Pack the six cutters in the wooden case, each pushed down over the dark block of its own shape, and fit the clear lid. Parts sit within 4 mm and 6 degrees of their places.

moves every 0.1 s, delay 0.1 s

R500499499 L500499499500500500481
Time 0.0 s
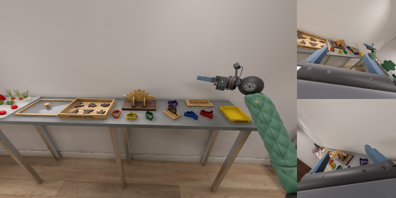C529 R576555409429507570569527567110e652643293 L389544318559507581576462448110e343654224

L501500500
L503503503500501501500
L508508511498502503500
L515512521496504506500
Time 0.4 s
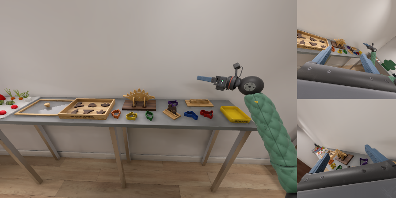C529 R576555409429507570569527567110e652643293 L391546321560509580576463447091e342654224

L523517533494506509500
L528521541493507511500
L531525546492509512500
L533527547492509513500e475462534
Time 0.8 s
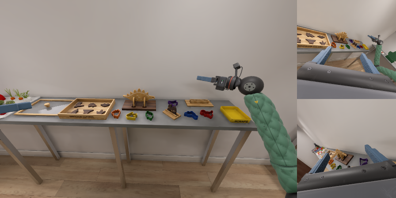C529 R576555409429507570569527567110e652643293 L403556338565527571575469442091e331640231

L533530548493509514500e482466542
L531531546494510514500e491474548
L531532546495511514500e501482555
L532534547495511514500e510490560
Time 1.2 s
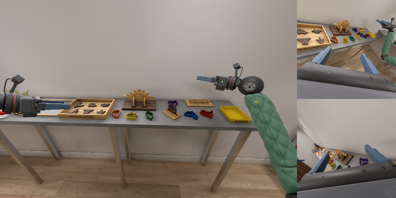C529 R576555409429507570569527567110e652643293 L417570359567547557572478434091e327628251

L532534548496511515500e518495563
L532534549496511515500e524497565
L532533548496512515500e529497564
L532533548496512515500e532496562
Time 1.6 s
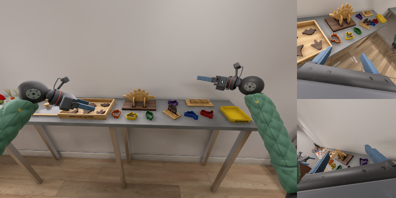C529 R576555408429507570569527567110e652643292 L430586381564565542563488423091e336626277

L531531547497512515500e534494559
L530529546497512515500
L527526542498511513500
L522523535499509511500
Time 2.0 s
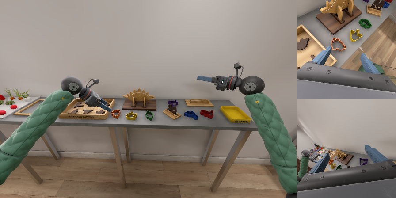C529 R576555408429507570569527567110e652643292 L443600400555579528550496413091e349623299

L515519524499507508500
L509515515500505505500
L504511507501503503500
L502507502501502502500
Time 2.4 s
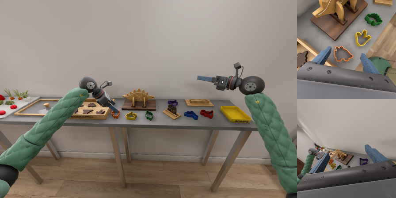C529 R576555408429507570569527567110e652643292 L448607408550584523542499409091e355621306

L500503500501501501500
hold
hold
hold
hold
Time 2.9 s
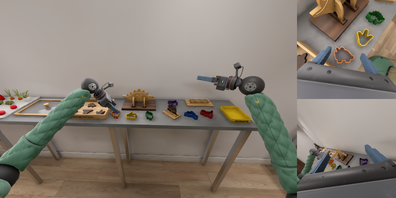C529 R576555408429507570569527567110e652643292 L448608409549584523542500409091e355621306

hold
L498498498
L498497498
hold
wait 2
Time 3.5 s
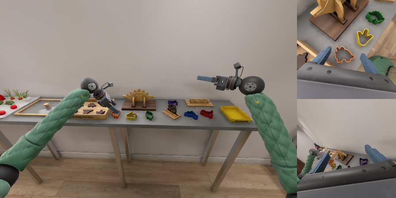C529 R576555408429507570569527567110e652643292 L448608408549584523542500409091e355621306

L499503499500502499500
L499507499500503499500
L498512499500503499500
L499515499
L499515499500501500500
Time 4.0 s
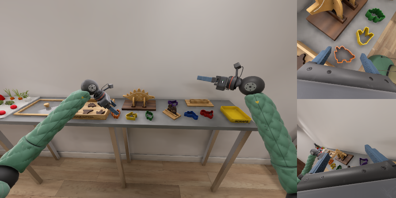C529 R576555408429507570569527567110e652643292 L447612408551584521538500408091e355623304

L499514499500501500500
L499510499e505509499
L499506499
L500502499
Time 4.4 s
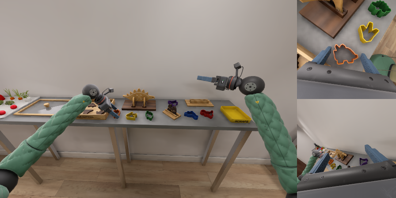C529 R576555408429507570569527567110e652643292 L447618408551584520537500407091e355626303

hold
L499499499500500500474
L499499499
hold
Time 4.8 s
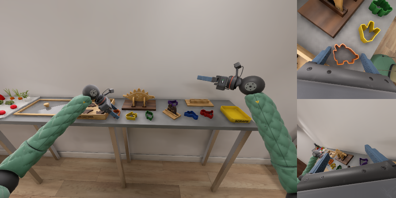C529 R576555408429507570569527567110e652642292 L447619409551584520537500407079e355626303

hold
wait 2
L499492499
L499484499
L496474500501498500500
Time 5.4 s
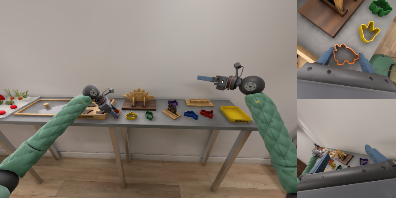C529 R576555408429507570569527567110e652642292 L447617409551584520537500407076e355625304

L491468503501496500500
L479467510500491500500
L467470517500485500500
L456478523500480499500
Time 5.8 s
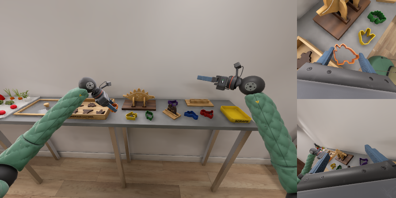C529 R576555408429507570569527567110e652643292 L441604412548584526547500412076e352618306

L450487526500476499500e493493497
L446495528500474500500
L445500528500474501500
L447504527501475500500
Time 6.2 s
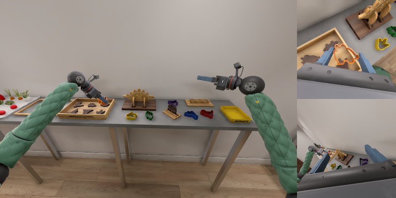C529 R576555408429507570569527567110e652643292 L419600424537584540575499434076e348614303

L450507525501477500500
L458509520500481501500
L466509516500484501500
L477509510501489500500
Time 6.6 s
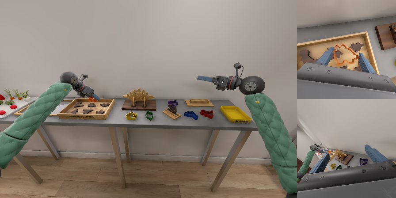C529 R576555408429507570569527567110e652643292 L400603434522584550592499460076e346613302

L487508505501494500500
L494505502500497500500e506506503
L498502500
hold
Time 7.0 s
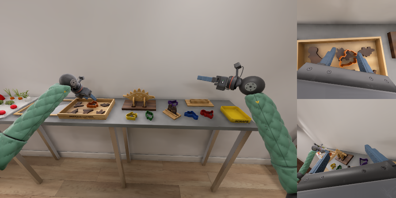C529 R576555408429507570569527567110e652643292 L395606437518583552595499468065e346614301

hold
L500498498500501500509
L500498498500504500500
L501498498500510501500
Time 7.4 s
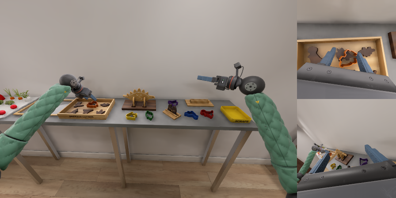C529 R576555408429507570569527567110e652643292 L395607437519584552594499467074e346614301

L502498497499516502500
L503498496499522503500
L504498495499527503500
L505498494499529504500
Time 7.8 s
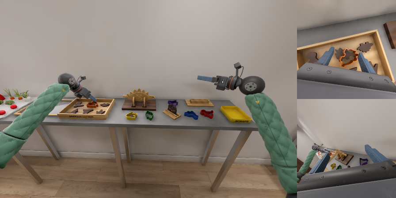C529 R576555408429507570569527567110e652643292 L396606436529585544582502443074e345611302

L505497494499529504500
L505497494500530504500e510493515
L504497494501531504500
L503497494501530504500
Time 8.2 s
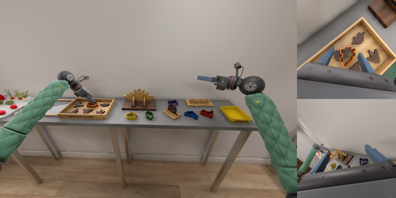C529 R576555408429507570569527567110e652643292 L399606434540587528548506413074e347607307

L503497494501527504500
L502497495502522503500
L502498496502517502500
L500497497502512501500
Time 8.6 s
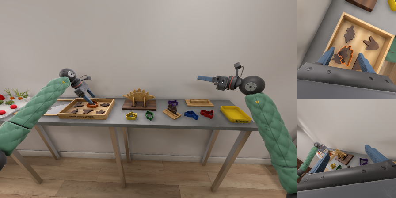C529 R576555408429507570569527567110e652643291 L400605432543589514512509401074e349603310

L500497498501507501500
L499498498501503501500
hold
hold
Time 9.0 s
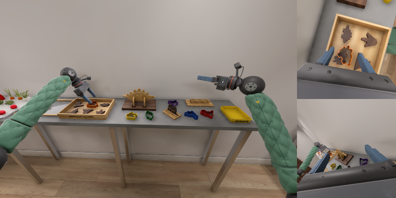C529 R576555408429507570569527567110e652643291 L400605431543590511502512401074e349602311

hold
L499502500
L498506501
L497511501499501500500
L496514501
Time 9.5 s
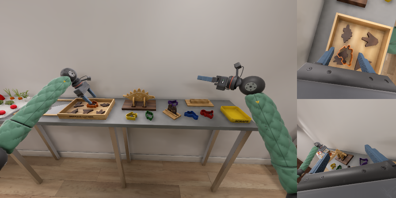C529 R576555408429507570569527567110e652643291 L400607432543590511502511401074e349603311

L496515501
L497514500
L498510500
L498505500
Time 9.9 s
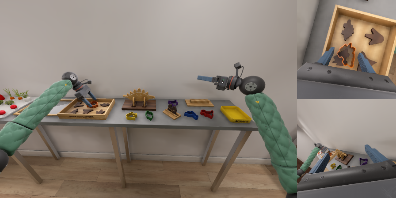C529 R576555408429507570569527567110e652643291 L399614433543590510502510401074e349605310

L499502499
L499500499
hold
L499498499500500499474
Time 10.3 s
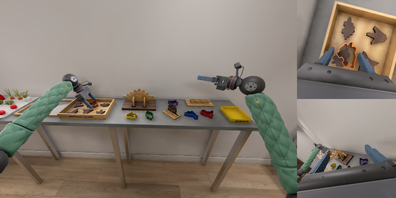C529 R576555408429507570569527567110e652643291 L398615433543590510502511401074e349605310

hold
hold
hold
hold
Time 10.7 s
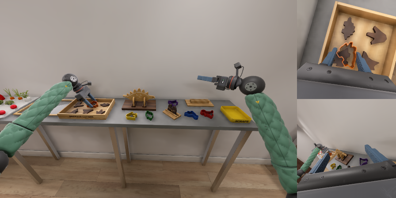C529 R576555408429507570569527567110e652643291 L398615433544589510502510401058e349606310

hold
L500493499e507501506
L500486499
L500480499500498500500
L499477499500495500500
L499480500500489500500
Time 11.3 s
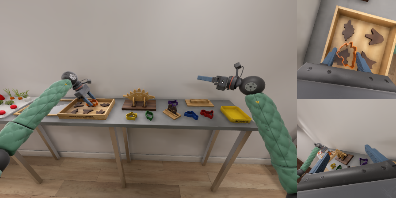C530 R576555408429507570569527567110e652643291 L399609433543589511504510401058e349603311

L499486501499482499500
L498493501499475498500
L497497501500471497500
L497498502501469497500e499512493
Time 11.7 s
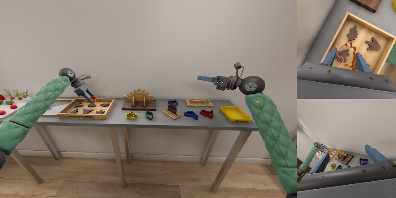C529 R576555408429507570569527567110e652643291 L398605434539589522534509406058e347605308

L497498502500468498500
L497499502500468498500
L496498502501468498500
L496499501501468497500
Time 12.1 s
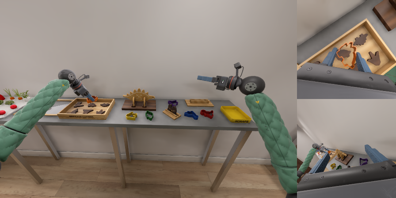C529 R576555408429507570569527567110e652643292 L397605435527588539574507433058e345608304

L496498501501468497500e507510502
L496499501501468498500
L496500500501469498500
L495500499502468498500
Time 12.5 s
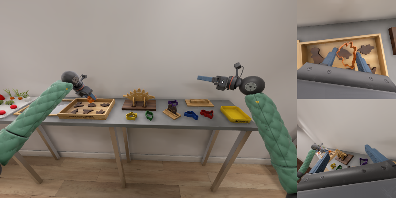C529 R576555408429507570569527567110e652643292 L395605436509586549597505475058e347611304

L495500499502468499500
L495500499502468499500
L496500499502469499500e512498514
L496501498502469499500e502482513
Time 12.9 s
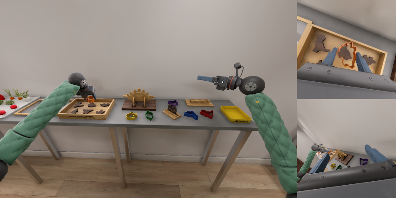C529 R576555408429507570569527567110e652643292 L394605436486585551597502522058e350612307

L495500497502470500500e496471512
L494499497502475500500e496469512
L496501497502480499500e498472512
L498501498501486499500e500481509
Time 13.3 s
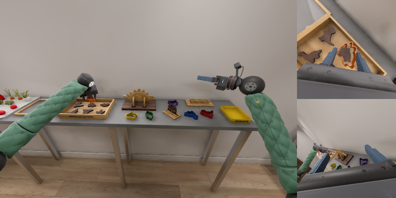C529 R576555408429507570569527567110e652643292 L392606436466583543580501560058e347599311

L499500498500492499500e502488507
L499500499500496499500e502492505
Le501494503
hold
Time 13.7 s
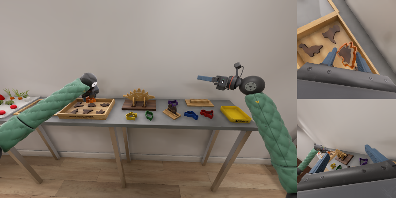C529 R576555408429507570569527567110e652643291 L391607436462584540572500569058e346595311

hold
hold
hold
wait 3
L500502499
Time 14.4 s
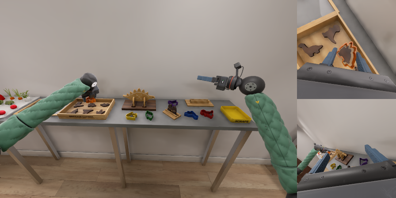C529 R576555408429507570569527567110e652643291 L392607436462584540573500569058e346595311

L499505499
L499509499
L499510498
L499509498
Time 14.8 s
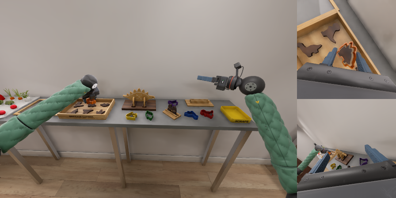C529 R576555408429507570569527567110e652643292 L392611436462584540573500569058e346596311

L499506499
hold
hold
hold
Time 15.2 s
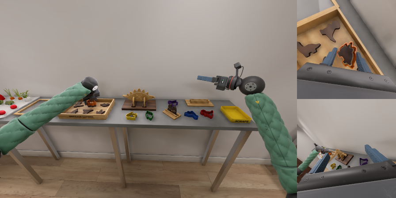C529 R576555408429507570569527567110e652643291 L392613436462584540573500569058e346597310

L499500499
L498502500
L499505500
L499506499
L499507498
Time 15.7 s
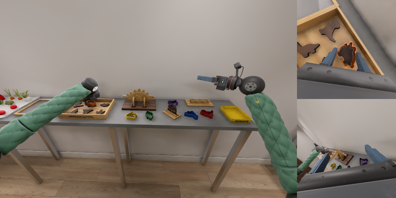C529 R576555408429507570569527567110e652643292 L391615436462584540573500569058e346598310

L499508499
L499511499
L499512499
L499510499
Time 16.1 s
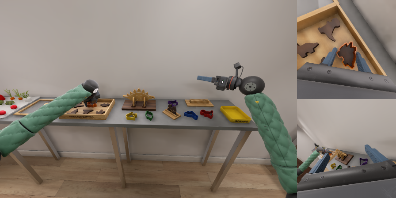C529 R576555408429507570569527567110e652643292 L391617436462583541573499569058e346599310

hold
L499509499499500500500
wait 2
L499503499
L499498499
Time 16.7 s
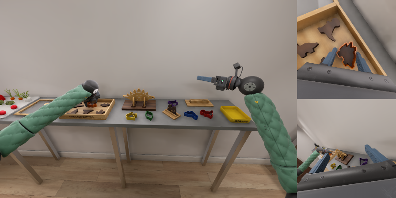C529 R576555408429507570569527567110e651643292 L391617436462583541573499569058e346599310

L499497499
hold
hold
hold
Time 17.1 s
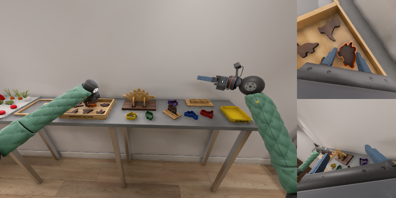C529 R576555408429507570569527567110e652643292 L391616436462583540573500569058e346599310

hold
L499498499500500500510
L499498499500500500507
hold
L500498499
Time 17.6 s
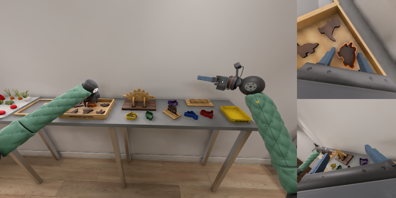C529 R576555408429507570569527567110e652643292 L391616436462583540573500569065e346599310

L500497499
L500495499
L500490498
L501484498500501500500
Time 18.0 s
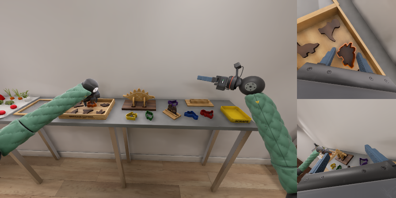C529 R576555408429507570569527567110e652643291 L392614436462583540573500569065e346598310

L507477496500505500500
L515472494500510500519
L527471490500518500500
L538476487500525500500
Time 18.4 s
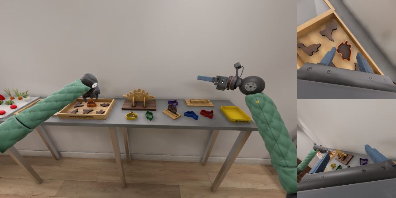C529 R576555408429507570569527567110e652643291 L398604434468583545582500557078e345594310

L545486484500529500500
L547494483500530500500
L549499482499532499500
L548500482499531499500
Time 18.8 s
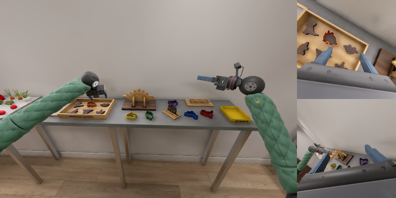C529 R576555408429507570569527567110e652643292 L419600427491584554599501515084e343594309

L550500481500532499500
L550501481500532500500
L549502480500532500500
L549504480500531499500
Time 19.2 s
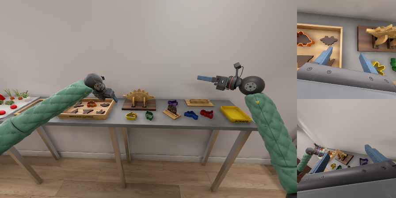C529 R576555408429507570569527567110e652643292 L441601419517584552595501467084e344596309

L549505479499531499500
L548506479499531500500
L547507479500531500500
L543507480500529499500
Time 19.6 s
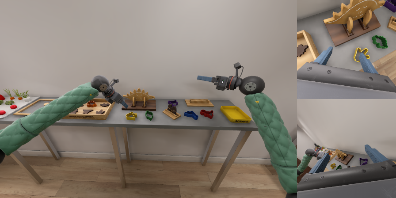C529 R576555408429507570569527567110e652643292 L462604410538584538569501428084e349599313

L536506482499524499500
L528506486500519500500
L518505490500513500500
L511504493500508500500
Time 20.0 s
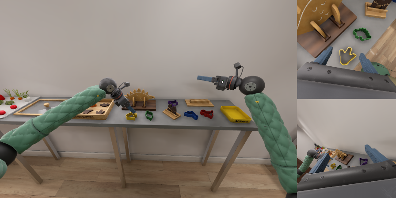C529 R576555408429507570569527567110e652643292 L475607404548584525545501411084e354601317

L504502496500504499500
L501502498
hold
hold
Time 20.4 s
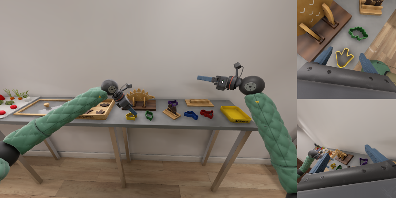C529 R576555408429507570569527567110e652643292 L477608403549584523542500409084e355602317

hold
L499502499500501500500
L498506499
L498511499500502500500
L498514499
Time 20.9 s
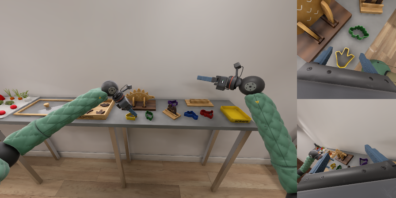C529 R576555408429507570569527567110e652643292 L476611403550584522540500408084e355604316

L499514499
L499513499
L499509499
L499505498
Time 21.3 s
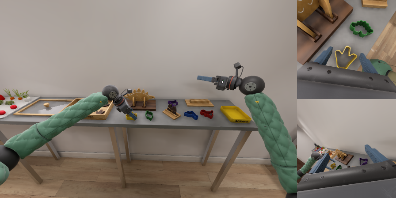C529 R576555408429507570569527567110e652643292 L476617403550584522540500408084e355606315

L499502498
hold
L499499499500500500474
hold
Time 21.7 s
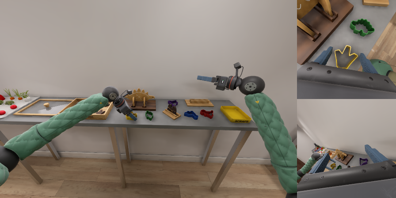C529 R576555408429507570569527567110e652643292 L476618403550584522540500408084e355607315

hold
hold
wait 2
L500491499
L499482499
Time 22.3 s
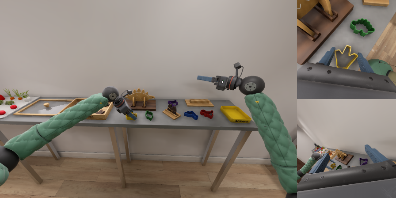C529 R576555408429507570569527567110e652643292 L476617403550584522540500408069e355606315

L494471501500497500500
L486465503500492500500
L473464505500484500500
L461471508500477500500
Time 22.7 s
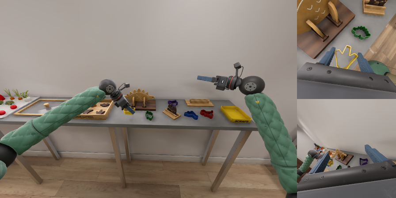C529 R576555408429507570569527567110e651643292 L470604405546584528551500414069e351600315

L452480510500471500500
L446491511500468500500
L445498511500467500500
L445501511500467500500
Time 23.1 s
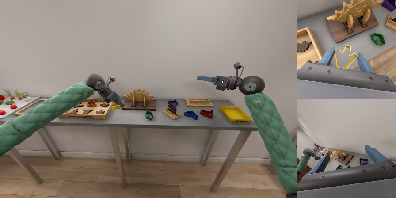C529 R576555408429507570569527567110e652643292 L448599410529584546585499447069e342596307

L446504510500468501500e486496486
L447507509500469501500
L452508508501472500500
L461509505500477500500
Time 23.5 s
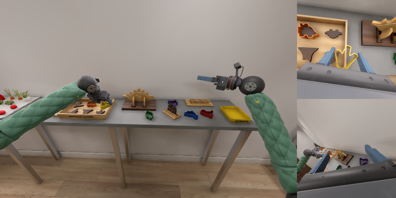C529 R576555408429507570569527567110e652643292 L425602415506584554599499490069e336594301

L474508503500484501500
L484507502500490501500
L492505500
L497503499
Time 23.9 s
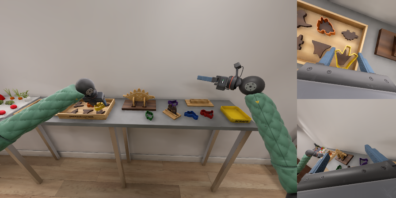C529 R576555408429507570569527567110e652643292 L417606416496584554600500507069e336595299

hold
hold
hold
L499501498501499499500
L499505498
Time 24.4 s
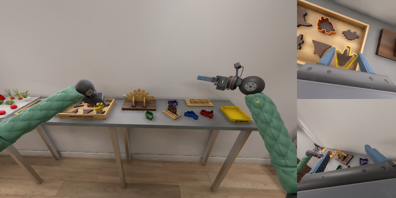C529 R576555408429507570569527567110e652643292 L417607416496584554600500507069e335596299

L499509498
L499511498
L499509498
L500505499
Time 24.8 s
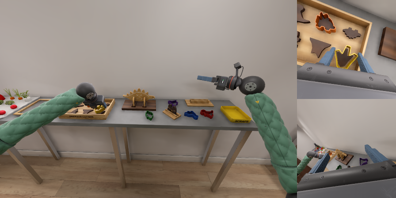C529 R576555408429507570569527567110e652643292 L417612415496584554600500508069e335598297

L500502499
hold
hold
L499498499
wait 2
L499500499
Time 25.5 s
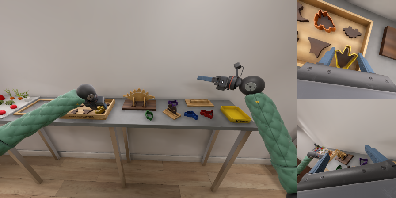C529 R576555408429507570569527567110e652643292 L417612416496584554600500508069e335599297

L499502499500500501500
L499505499
L499506499
L499507498
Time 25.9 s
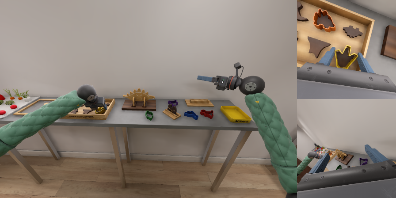C529 R576555408429507570569527567110e652643292 L417614416495584554600501508069e335599297

L499509498
L499512499
L499514499
L499513499
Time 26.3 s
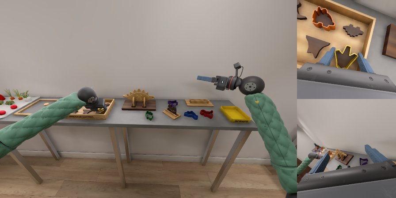C529 R576555408429507570569527567110e652643292 L417616416495583556600500508069e335601297

hold
hold
hold
hold
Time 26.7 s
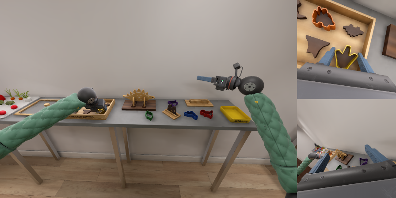C529 R576555409429507570569527567110e651643293 L417616416496583556600500508069e335601297

L499505499
L499499499
L499497499
hold
hold
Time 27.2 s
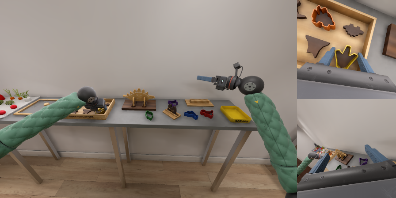C529 R576555408429507570569527567110e652642292 L417616415496584554600500508069e335600297

hold
hold
hold
L499498499500500500510
L499498499500500500507
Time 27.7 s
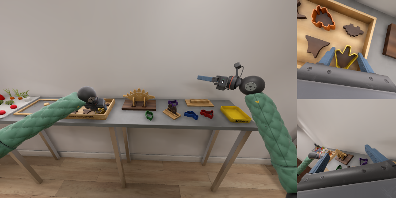C529 R576555408429507570569527567110e652643292 L417616415496584554600500508069e335600296

hold
L499498499
L499497499
L500495499
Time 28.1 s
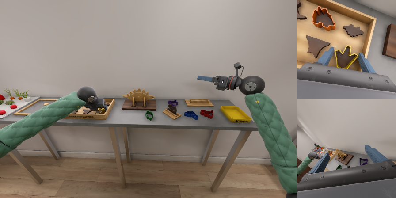C529 R576555408429507570569527567110e652643292 L417615416496584554600500508076e335600297

L501490498
L503483498
L511475497500498500500
L523470496500496500492
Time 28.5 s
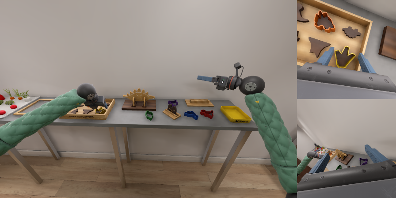C529 R576555408429507570569527567110e652643292 L420609415495584554600501509076e337598300

L540472494500495500500e524493532
L552480492500493500500e532496538
L560488491500491500500
L561496491500491500500
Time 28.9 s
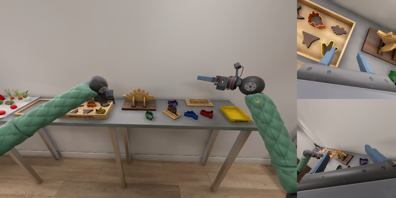C529 R576555408429507570569527567110e652643292 L441600412489584553598500519068e349595315

L561499490500491500500e542491539
L562501489500491499500e536469538
L560502490500491499500e536458537
L562505489500491500500e543455538
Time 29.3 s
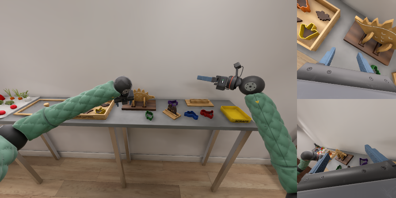C529 R576555408429507570569527567110e652643292 L467601408482584551595500533068e365585331

L562507490500491500500e548457536
L560508491500492499500e550460532
L551508491500493499500e546470525
L541507492500494500500e542471520
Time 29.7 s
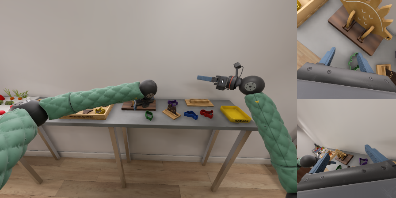C530 R576555408429507570569527567110e651642292 L493605405475584549590500544068e384567344

L528507494500496500500e530483513
L517506496500498499500e521497508
L507505498499499499500e511505504
L502502499e506507502
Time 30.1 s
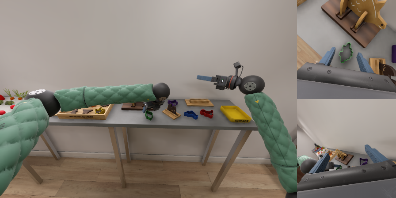C530 R575554408429507570569527567110e651642292 L501608403473584548588501548068e393561348

L500500499
hold
hold
hold
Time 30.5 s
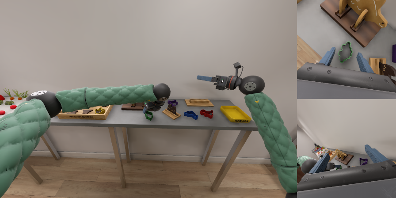C529 R576555408429507570569527567110e651642292 L502609403473584547588500548068e393563348

L499502499
L499506499501501500500
L499511500
L499513500500501499500
L499514499500501499500
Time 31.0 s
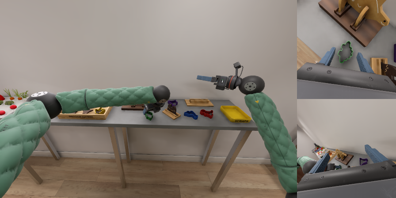C529 R576555408429507570569527567110e651642292 L502613404474584548588500547068e393565347

L498513499
L499510499
L499506499
hold
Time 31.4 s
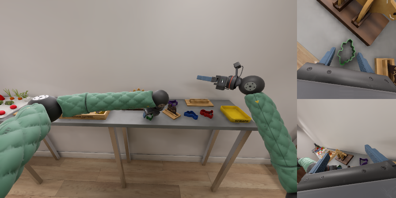C530 R576555408429507570569527567110e651642292 L502619404475584548588500547068e393568347

hold
L499498499500500500474
hold
hold
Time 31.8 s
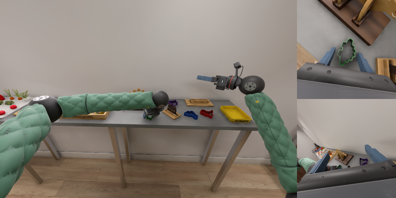C530 R576555408429507570569527567110e651642292 L501619404475584548588500547056e393568347

hold
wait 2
L500491498
L499483499
L495471501500503500500
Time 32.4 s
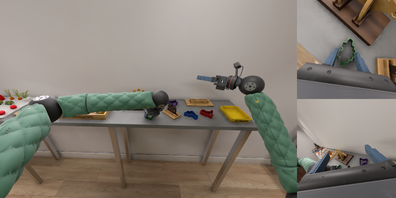C530 R576555408429507570569527567110e651642292 L502617404475584548588500547052e393567347

L489461503500507500500
L478451508500514500500e473473490
L467446513500521500500
L457443517500527500500
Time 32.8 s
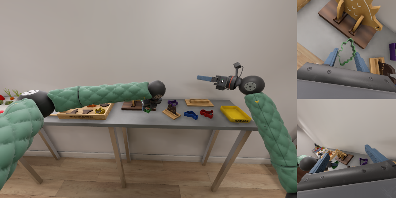C530 R575556407429507570569527567110e651643291 L495601406482584551595500532052e380556342

L451445519500531500500
L451450520500532500500
L451458519500532500500
L450470519500533500500
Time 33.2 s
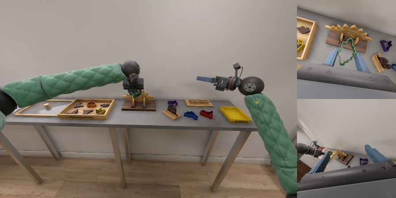C529 R576556408429507570569527567110e651643291 L475579415507584554599500487052e357550327

L451486518500532499500
L450503518501532499500
L449516517501532500500
L449526517500532501500
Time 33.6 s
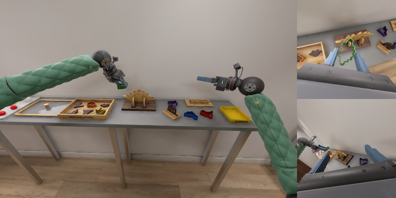C529 R576556408429507570569527567110e651643291 L453575424532584544581500442052e343558315

L450530516500532500500
L450535516501532500500
L451536515501530500500
L459535511500526501500
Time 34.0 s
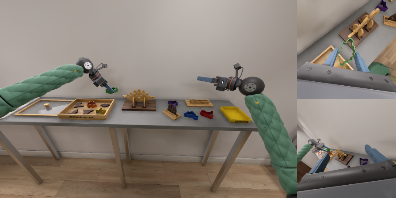C529 R576556408429507570569527567110e652643291 L432589431549584525546500411052e340569312

L466532509501521501500
L477529505501514501500
L487524502500508500500
L494516501500504500500
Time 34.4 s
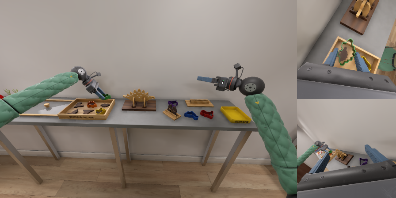C530 R576556408429507570569527567110e652643291 L419604435553584511520500402052e342575313

L497511500
L499505499
hold
hold
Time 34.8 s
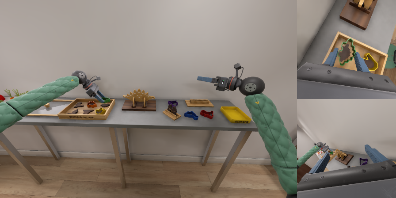C530 R576556408429507570569527567110e652643291 L418608436554584509518500402052e342577313

hold
hold
L500501499
L499505499500501500500
L499509499
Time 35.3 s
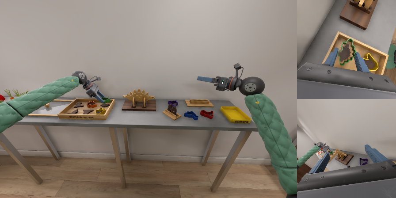C529 R576556408429507570569527567110e652643291 L418610436554584509517500402052e343578313

L499511499
L499509499
L499506498
L499502498
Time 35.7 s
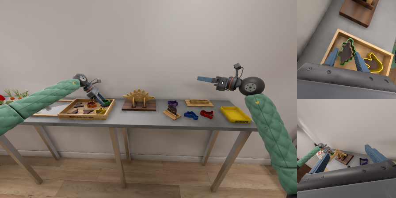C530 R576556408429507570569527567110e652643291 L418614436554584509517500401052e343579313

hold
hold
L499501499
L499504499500499500500
L499505499
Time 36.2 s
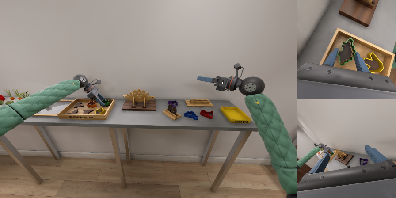C529 R576556408429507570569527567110e652643291 L418615436554584509517500401052e343580312

L499505499
L499507498e504503504
L499511498500500500500e504505504
L499512499e505506504
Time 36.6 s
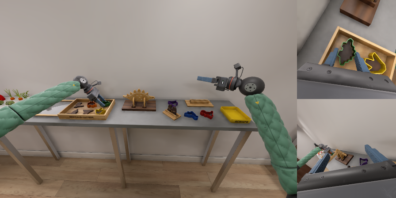C529 R576555408429507570569527567110e652643292 L418616436554584510518500402052e342580312

L499514498
hold
L499513498
hold
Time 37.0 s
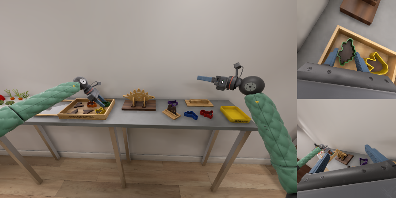C529 R576555408429507570569527567110e651643292 L417617437555583510518500402052e342580313

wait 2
L499505499
L499499500
L499497500
hold
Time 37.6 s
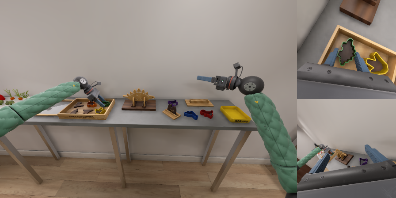C529 R576555408429507570569527567110e652643292 L418617436554583509517500401051e343580313

hold
hold
hold
hold
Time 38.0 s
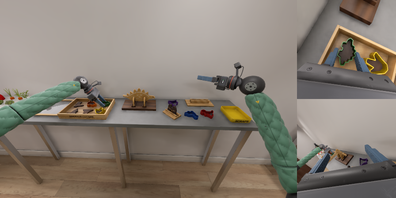C529 R576555408429507570569527567110e652643291 L418617436554584509517499401051e343580312

R498502500499499498489 L498498499501499500510
R495507503498498496500 L498498499501499500508
R490514508494496490500 L499498499
R485522514490493484500 L500498499
R483527519487490480500e509461533 L500497499
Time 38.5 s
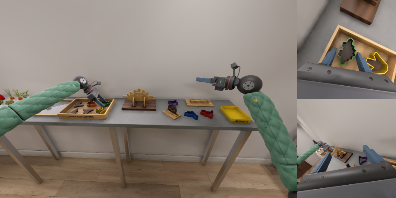C529 R573560411427519566569524569099e657634296 L418617436554584510518500402059e342580312

R481531522485488476500e496466545 L499496499
R480534522486487474500e488467549 L499491498
R480537523487486473500e484467550 L498484497500499500500
R481538523488485471500e478469551 L496472490500495500500
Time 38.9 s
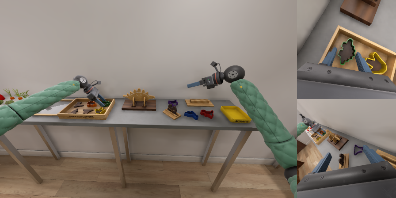C530 R565575421431557544562516577099e654619314 L418614435554584510518500402059e342578312

R481539523488484470500e469471554 L492460481500489499512
R482537523490484470500e463474552 L484449469501480497500
R483536523491484470500e459477549 L480446458502473497525
R484533520492485473500e465473542 L476446452502469497500
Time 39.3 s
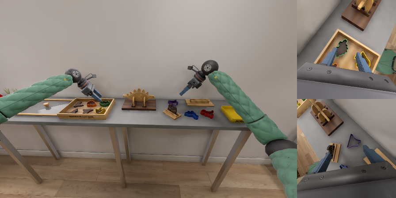C530 R558593431456588518546505588099e641607334 L413597426552583522540500408080e329570296

R487531518494487476500e475466534 L475449449502467496513
R493527514497490482500e485470523 L476458448502467496500
R496522509498492489500e491479514 L476470449503468497513
R499517505499495495500e494489508 L476483450503467498500
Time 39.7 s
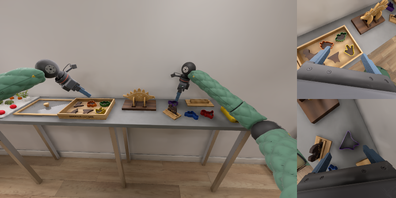C530 R553606439484599504530501595099e637594344 L403577404538579548579500438107e314561270

R500510502500498498500 L475493450503467498500
R500506500 L474497448503467498500
L474498447503467499500
L474499447503467499500
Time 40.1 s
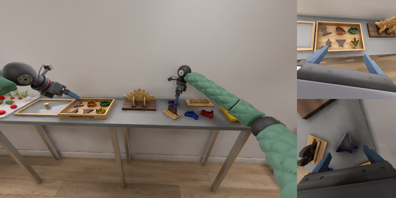C529 R553610440487599503527500596099e636594345 L391574382511575565599500484110e308559247

L474499448503468500500
L477499454502471501500
L481499460502475501500
L486499470501482501500
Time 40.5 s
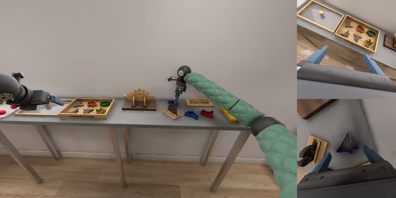C529 R553610441487599503527500596099e636594345 L380574361480571567596499529110e305559234

L492499482500489500500
L495499490500493500500
hold
hold
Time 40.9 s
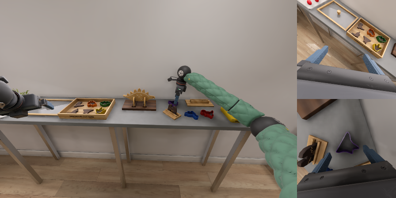C529 R553610441487599503527500596099e636594345 L376575354470570564590499543110e305558231

L502498499
hold
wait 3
R502498499
L502498499
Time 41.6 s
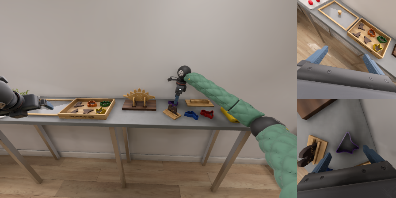C529 R553610441487599503527500596099e636594345 L377574354470571564590499543110e305558231

R502498498
hold
hold
R501502500
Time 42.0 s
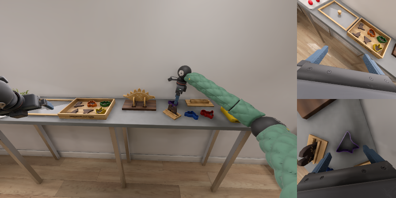C529 R553610440487599503527500596099e636594345 L377574354470571564590499543110e305558232

R501506501501501501500
R501511500
R501514500500501500500
R501515500
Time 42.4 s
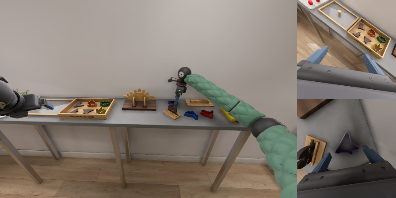C529 R553614441486599504528500596099e637596344 L377574354470571564590499543110e305558232

R501513499
R501510499
R501506499
hold
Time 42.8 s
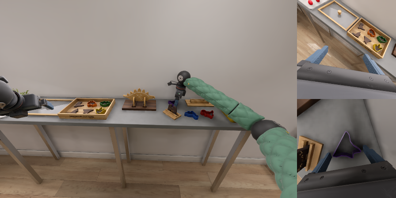C529 R553620441487599504528500596099e637598343 L377574354470571564590499543110e305558232

hold
R501498499501500500474
hold
hold
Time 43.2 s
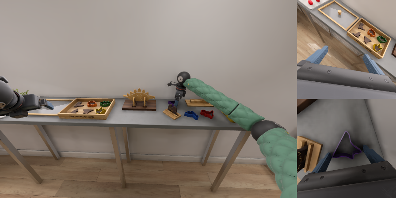C529 R553620441487599505528499596097e637598343 L377574354470571564590499543110e305558232

hold
hold
hold
R500492500
R499482499500501500500
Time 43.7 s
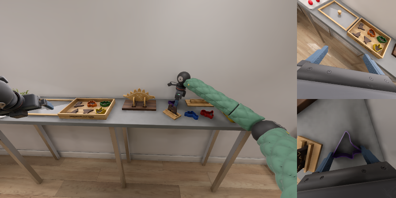C529 R553619441487599505528499596083e637597343 L377574354470571564590499543110e305558232

R492469498500504500500
R483459496500507500500 L501498499
R467449494500512500500
R454444491499517500500
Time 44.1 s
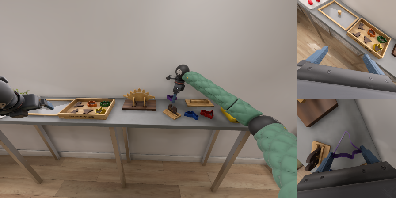C529 R545603440487599506539499592083e632591348 L377574354470571564590500543110e305558232

R443442490500521500500
R439443489500523500500
R440451489500523500500e447484528
R441459489500523500500e447483525
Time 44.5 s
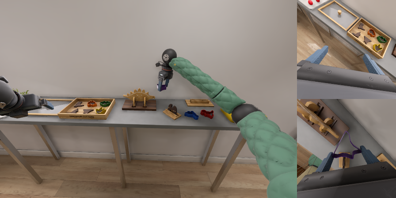C529 R519579436490599510567500574083e613583361 L377575354470571564590499543110e306558232

R441472489500523500500e459469520
R438482488500524501500e467453517
R441492489501523501500e472445513
R441497489501523501500e469443510 Le500501505
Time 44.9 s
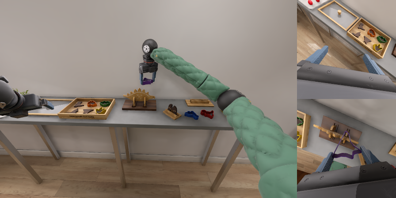C529 R493571431494599512589499546083e599564368 L377574354470571564590499543110e306558232

R440499488500524501500e461447509
R441501489500524501500e451470509
R440505489500524500500
R441510489500523500500
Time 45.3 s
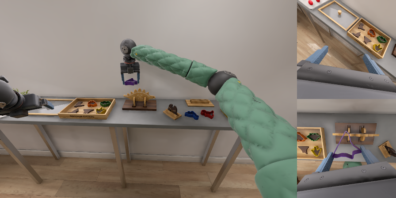C529 R466572427499599514599499512083e580548372 L377574354470571564590499543110e306558232

R441514489500523501500
R440519488501524501500
R440522487501523500500
R439524487500523500500
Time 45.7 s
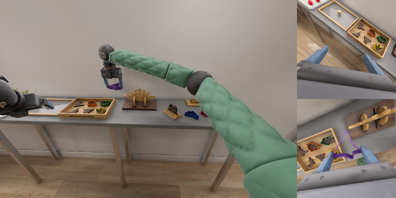C529 R439581422504599513597499477083e555550373 L378574354470571564590499543110e306558232

R439526487500524500500
R441528488501523500500
R441528488501523501500
R444526488501522501500
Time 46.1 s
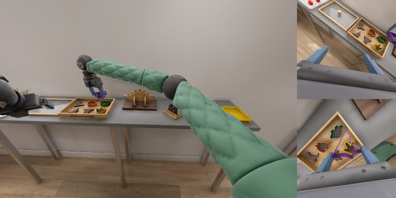C529 R413593417509599511583499444083e527555369 L378574354470571564590499543110e307558233

R452524489501519500500
R461523491501515500500
R473520494500511501500
R485516496500507501500
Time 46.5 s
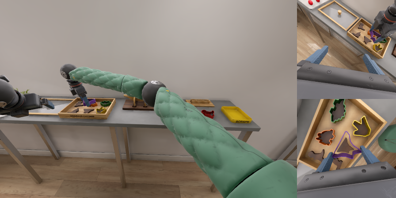C529 R395604413511599508567499426083e507559362 L378574354470571564590499543110e307558233

R494511498
R499506499
R501502499
hold
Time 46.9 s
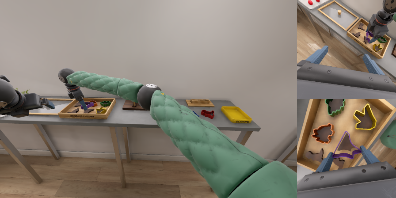C529 R393608413511599508565499424083e505561361 L379574354470571564590499543110e307558233

hold
hold
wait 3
R502497498
hold
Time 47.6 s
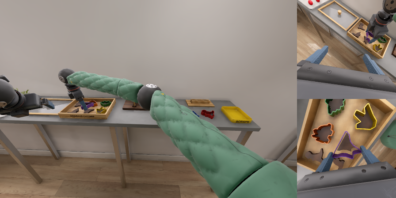C529 R393608413511599508565499424083e505561361 L378574354470571564590499543110e307558233

hold
hold
R501502499
R501506498
R501510498501501500500
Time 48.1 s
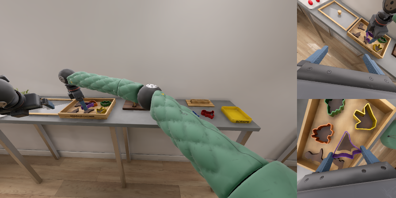C529 R393609413511599508565499424083e505562361 L378574354470571564590499543110e307558233

R501511499
R501509499500500500500
R501505499
hold
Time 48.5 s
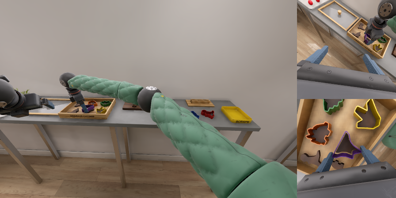C529 R393614413511599509565499424083e505564361 L378574354470571564590499543110e307558233

hold
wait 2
R501500499
R501502499
R501504499
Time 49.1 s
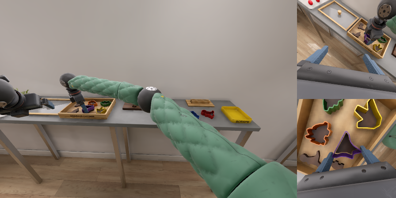C529 R393615413511599509565499424083e505564361 L378574354470571564590499543110e307558233

R501505499
R501506498
R501510498
R501514499
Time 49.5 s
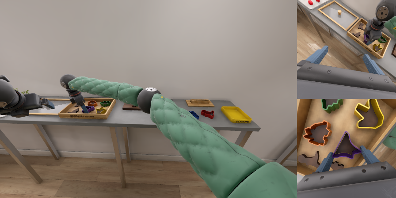C529 R392616413511599509565500424084e504566361 L378574354470571564590499543110e307558234

R502514500
R502514500
hold
hold
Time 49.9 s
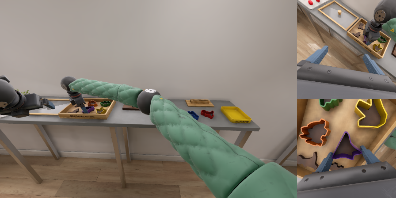C529 R392619414511599509565500424084e504567361 L378574355470571564590499543110e307558234

hold
R501502499
R501498499
R501497498
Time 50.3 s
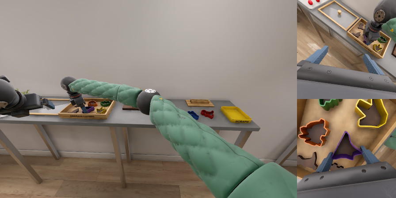C529 R392619413511599509565499424083e504566361 L378574354470571564590499543110e307558234

hold
hold
R501496498
R501495499
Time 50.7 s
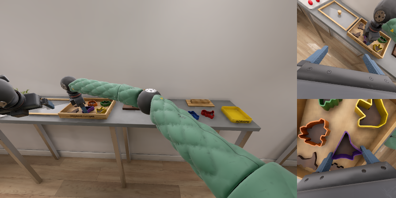C529 R392619413511599508565499424083e505566360 L378574354470571564590499543110e307558233

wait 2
R501495498
hold
R501496498
R502497499
R502498500
R502499500
R502500500
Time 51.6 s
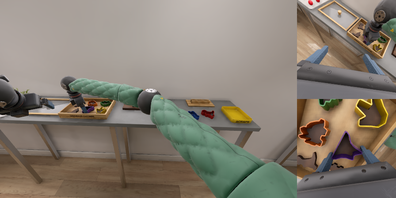C529 R392619413511599508565499424083e505566361 L379574354470571564590499543110e307558233

hold
R502499500
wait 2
R502499500500500500510
R502498500500500500504
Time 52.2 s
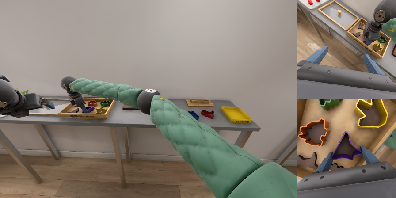C529 R392619413511599508565499424083e505566361 L378574354470571564590499543110e307558233

hold
R501497499
R501496499
R502494498
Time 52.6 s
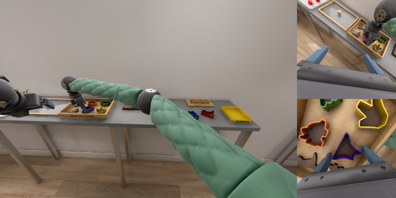C529 R392618413511599508565499424093e504566361 L378574354470571564590499543110e307558233

R502491498
R501487499
R501484499
R501484499
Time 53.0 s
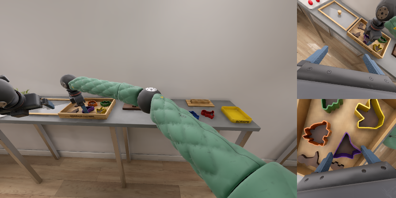C529 R392615413511599508565499424087e505564361 L378574354470571564590499543110e307558233

R502486500501495500500
R503490500502489499460
R504493502503481499460e496501499
R504495503505474498473 Le501499500
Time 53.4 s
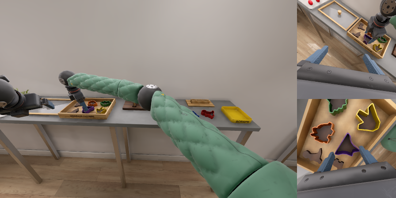C529 R393610413511599512573500432056e507561362 L378574354470571564590499543110e307558233

R505497504506469498500
R505496504506466498500
R505498504505468498500
R504498503505471498500
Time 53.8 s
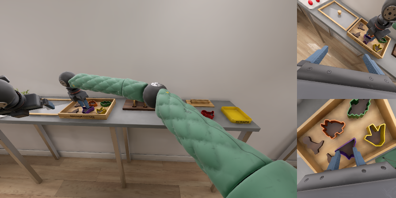C529 R394609416505597524596501473040e514559365 L378575354470571564590499543110e307558233

R503500502504478499500
R502500501502485499500
R501501499501493500500
R502503499
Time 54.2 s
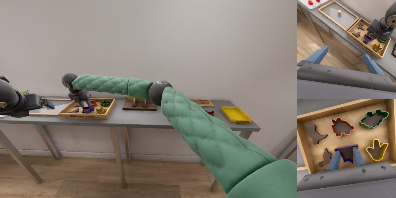C529 R395610417500596529600500503040e518559366 L378574354470571564590499543110e307558233

R502508499500500500500
R501513499
R501514499
R500515499
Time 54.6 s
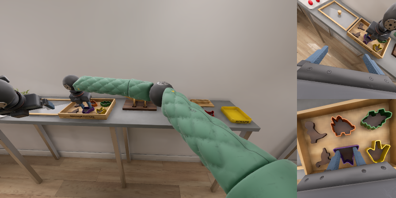C529 R395613417500595530600500503040e518560367 L378574354470571564590499543110e307558233

R500515498
R500513498
R500509498
R500504498
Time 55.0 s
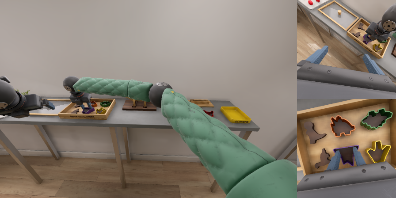C529 R395613418500595531600499503040e517561367 L378575355470571564590499543110e306558234

R500499498
R500496498
R500495498
hold
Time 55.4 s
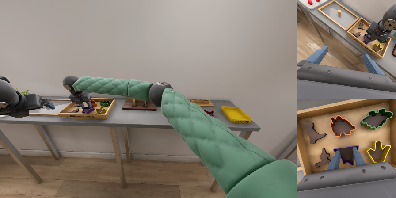C529 R395613417500595530600499503039e518560366 L378575354470571564590499543110e307558233

hold
hold
R504494499
R509490499500498500500
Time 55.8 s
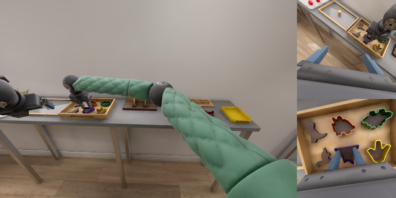C529 R395612417499595530600500503040e519559367 L378574354470571564590499543110e307558233

R521483498501495500500
R534477498501491500515
R547472498502488501500
R555471497502486501500
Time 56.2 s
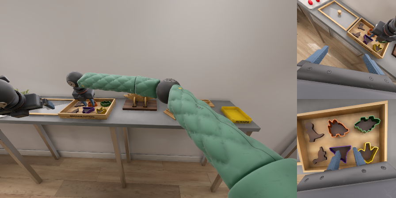C529 R406605416496595531599500513054e536555371 L379574354470571564590499543110e307558233

R561471498502485501500
R561475497502484501500
R560482497502484500500
R559487497502484500500
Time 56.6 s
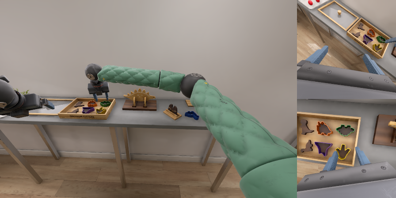C529 R431594415487594533594500535055e565552373 L378574354470571564590499543110e306558232

R560492497502484501500
R560497497502485502500
R562499497502485502500
R562499496502484501500
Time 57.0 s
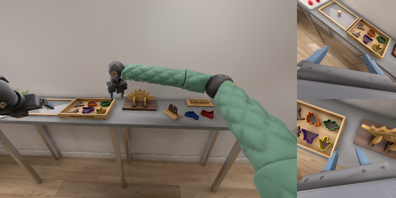C529 R457591414478592533583500556055e596555369 L378574354470571564590499543110e306558232

R559499496501484501500
R559499497501484502500
R559499496502485502500
R560499496502485502500
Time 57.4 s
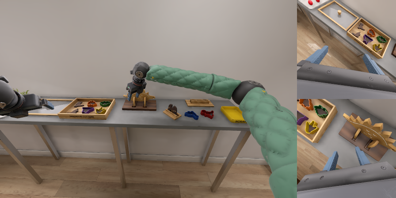C529 R482591413468590529567500574055e623559359 L377574354470571564590499543110e306558232

R560498496501484502500
R561499496501484502500e549507468
R560499496501485503500 Le500502505
R561498496501485503500
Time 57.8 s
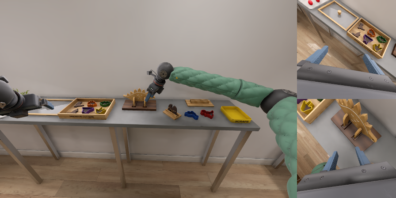C529 R508590412459589522548500588055e646561344 L377573354470571564590499543110e305558232

R560500495501484502500
R561507495500484502500
R560509496500484503500
R560513495500484503500
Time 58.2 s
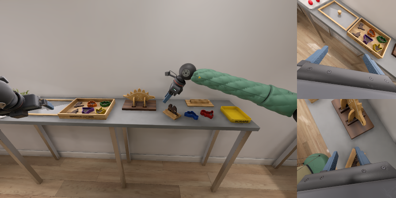C529 R533593410452587513526500597055e663566327 L377574354470571564590499543110e305558232

R559516495500485502500
R555518495500486502500
R547519496501487502500
R537519496500490502500
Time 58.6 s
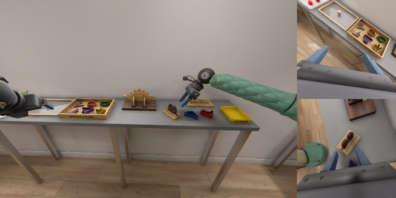C529 R558600408447584502504500600055e673569313 L377574354470571564590499543110e305558232

R526518497500493501500e505502492
R515514498500496500500
R507510499
R502506499
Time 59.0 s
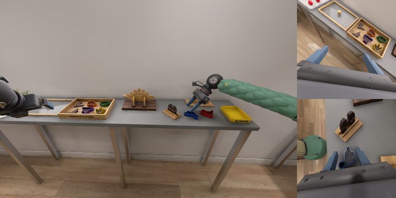C529 R568608408445584497495500600055e675570309 L377574354470571564590500543110e305558232

hold
hold
hold
hold
R499499499
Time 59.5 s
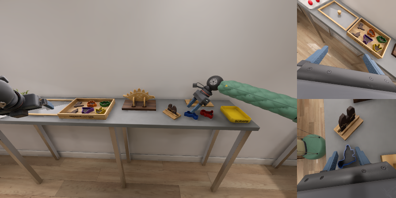C529 R568609408445584497495500600055e675570309 L377574354470571564590500543110e305558232

R498499499
R498499499
hold
hold
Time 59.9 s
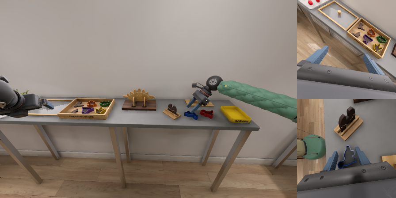C529 R568609408445584497495500600055e675570309 L377574354470571564590500543110e305558232

R500502500
R499506501
R499510501
R500513501
R500514500501500500500
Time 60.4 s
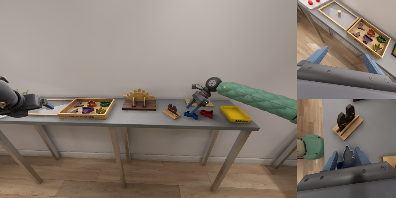C529 R567613408446584497495500600055e675571310 L377574354470571564590500543110e305558232

R500513499
R500509499
R500505499
R500502499
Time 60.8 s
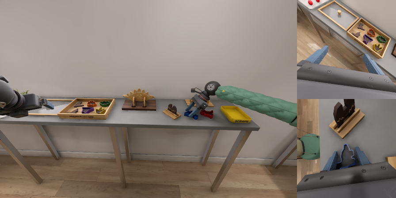C529 R567619408445584497495500600055e674573309 L377574354470571564590500543110e305558232

hold
hold
R500498499500500500474
hold
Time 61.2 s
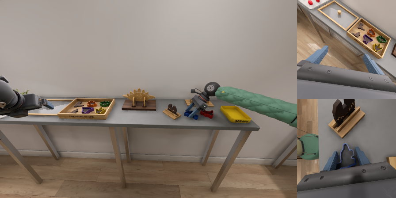C529 R567619408445584497495500600055e675573309 L377574354470571564590500543110e305558232

hold
hold
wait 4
R500490499
R499481499
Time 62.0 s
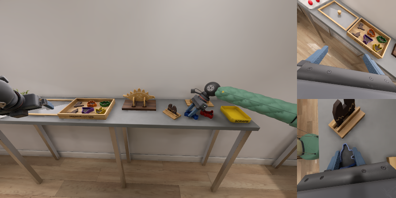C529 R567618408445584497495500600040e675573309 L377574354470571564590500543110e305558232

R495470500500501500500
R487461500500503500500
R472455500500506500500e489491518
R459455501500510500500e483489526
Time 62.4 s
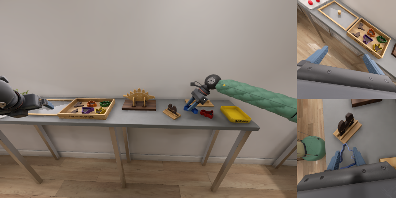C529 R561603409445584500500500600040e673570313 L377574354470571564590500543110e305558232

R447460502500512500500e478491532
R441468502500514500500e472493537
R438479503500515500500e471494537
R438490502501515500500 Le500501504
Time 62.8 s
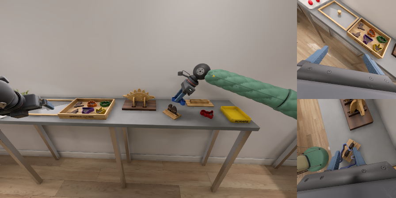C529 R537589410447584510520500598040e663565326 L377574354470571564590500543110e305558232

R439497502501515500500
R439497502501515501500
R439500502500515501500
R439498503500515501500
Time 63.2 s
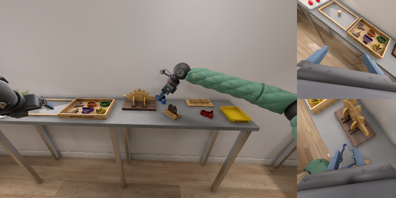C529 R510589412451584522541500591040e648563342 L377574354470571564590500543110e305558232

R441498502500515500500
R441499502501515500500
R441499502501515500500
R442499502500515500500e443495531
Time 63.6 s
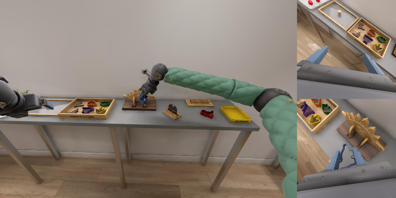C529 R483589413457584533561499580040e626562357 L377574354470571564590499543110e306558232

R441501502500515501500e439494529
R442503502501515500500
R442506501501515500500
R442504501501515501500
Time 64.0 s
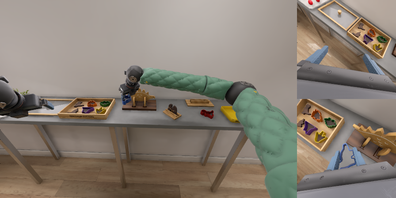C529 R457591414466584542577499564040e599559368 L377574354470571564590499543110e306558232

R443507501500515500500
R442508501500515500500
R442508502501515500500e426500508
R443509501501515500500e426500504
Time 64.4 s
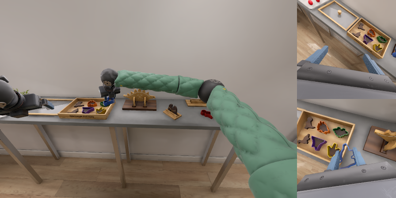C529 R431595415476584549590499544040e570559373 L378574354470571564590499543110e306558232

R442509501501515501500
R442511501500515501500 L502498499
R443510501500515500500
R442510501500514500500
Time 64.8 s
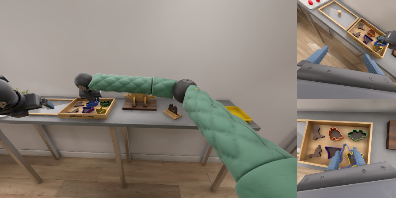C529 R406600416488584553597499523040e538559371 L378574354470571564590499543110e307558233

R443509501501514500500
R448509501501514500500
R455508500501512501500
R464506500501509501500
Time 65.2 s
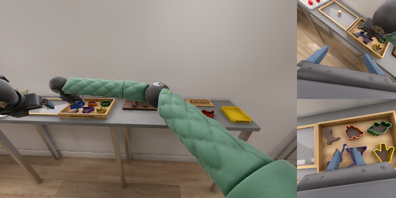C529 R382605417499584555600499502040e508561362 L378574354470571564590499543110e307558233

R476505500500506500500
R488504500500504500500
R496503500
R500501500
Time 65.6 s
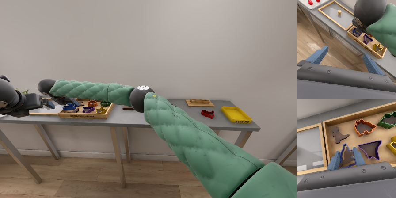C529 R375607417503584555600499495040e497561357 L379574354470571564590499543110e307558234

hold
hold
hold
hold
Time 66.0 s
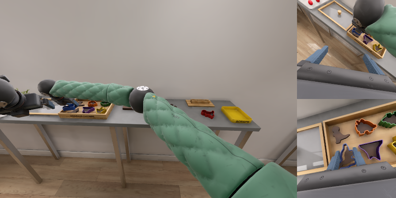C529 R374608417503584555600499496040e497562357 L379574354470571564590499543110e307558233

hold
R503498499
hold
R503498499
hold
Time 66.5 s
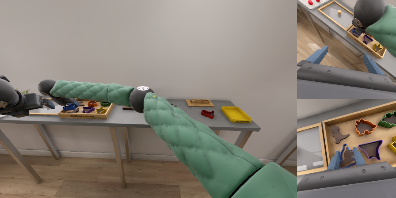C529 R375608417503584555600499496040e497562357 L379574354470571564590499543110e307558233

hold
R501500499
R500503500
R500507500500501501500
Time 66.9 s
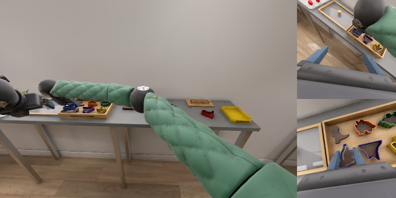C529 R375608417503584555600499496040e497562357 L379574354470571564590499543110e307558233

R501510500
R502509499
R502505499
R501501499
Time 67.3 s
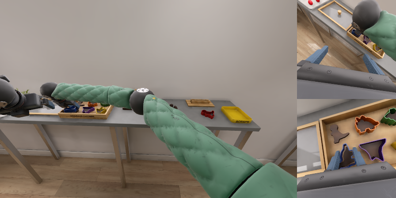C529 R375613418503584555600500495040e497564357 L379574354470571564590499543110e307558233

hold
hold
hold
R502499499
R502501499
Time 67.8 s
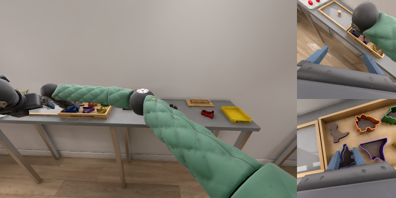C529 R375613418503584555600500495040e497565357 L379574354470571564590499543110e307558233

R501504499
R501505499
R501506499
R501509499500499500500
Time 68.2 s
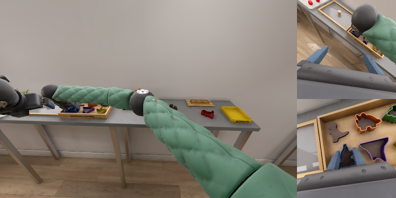C529 R375615418503584555600500495040e497566357 L379574354470571564590499543110e307558234

R501513499
R501514499
R501512499
hold
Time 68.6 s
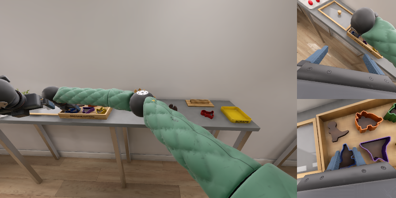C529 R374617419503583556600500495040e496567357 L378574355470571564590499543110e307558234

hold
R501504499
R501498498
R501496498
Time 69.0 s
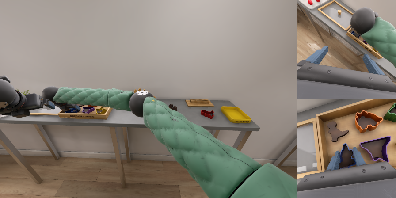C529 R374617418503583555600500495040e496566357 L378575355470571564590499543110e307558234

R501496498499500500500
hold
hold
hold
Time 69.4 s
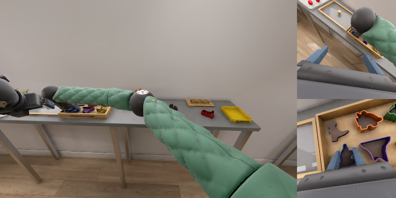C529 R375617417503584555600499495040e497566356 L379574354470571564590499543110e307558233

hold
R501497498500500500510
R501497498500500500507
hold
R501496498
R502497499
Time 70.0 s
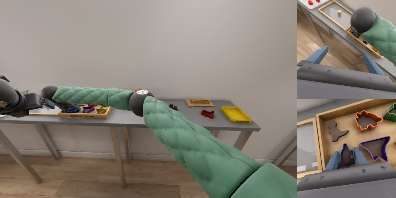C529 R375616417503584555600499495047e497566357 L379574354470571564590499543110e307558233

R502495500
R503489500
R506481499500499500500
R516471498500497500500
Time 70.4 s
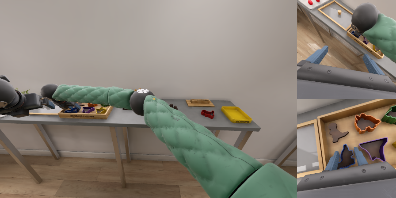C529 R376612417503584555600499496047e498564357 L379574354470571564590499543110e307558233

R529462499499495500484
R544460500499493501500
R555459500499491501474
R560468499498489500500
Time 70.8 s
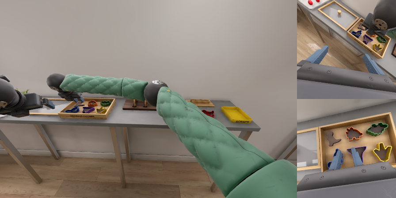C529 R393596417497584554600500506015e520556367 L379574354470571564590499543110e307558234

R560478499498489499500
R560489498499489499500
R561496498499489500500
R562500499498489500500
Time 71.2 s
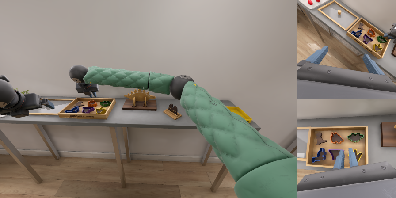C529 R418590417488585552597500523015e550555373 L378574354470571564590499543110e307558233

R562500499498489499500
R563499498499489499500
R562499498499490500500
R561500498498490500500
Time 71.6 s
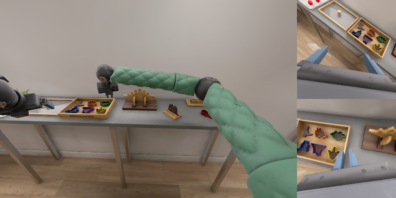C529 R444590416480585548592500538015e580557372 L378574354470571564590499543110e306558232

R562500499498489499500
R563499499499489499500e560506485
R562499498499489500500e558504482
R562499498499489499500
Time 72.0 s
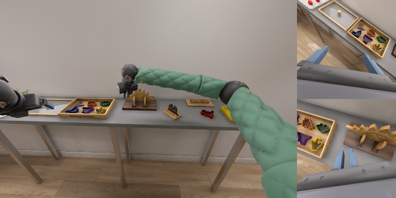C529 R471590416473586543585500553015e608559365 L378574354470571564590499543110e306558232

R562499498499489499500
R561499498499489500500
R563499498499489499500
R562499497499489499500e547503470
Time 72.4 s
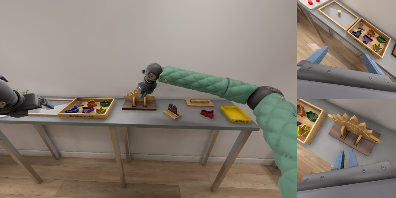C529 R497590415468587537575499567015e632562353 L377574354470571564590499543110e306558232

R561499498499489499500e546502468
R562500498499489499500e543502467
R561503498498490499500
R561502498499490500500
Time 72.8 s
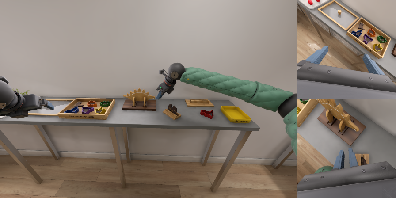C529 R523590415463588530563500578015e652562338 L377574354470571564590499543110e305558232

R563506498499489499500
R563507498499489499500
R561509497499489499500e526502468
R563510497500489499500e526500466
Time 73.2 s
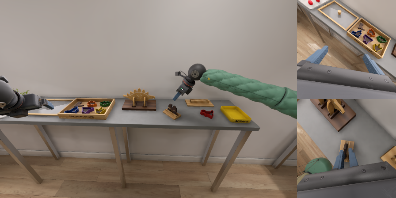C529 R550595414460589522549500587015e668565321 L377575354470571564590499543110e305558232

R561511498500489499500
R563513498499489499500
R561512498499489499500
R559512498500489499500
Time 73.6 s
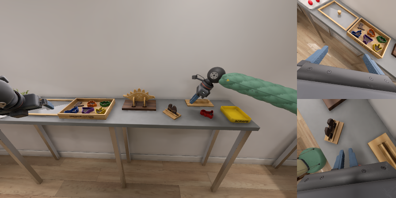C529 R577600413458589515534500594015e677565306 L377574354470571564590499543110e305558232

R558512497500490499500
R549510497500492499500
R538509498500493499500
R526508499500495499500e502499496
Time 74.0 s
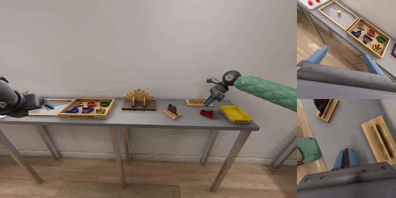C529 R598605413457590509521500598015e682565296 L377574355470571564590500543110e305558233

R515506499500497499500
R507503499
R502503499
hold
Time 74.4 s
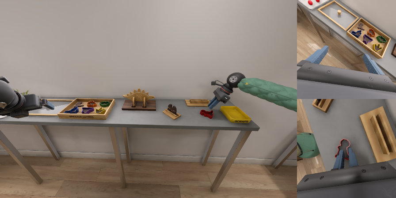C529 R603608413457590508518500598015e683565295 L377574355470571564590500543110e305558233

hold
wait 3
R497498499
hold
hold
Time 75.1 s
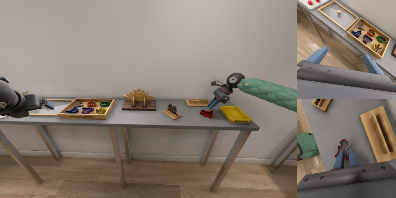C529 R602608413457590508518500598015e683565295 L377574355470571564590500543110e305558233

hold
R499502498
R499506498500501500500
R499511499
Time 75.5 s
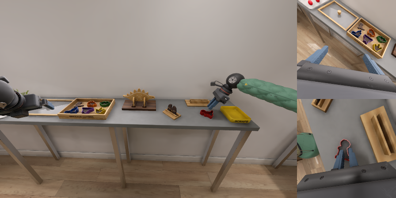C529 R602610413457590508519500598015e683566295 L377574355470571564590500543110e305558233

R500514499
R500515499500500501500
R500514499
R499509499
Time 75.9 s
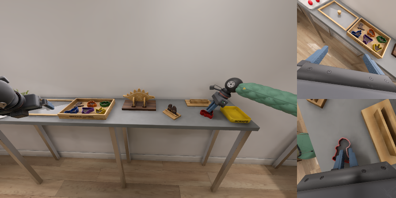C529 R602617413456590508519500598015e683567295 L377574355470571564590500543110e305558233

R499505499
hold
hold
R500498499500500500485
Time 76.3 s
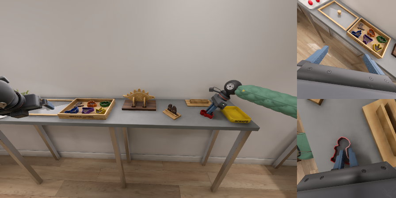C529 R602619413457590508519500598015e683567295 L377574355470571564590500543110e305558233

hold
hold
R499499499
hold
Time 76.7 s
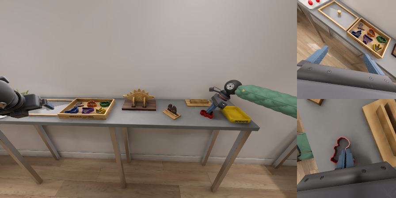C529 R602619413456590508519501598002e683567295 L377574355470571564590500543110e305558233

hold
R499492499
R496483500
R487469500500502499500
R475459501500503499500
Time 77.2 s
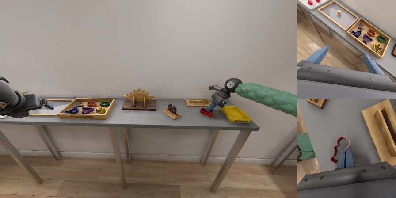C529 R600612413457590509520500598002e682567296 L377574355469571564590500543110e305558232

R459449503500503500500e487492527
R448445505500504500500
R439442507500505500500
R438446506500506500500
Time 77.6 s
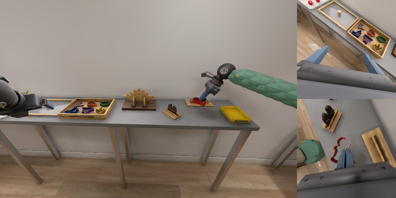C529 R579589415458590511526500596002e676563309 L377574355470571564590500543110e305558233

R437450506500506501500e470489545
R438458506501506501500e467488544
R439471506501506500500e466489542
R438482506500505500500e462492543
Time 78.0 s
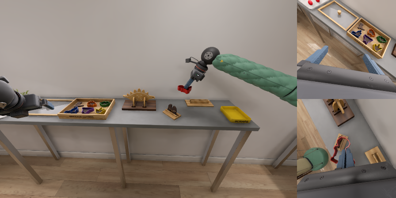C529 R552572418459590515535500594002e663557326 L377574354470571564590500543110e305558232

R437491506500505500500e461496541
R438497506500506501500e459497539
R440498506501506501500e459496536 Le500500505
R441498506501506500500e457496535
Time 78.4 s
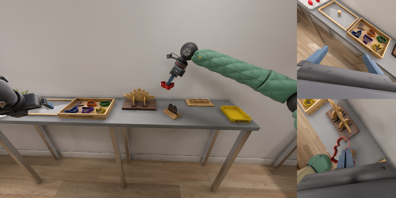C529 R525570422460590518543501590002e647554342 L377574354470571564590500543110e305558232

R438498506501506500500e453494535
R438501506500505500500
R439501506500505501500
R439503506501506501500
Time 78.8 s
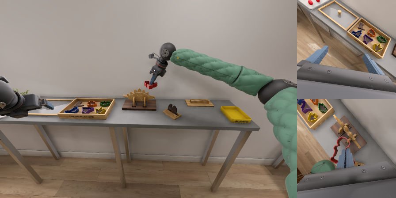C529 R497571425462590521550501586002e627552356 L377574354470571564590499543110e305558232

R442505506501506500500
R441506506500506500500
R441509506500506500500e445499521
R439513506501506501500e443500519
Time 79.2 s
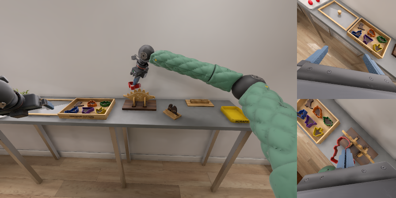C529 R471574428465590525558500582002e605551366 L377574354470571564590499543110e306558232

R439514506501506501500
R442516507501505500500
R439517507501505500500
R440518506501506501500
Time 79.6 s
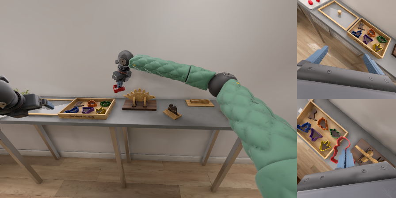C529 R444582431467590528564500576002e580551372 L378574354470571564590499543110e306558232

R440518506500506501500
R440519506500506500500
R442519506501506500500
R440520506501506500500
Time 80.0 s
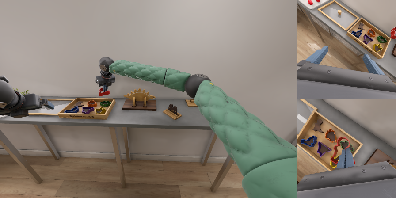C529 R418591434469590531571500570002e554554373 L378574354470571564590499543110e306558232

R439519507501506501500
R441518507501505501500
R443517506501505500500
R445515506501506500500
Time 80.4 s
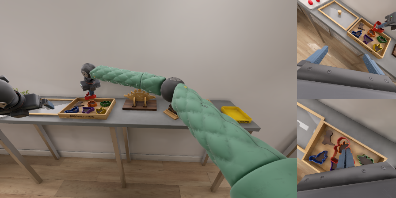C529 R392600437472590533577500564002e524557368 L378574354470571564590499543110e307558233

R452513505501505501500
R462512504501504501500
R475510503
R486508501501501500500
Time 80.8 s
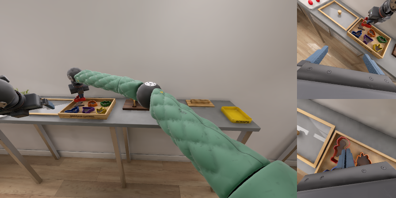C529 R374606439474590535580500560002e501559359 L379574354470571564590499543110e307558233

R496505501
R500502500
R502500499
hold
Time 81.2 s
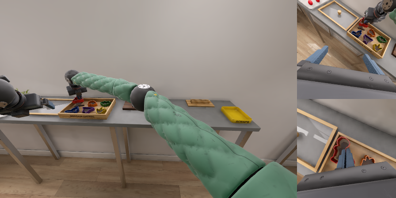C529 R372608440474590536581500559002e498560357 L379574354470571564590499543110e307558233

hold
hold
R502498497
R503499495500500501500
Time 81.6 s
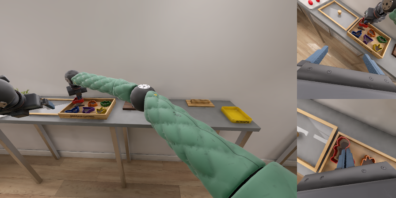C529 R372608440474590536581500559002e498560357 L379574354470571564590499543110e307558233

R503504496
R502508497
R502508498
R502505498
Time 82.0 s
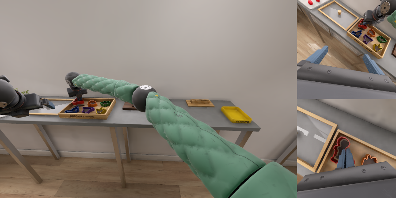C529 R372611439473590536581500559002e499562358 L379574354470571564590499543110e307558233

R502502499
hold
hold
R502500498499500500500
R502502498
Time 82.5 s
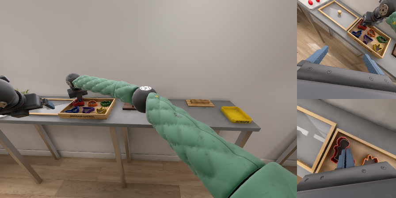C529 R372612439473590536581500559002e499562358 L379574354470571564590499543110e307558233

R501504499
R501505499
R502506498501500499500
R502509499502500498500
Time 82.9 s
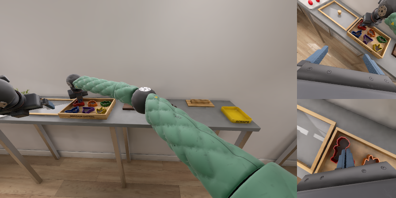C529 R372614439473590535581501559002e499564358 L379574354470571564590499543110e307558233

R501510499502500497500
R501510498502500497500
hold
R501509498
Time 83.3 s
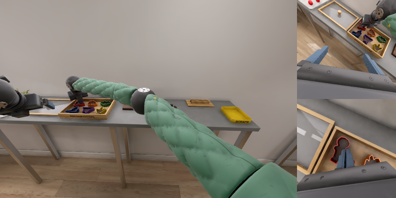C529 R372616439476589538581497559002e497564358 L378574354470571564590499543110e307558234

hold
hold
R500503498499500501500
R500498497497500503500
R500496497
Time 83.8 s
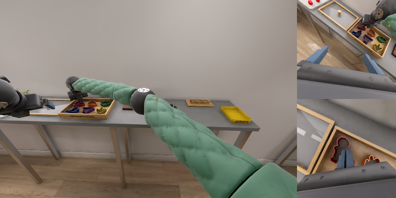C529 R372616439474590536581499559002e498564358 L378575355470571564590499543110e307558234

hold
hold
hold
hold
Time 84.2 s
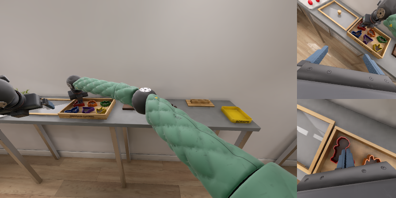C529 R372616438474590535581501559002e499564358 L378574354470571564590499543110e307558233

hold
R501497498500500500511 L499500502500500500486
L496502506500500500472
L487505516499501500500
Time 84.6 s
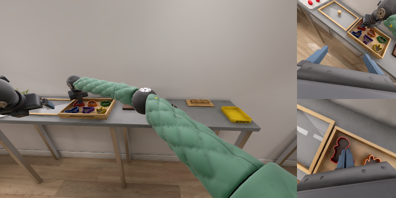C529 R372616439474590535581501559003e499564358 L377575355470571564590499543107e307558233

R501496498 L478507527499502500461
R501496499 L470510537498502499500
R502494499 L466512543498502499485
R503489498 L462514547498502499500e501504516
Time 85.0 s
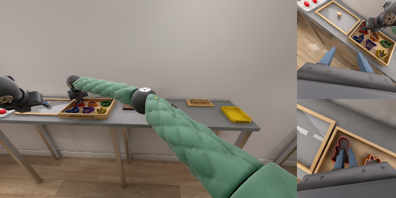C529 R372615438474590535581501559013e499563358 L365580371472573562591500541053e308560236

R506482498 L462514546499502500500e502504517
R515469495501501501500 L461515547499503500500e503506521
R527459492501502501512 L461517548498503499500e505508528
R541452489502503501500 L462517547498502499500e506507531
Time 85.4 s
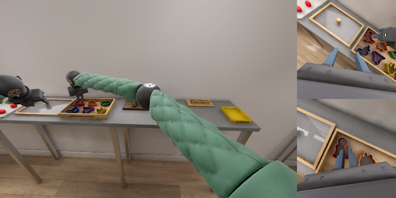C529 R378603437473589537582501558021e509557362 L347588392476576561593500537053e309562244

R551448486502505502516 L462518547499502500500
R557449484502505502500 L462517547499503500500
R559453483502505501512 L461517547498502499500
R559462483502505501500 L461516546498502499500
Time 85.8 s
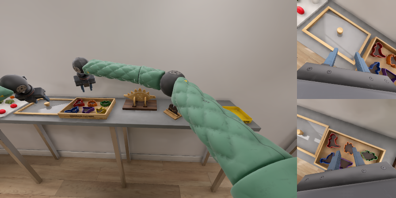C530 R401582430474587542586500552049e537546370 L330597413479578559594499534053e312564257

R561471483502505502512 L463515545499502500500
R560484483502505501500 L469513538499502500500
R561492483502506501513 L475512531e514505535
R561498483502506501500 L482509521500501500500
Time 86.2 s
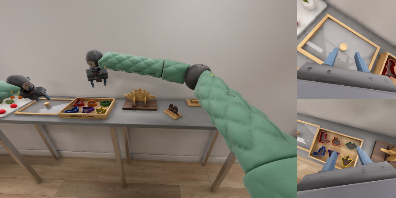C530 R427574423476584548589501545074e564541372 L315604430482580557595499531053e316567271

R561499483502505501512 L490506513
R561499482502505501500 L496504506
R561499483502505501512e552503492 L500501501
R561499483503506501500e549503490 L501499499
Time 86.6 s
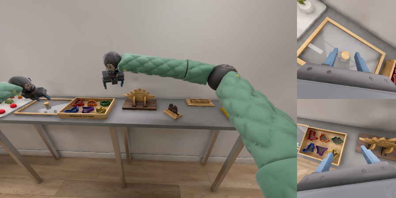C530 R453574416478582553593501538098e590542369 L311607433482580558595499531053e317567274

R561499483503506501512e551503487
R560501484502505500500
R560499484502505500500
R561499483503506501500
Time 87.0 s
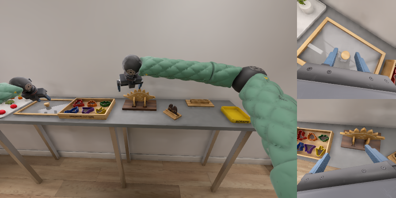C530 R478574409481579559595500530110e613543361 L311608433482580558595499531053e317568274

R562499483503506501500e551505476
R562499483502505500500
R562498483502505500500
R561499484503506500500
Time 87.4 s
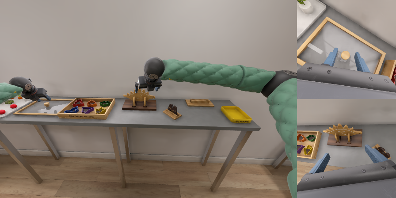C530 R504574402485576563597500523110e637544349 L311607434482580558595499531053e317568274

R561499484503506500500e546507466
R559499484503505501500e546506462
R556498484503505501500e541507462
R549499486502505500500e534509467
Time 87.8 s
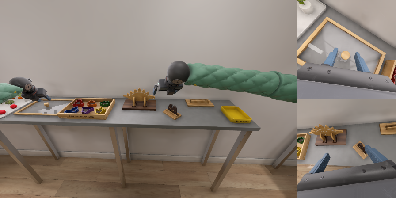C529 R529574396490572568599501515110e658547331 L311607434482580558595499531053e317568275

R539499489502504500500e525507473
R525499493e516504482
R516499495
R508499498500501500500
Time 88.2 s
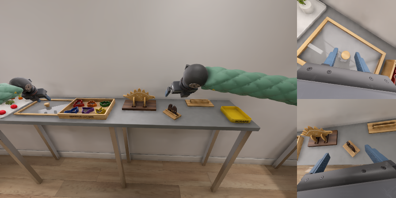C529 R541574393492571570599500511110e667549321 L310608434482580558595499531053e317568275

hold
hold
hold
hold
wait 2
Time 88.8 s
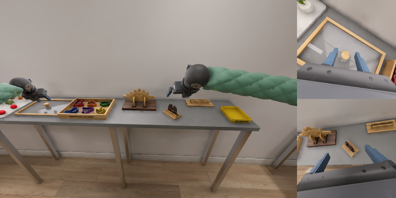C529 R542574393492571570599500510110e667549321 L311608434482580558595499531053e317568275

R503499499 L501497499
hold
hold
hold
hold
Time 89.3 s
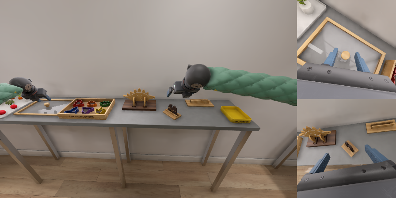C529 R542574393492571570599500510110e667549321 L311607434482580558595499531053e317568275

L501501499
L502505499499500501500
L502510499
L502513500
L502513500
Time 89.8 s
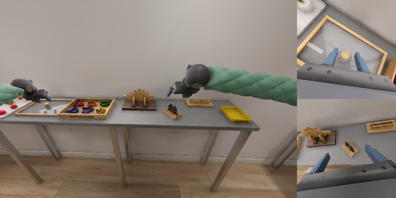C529 R542574393492571570599500510110e667549321 L311611434481580557595500531053e317569275

L502512499
L501509499
L501505499
hold
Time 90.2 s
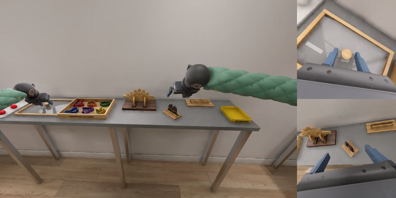C529 R542574393492571570599500510110e667549321 L311617434481580557595500531053e317571275

hold
L501498499500500500466
hold
hold
L501497499
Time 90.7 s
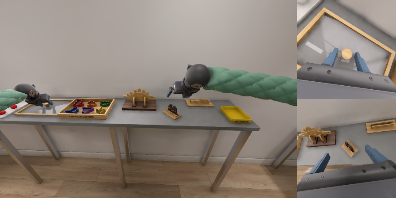C529 R542574393492571570599500510110e667549321 L311617434481580557595500531043e317571276

hold
hold
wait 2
L502489499
L503480499
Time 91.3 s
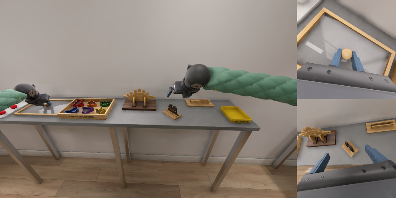C529 R542574393492571570599500510110e667549321 L311616434481580557595500531031e317571275

L511469498
L521462496
L536460495
L550465494
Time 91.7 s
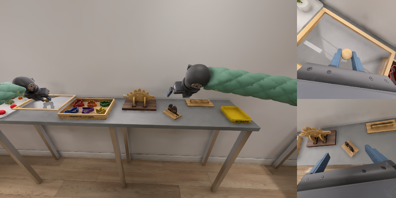C529 R542574392492571570599500510110e668549320 L320603433481580557595500531031e317567275

L560476494
L564487494e507499515
L564496494e508500517
L564498493e509502518
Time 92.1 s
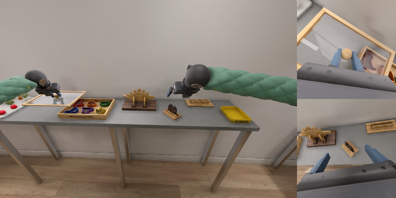C529 R542574393492571570599500510110e667549321 L346597430481580557595500531031e318565279

L563500493e511505521
L564501493e512502523
L562505493500501500500
L559505494
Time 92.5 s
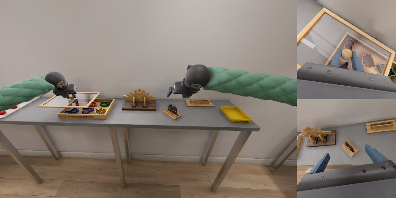C529 R542574392492571570599500510110e667549321 L373598428481580557595501531031e322566286

L552506494
L543506495
L530506496
L517505497
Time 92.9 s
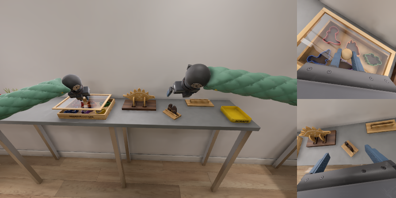C530 R542574392492571570599500510110e667549320 L391602426481580557595501530031e326568293

L507504498
L503502499
hold
hold
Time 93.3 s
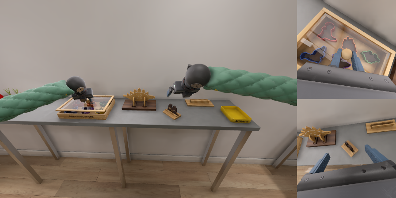C529 R542574392492571570599500510110e667549320 L394604426482580557595500530031e327569294

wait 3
L499498498
hold
L499498499
hold
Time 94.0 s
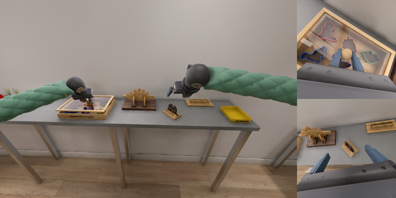C529 R542574392492571570599500510110e667549320 L393604426482580557595500530031e327569294

hold
L501499498e502500503
L501501498e502500503
L500502499
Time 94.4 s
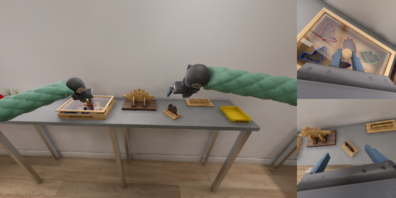C529 R542574392492571570599500510110e667549320 L393605426482580557595501530031e327569294

L500503499
L500502499
hold
hold
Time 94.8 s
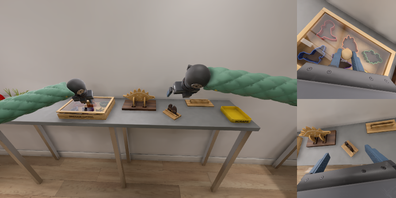C530 R542574392492571570599500510110e667549320 L393607426482580557595501530031e327570294

hold
L500499498
L500500498
L501501499501500499500
L501501499
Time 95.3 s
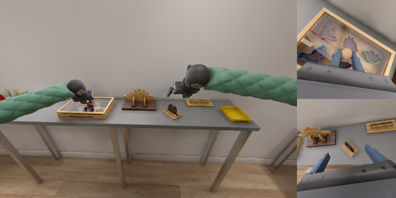C529 R542574392492571570599500510110e667549320 L393608426482580557595500530031e327570293

L500502498
L500502498
L500503499
L500502499
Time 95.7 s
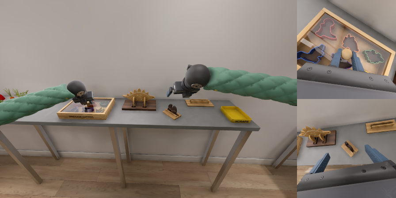C529 R542574392492571570599500510110e667549321 L393609426482580557595500530031e327571293

L500502499
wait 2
L500502499499500500523
L500500499
L500499499
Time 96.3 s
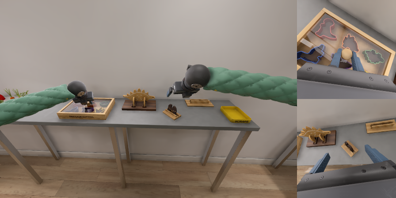C529 R542574393492571570599501510110e667549321 L393609426481580557595500530041e327571294

L500496499
L500495498
L500493498
L501491496
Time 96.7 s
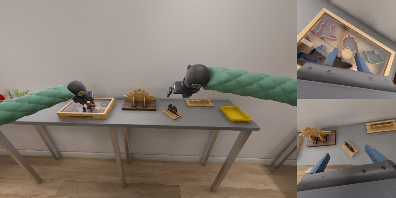C529 R542574393492571570599500510110e667549321 L393608425482580557595500530054e327571294

L502488491501500500519
L504482479502500500500
L507476467502501500537
L509471457502501500500e487489480
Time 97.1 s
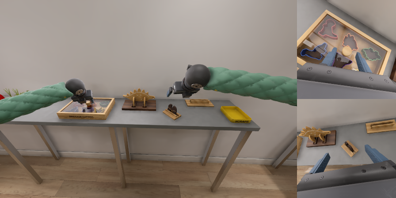C530 R542574392492571570599501510110e667549320 L395602419482579558595500530082e323569289

L511467452502502501519
L510467455502502501500
L509467462502501500500
L506470473
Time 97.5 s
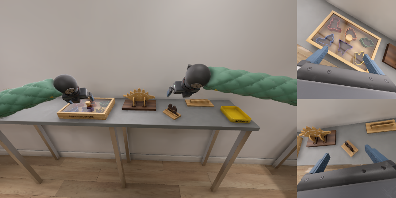C529 R542574393492571570599501510110e667549321 L399589400482577562596500528110e318563279

L504474483
L502480492500501500500
L501487497
L500493499
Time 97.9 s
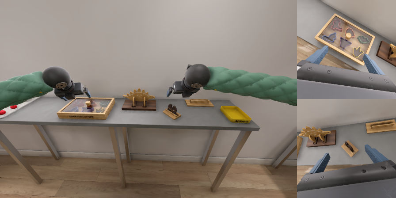C529 R542574393492571570599500510110e667549321 L401579394483576563596499527110e317560278

hold
L500498499
hold
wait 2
Le502498504
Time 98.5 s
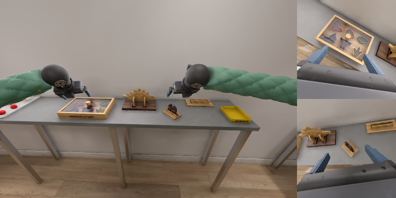C529 R542574393492571570599500510110e667549321 L401578394483576562596499527110e317560278

L501499499
hold
hold
hold
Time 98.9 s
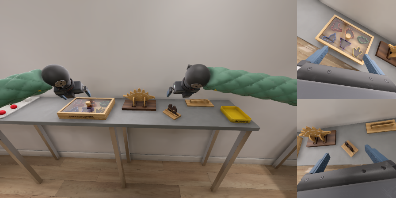C529 R542574393492571570599500510110e667549321 L401578394483576562596499527110e317559278

hold
hold
hold
hold
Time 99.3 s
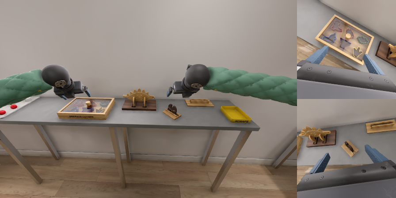C529 R542574393492571570599500510110e667549321 L401578394483576562596499527110e317559278

hold
hold
hold
hold
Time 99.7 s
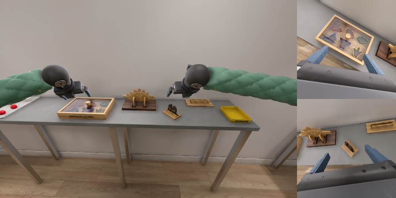C529 R542574393492571570599500510110e667549321 L401578394483576562596499527110e317559278

done
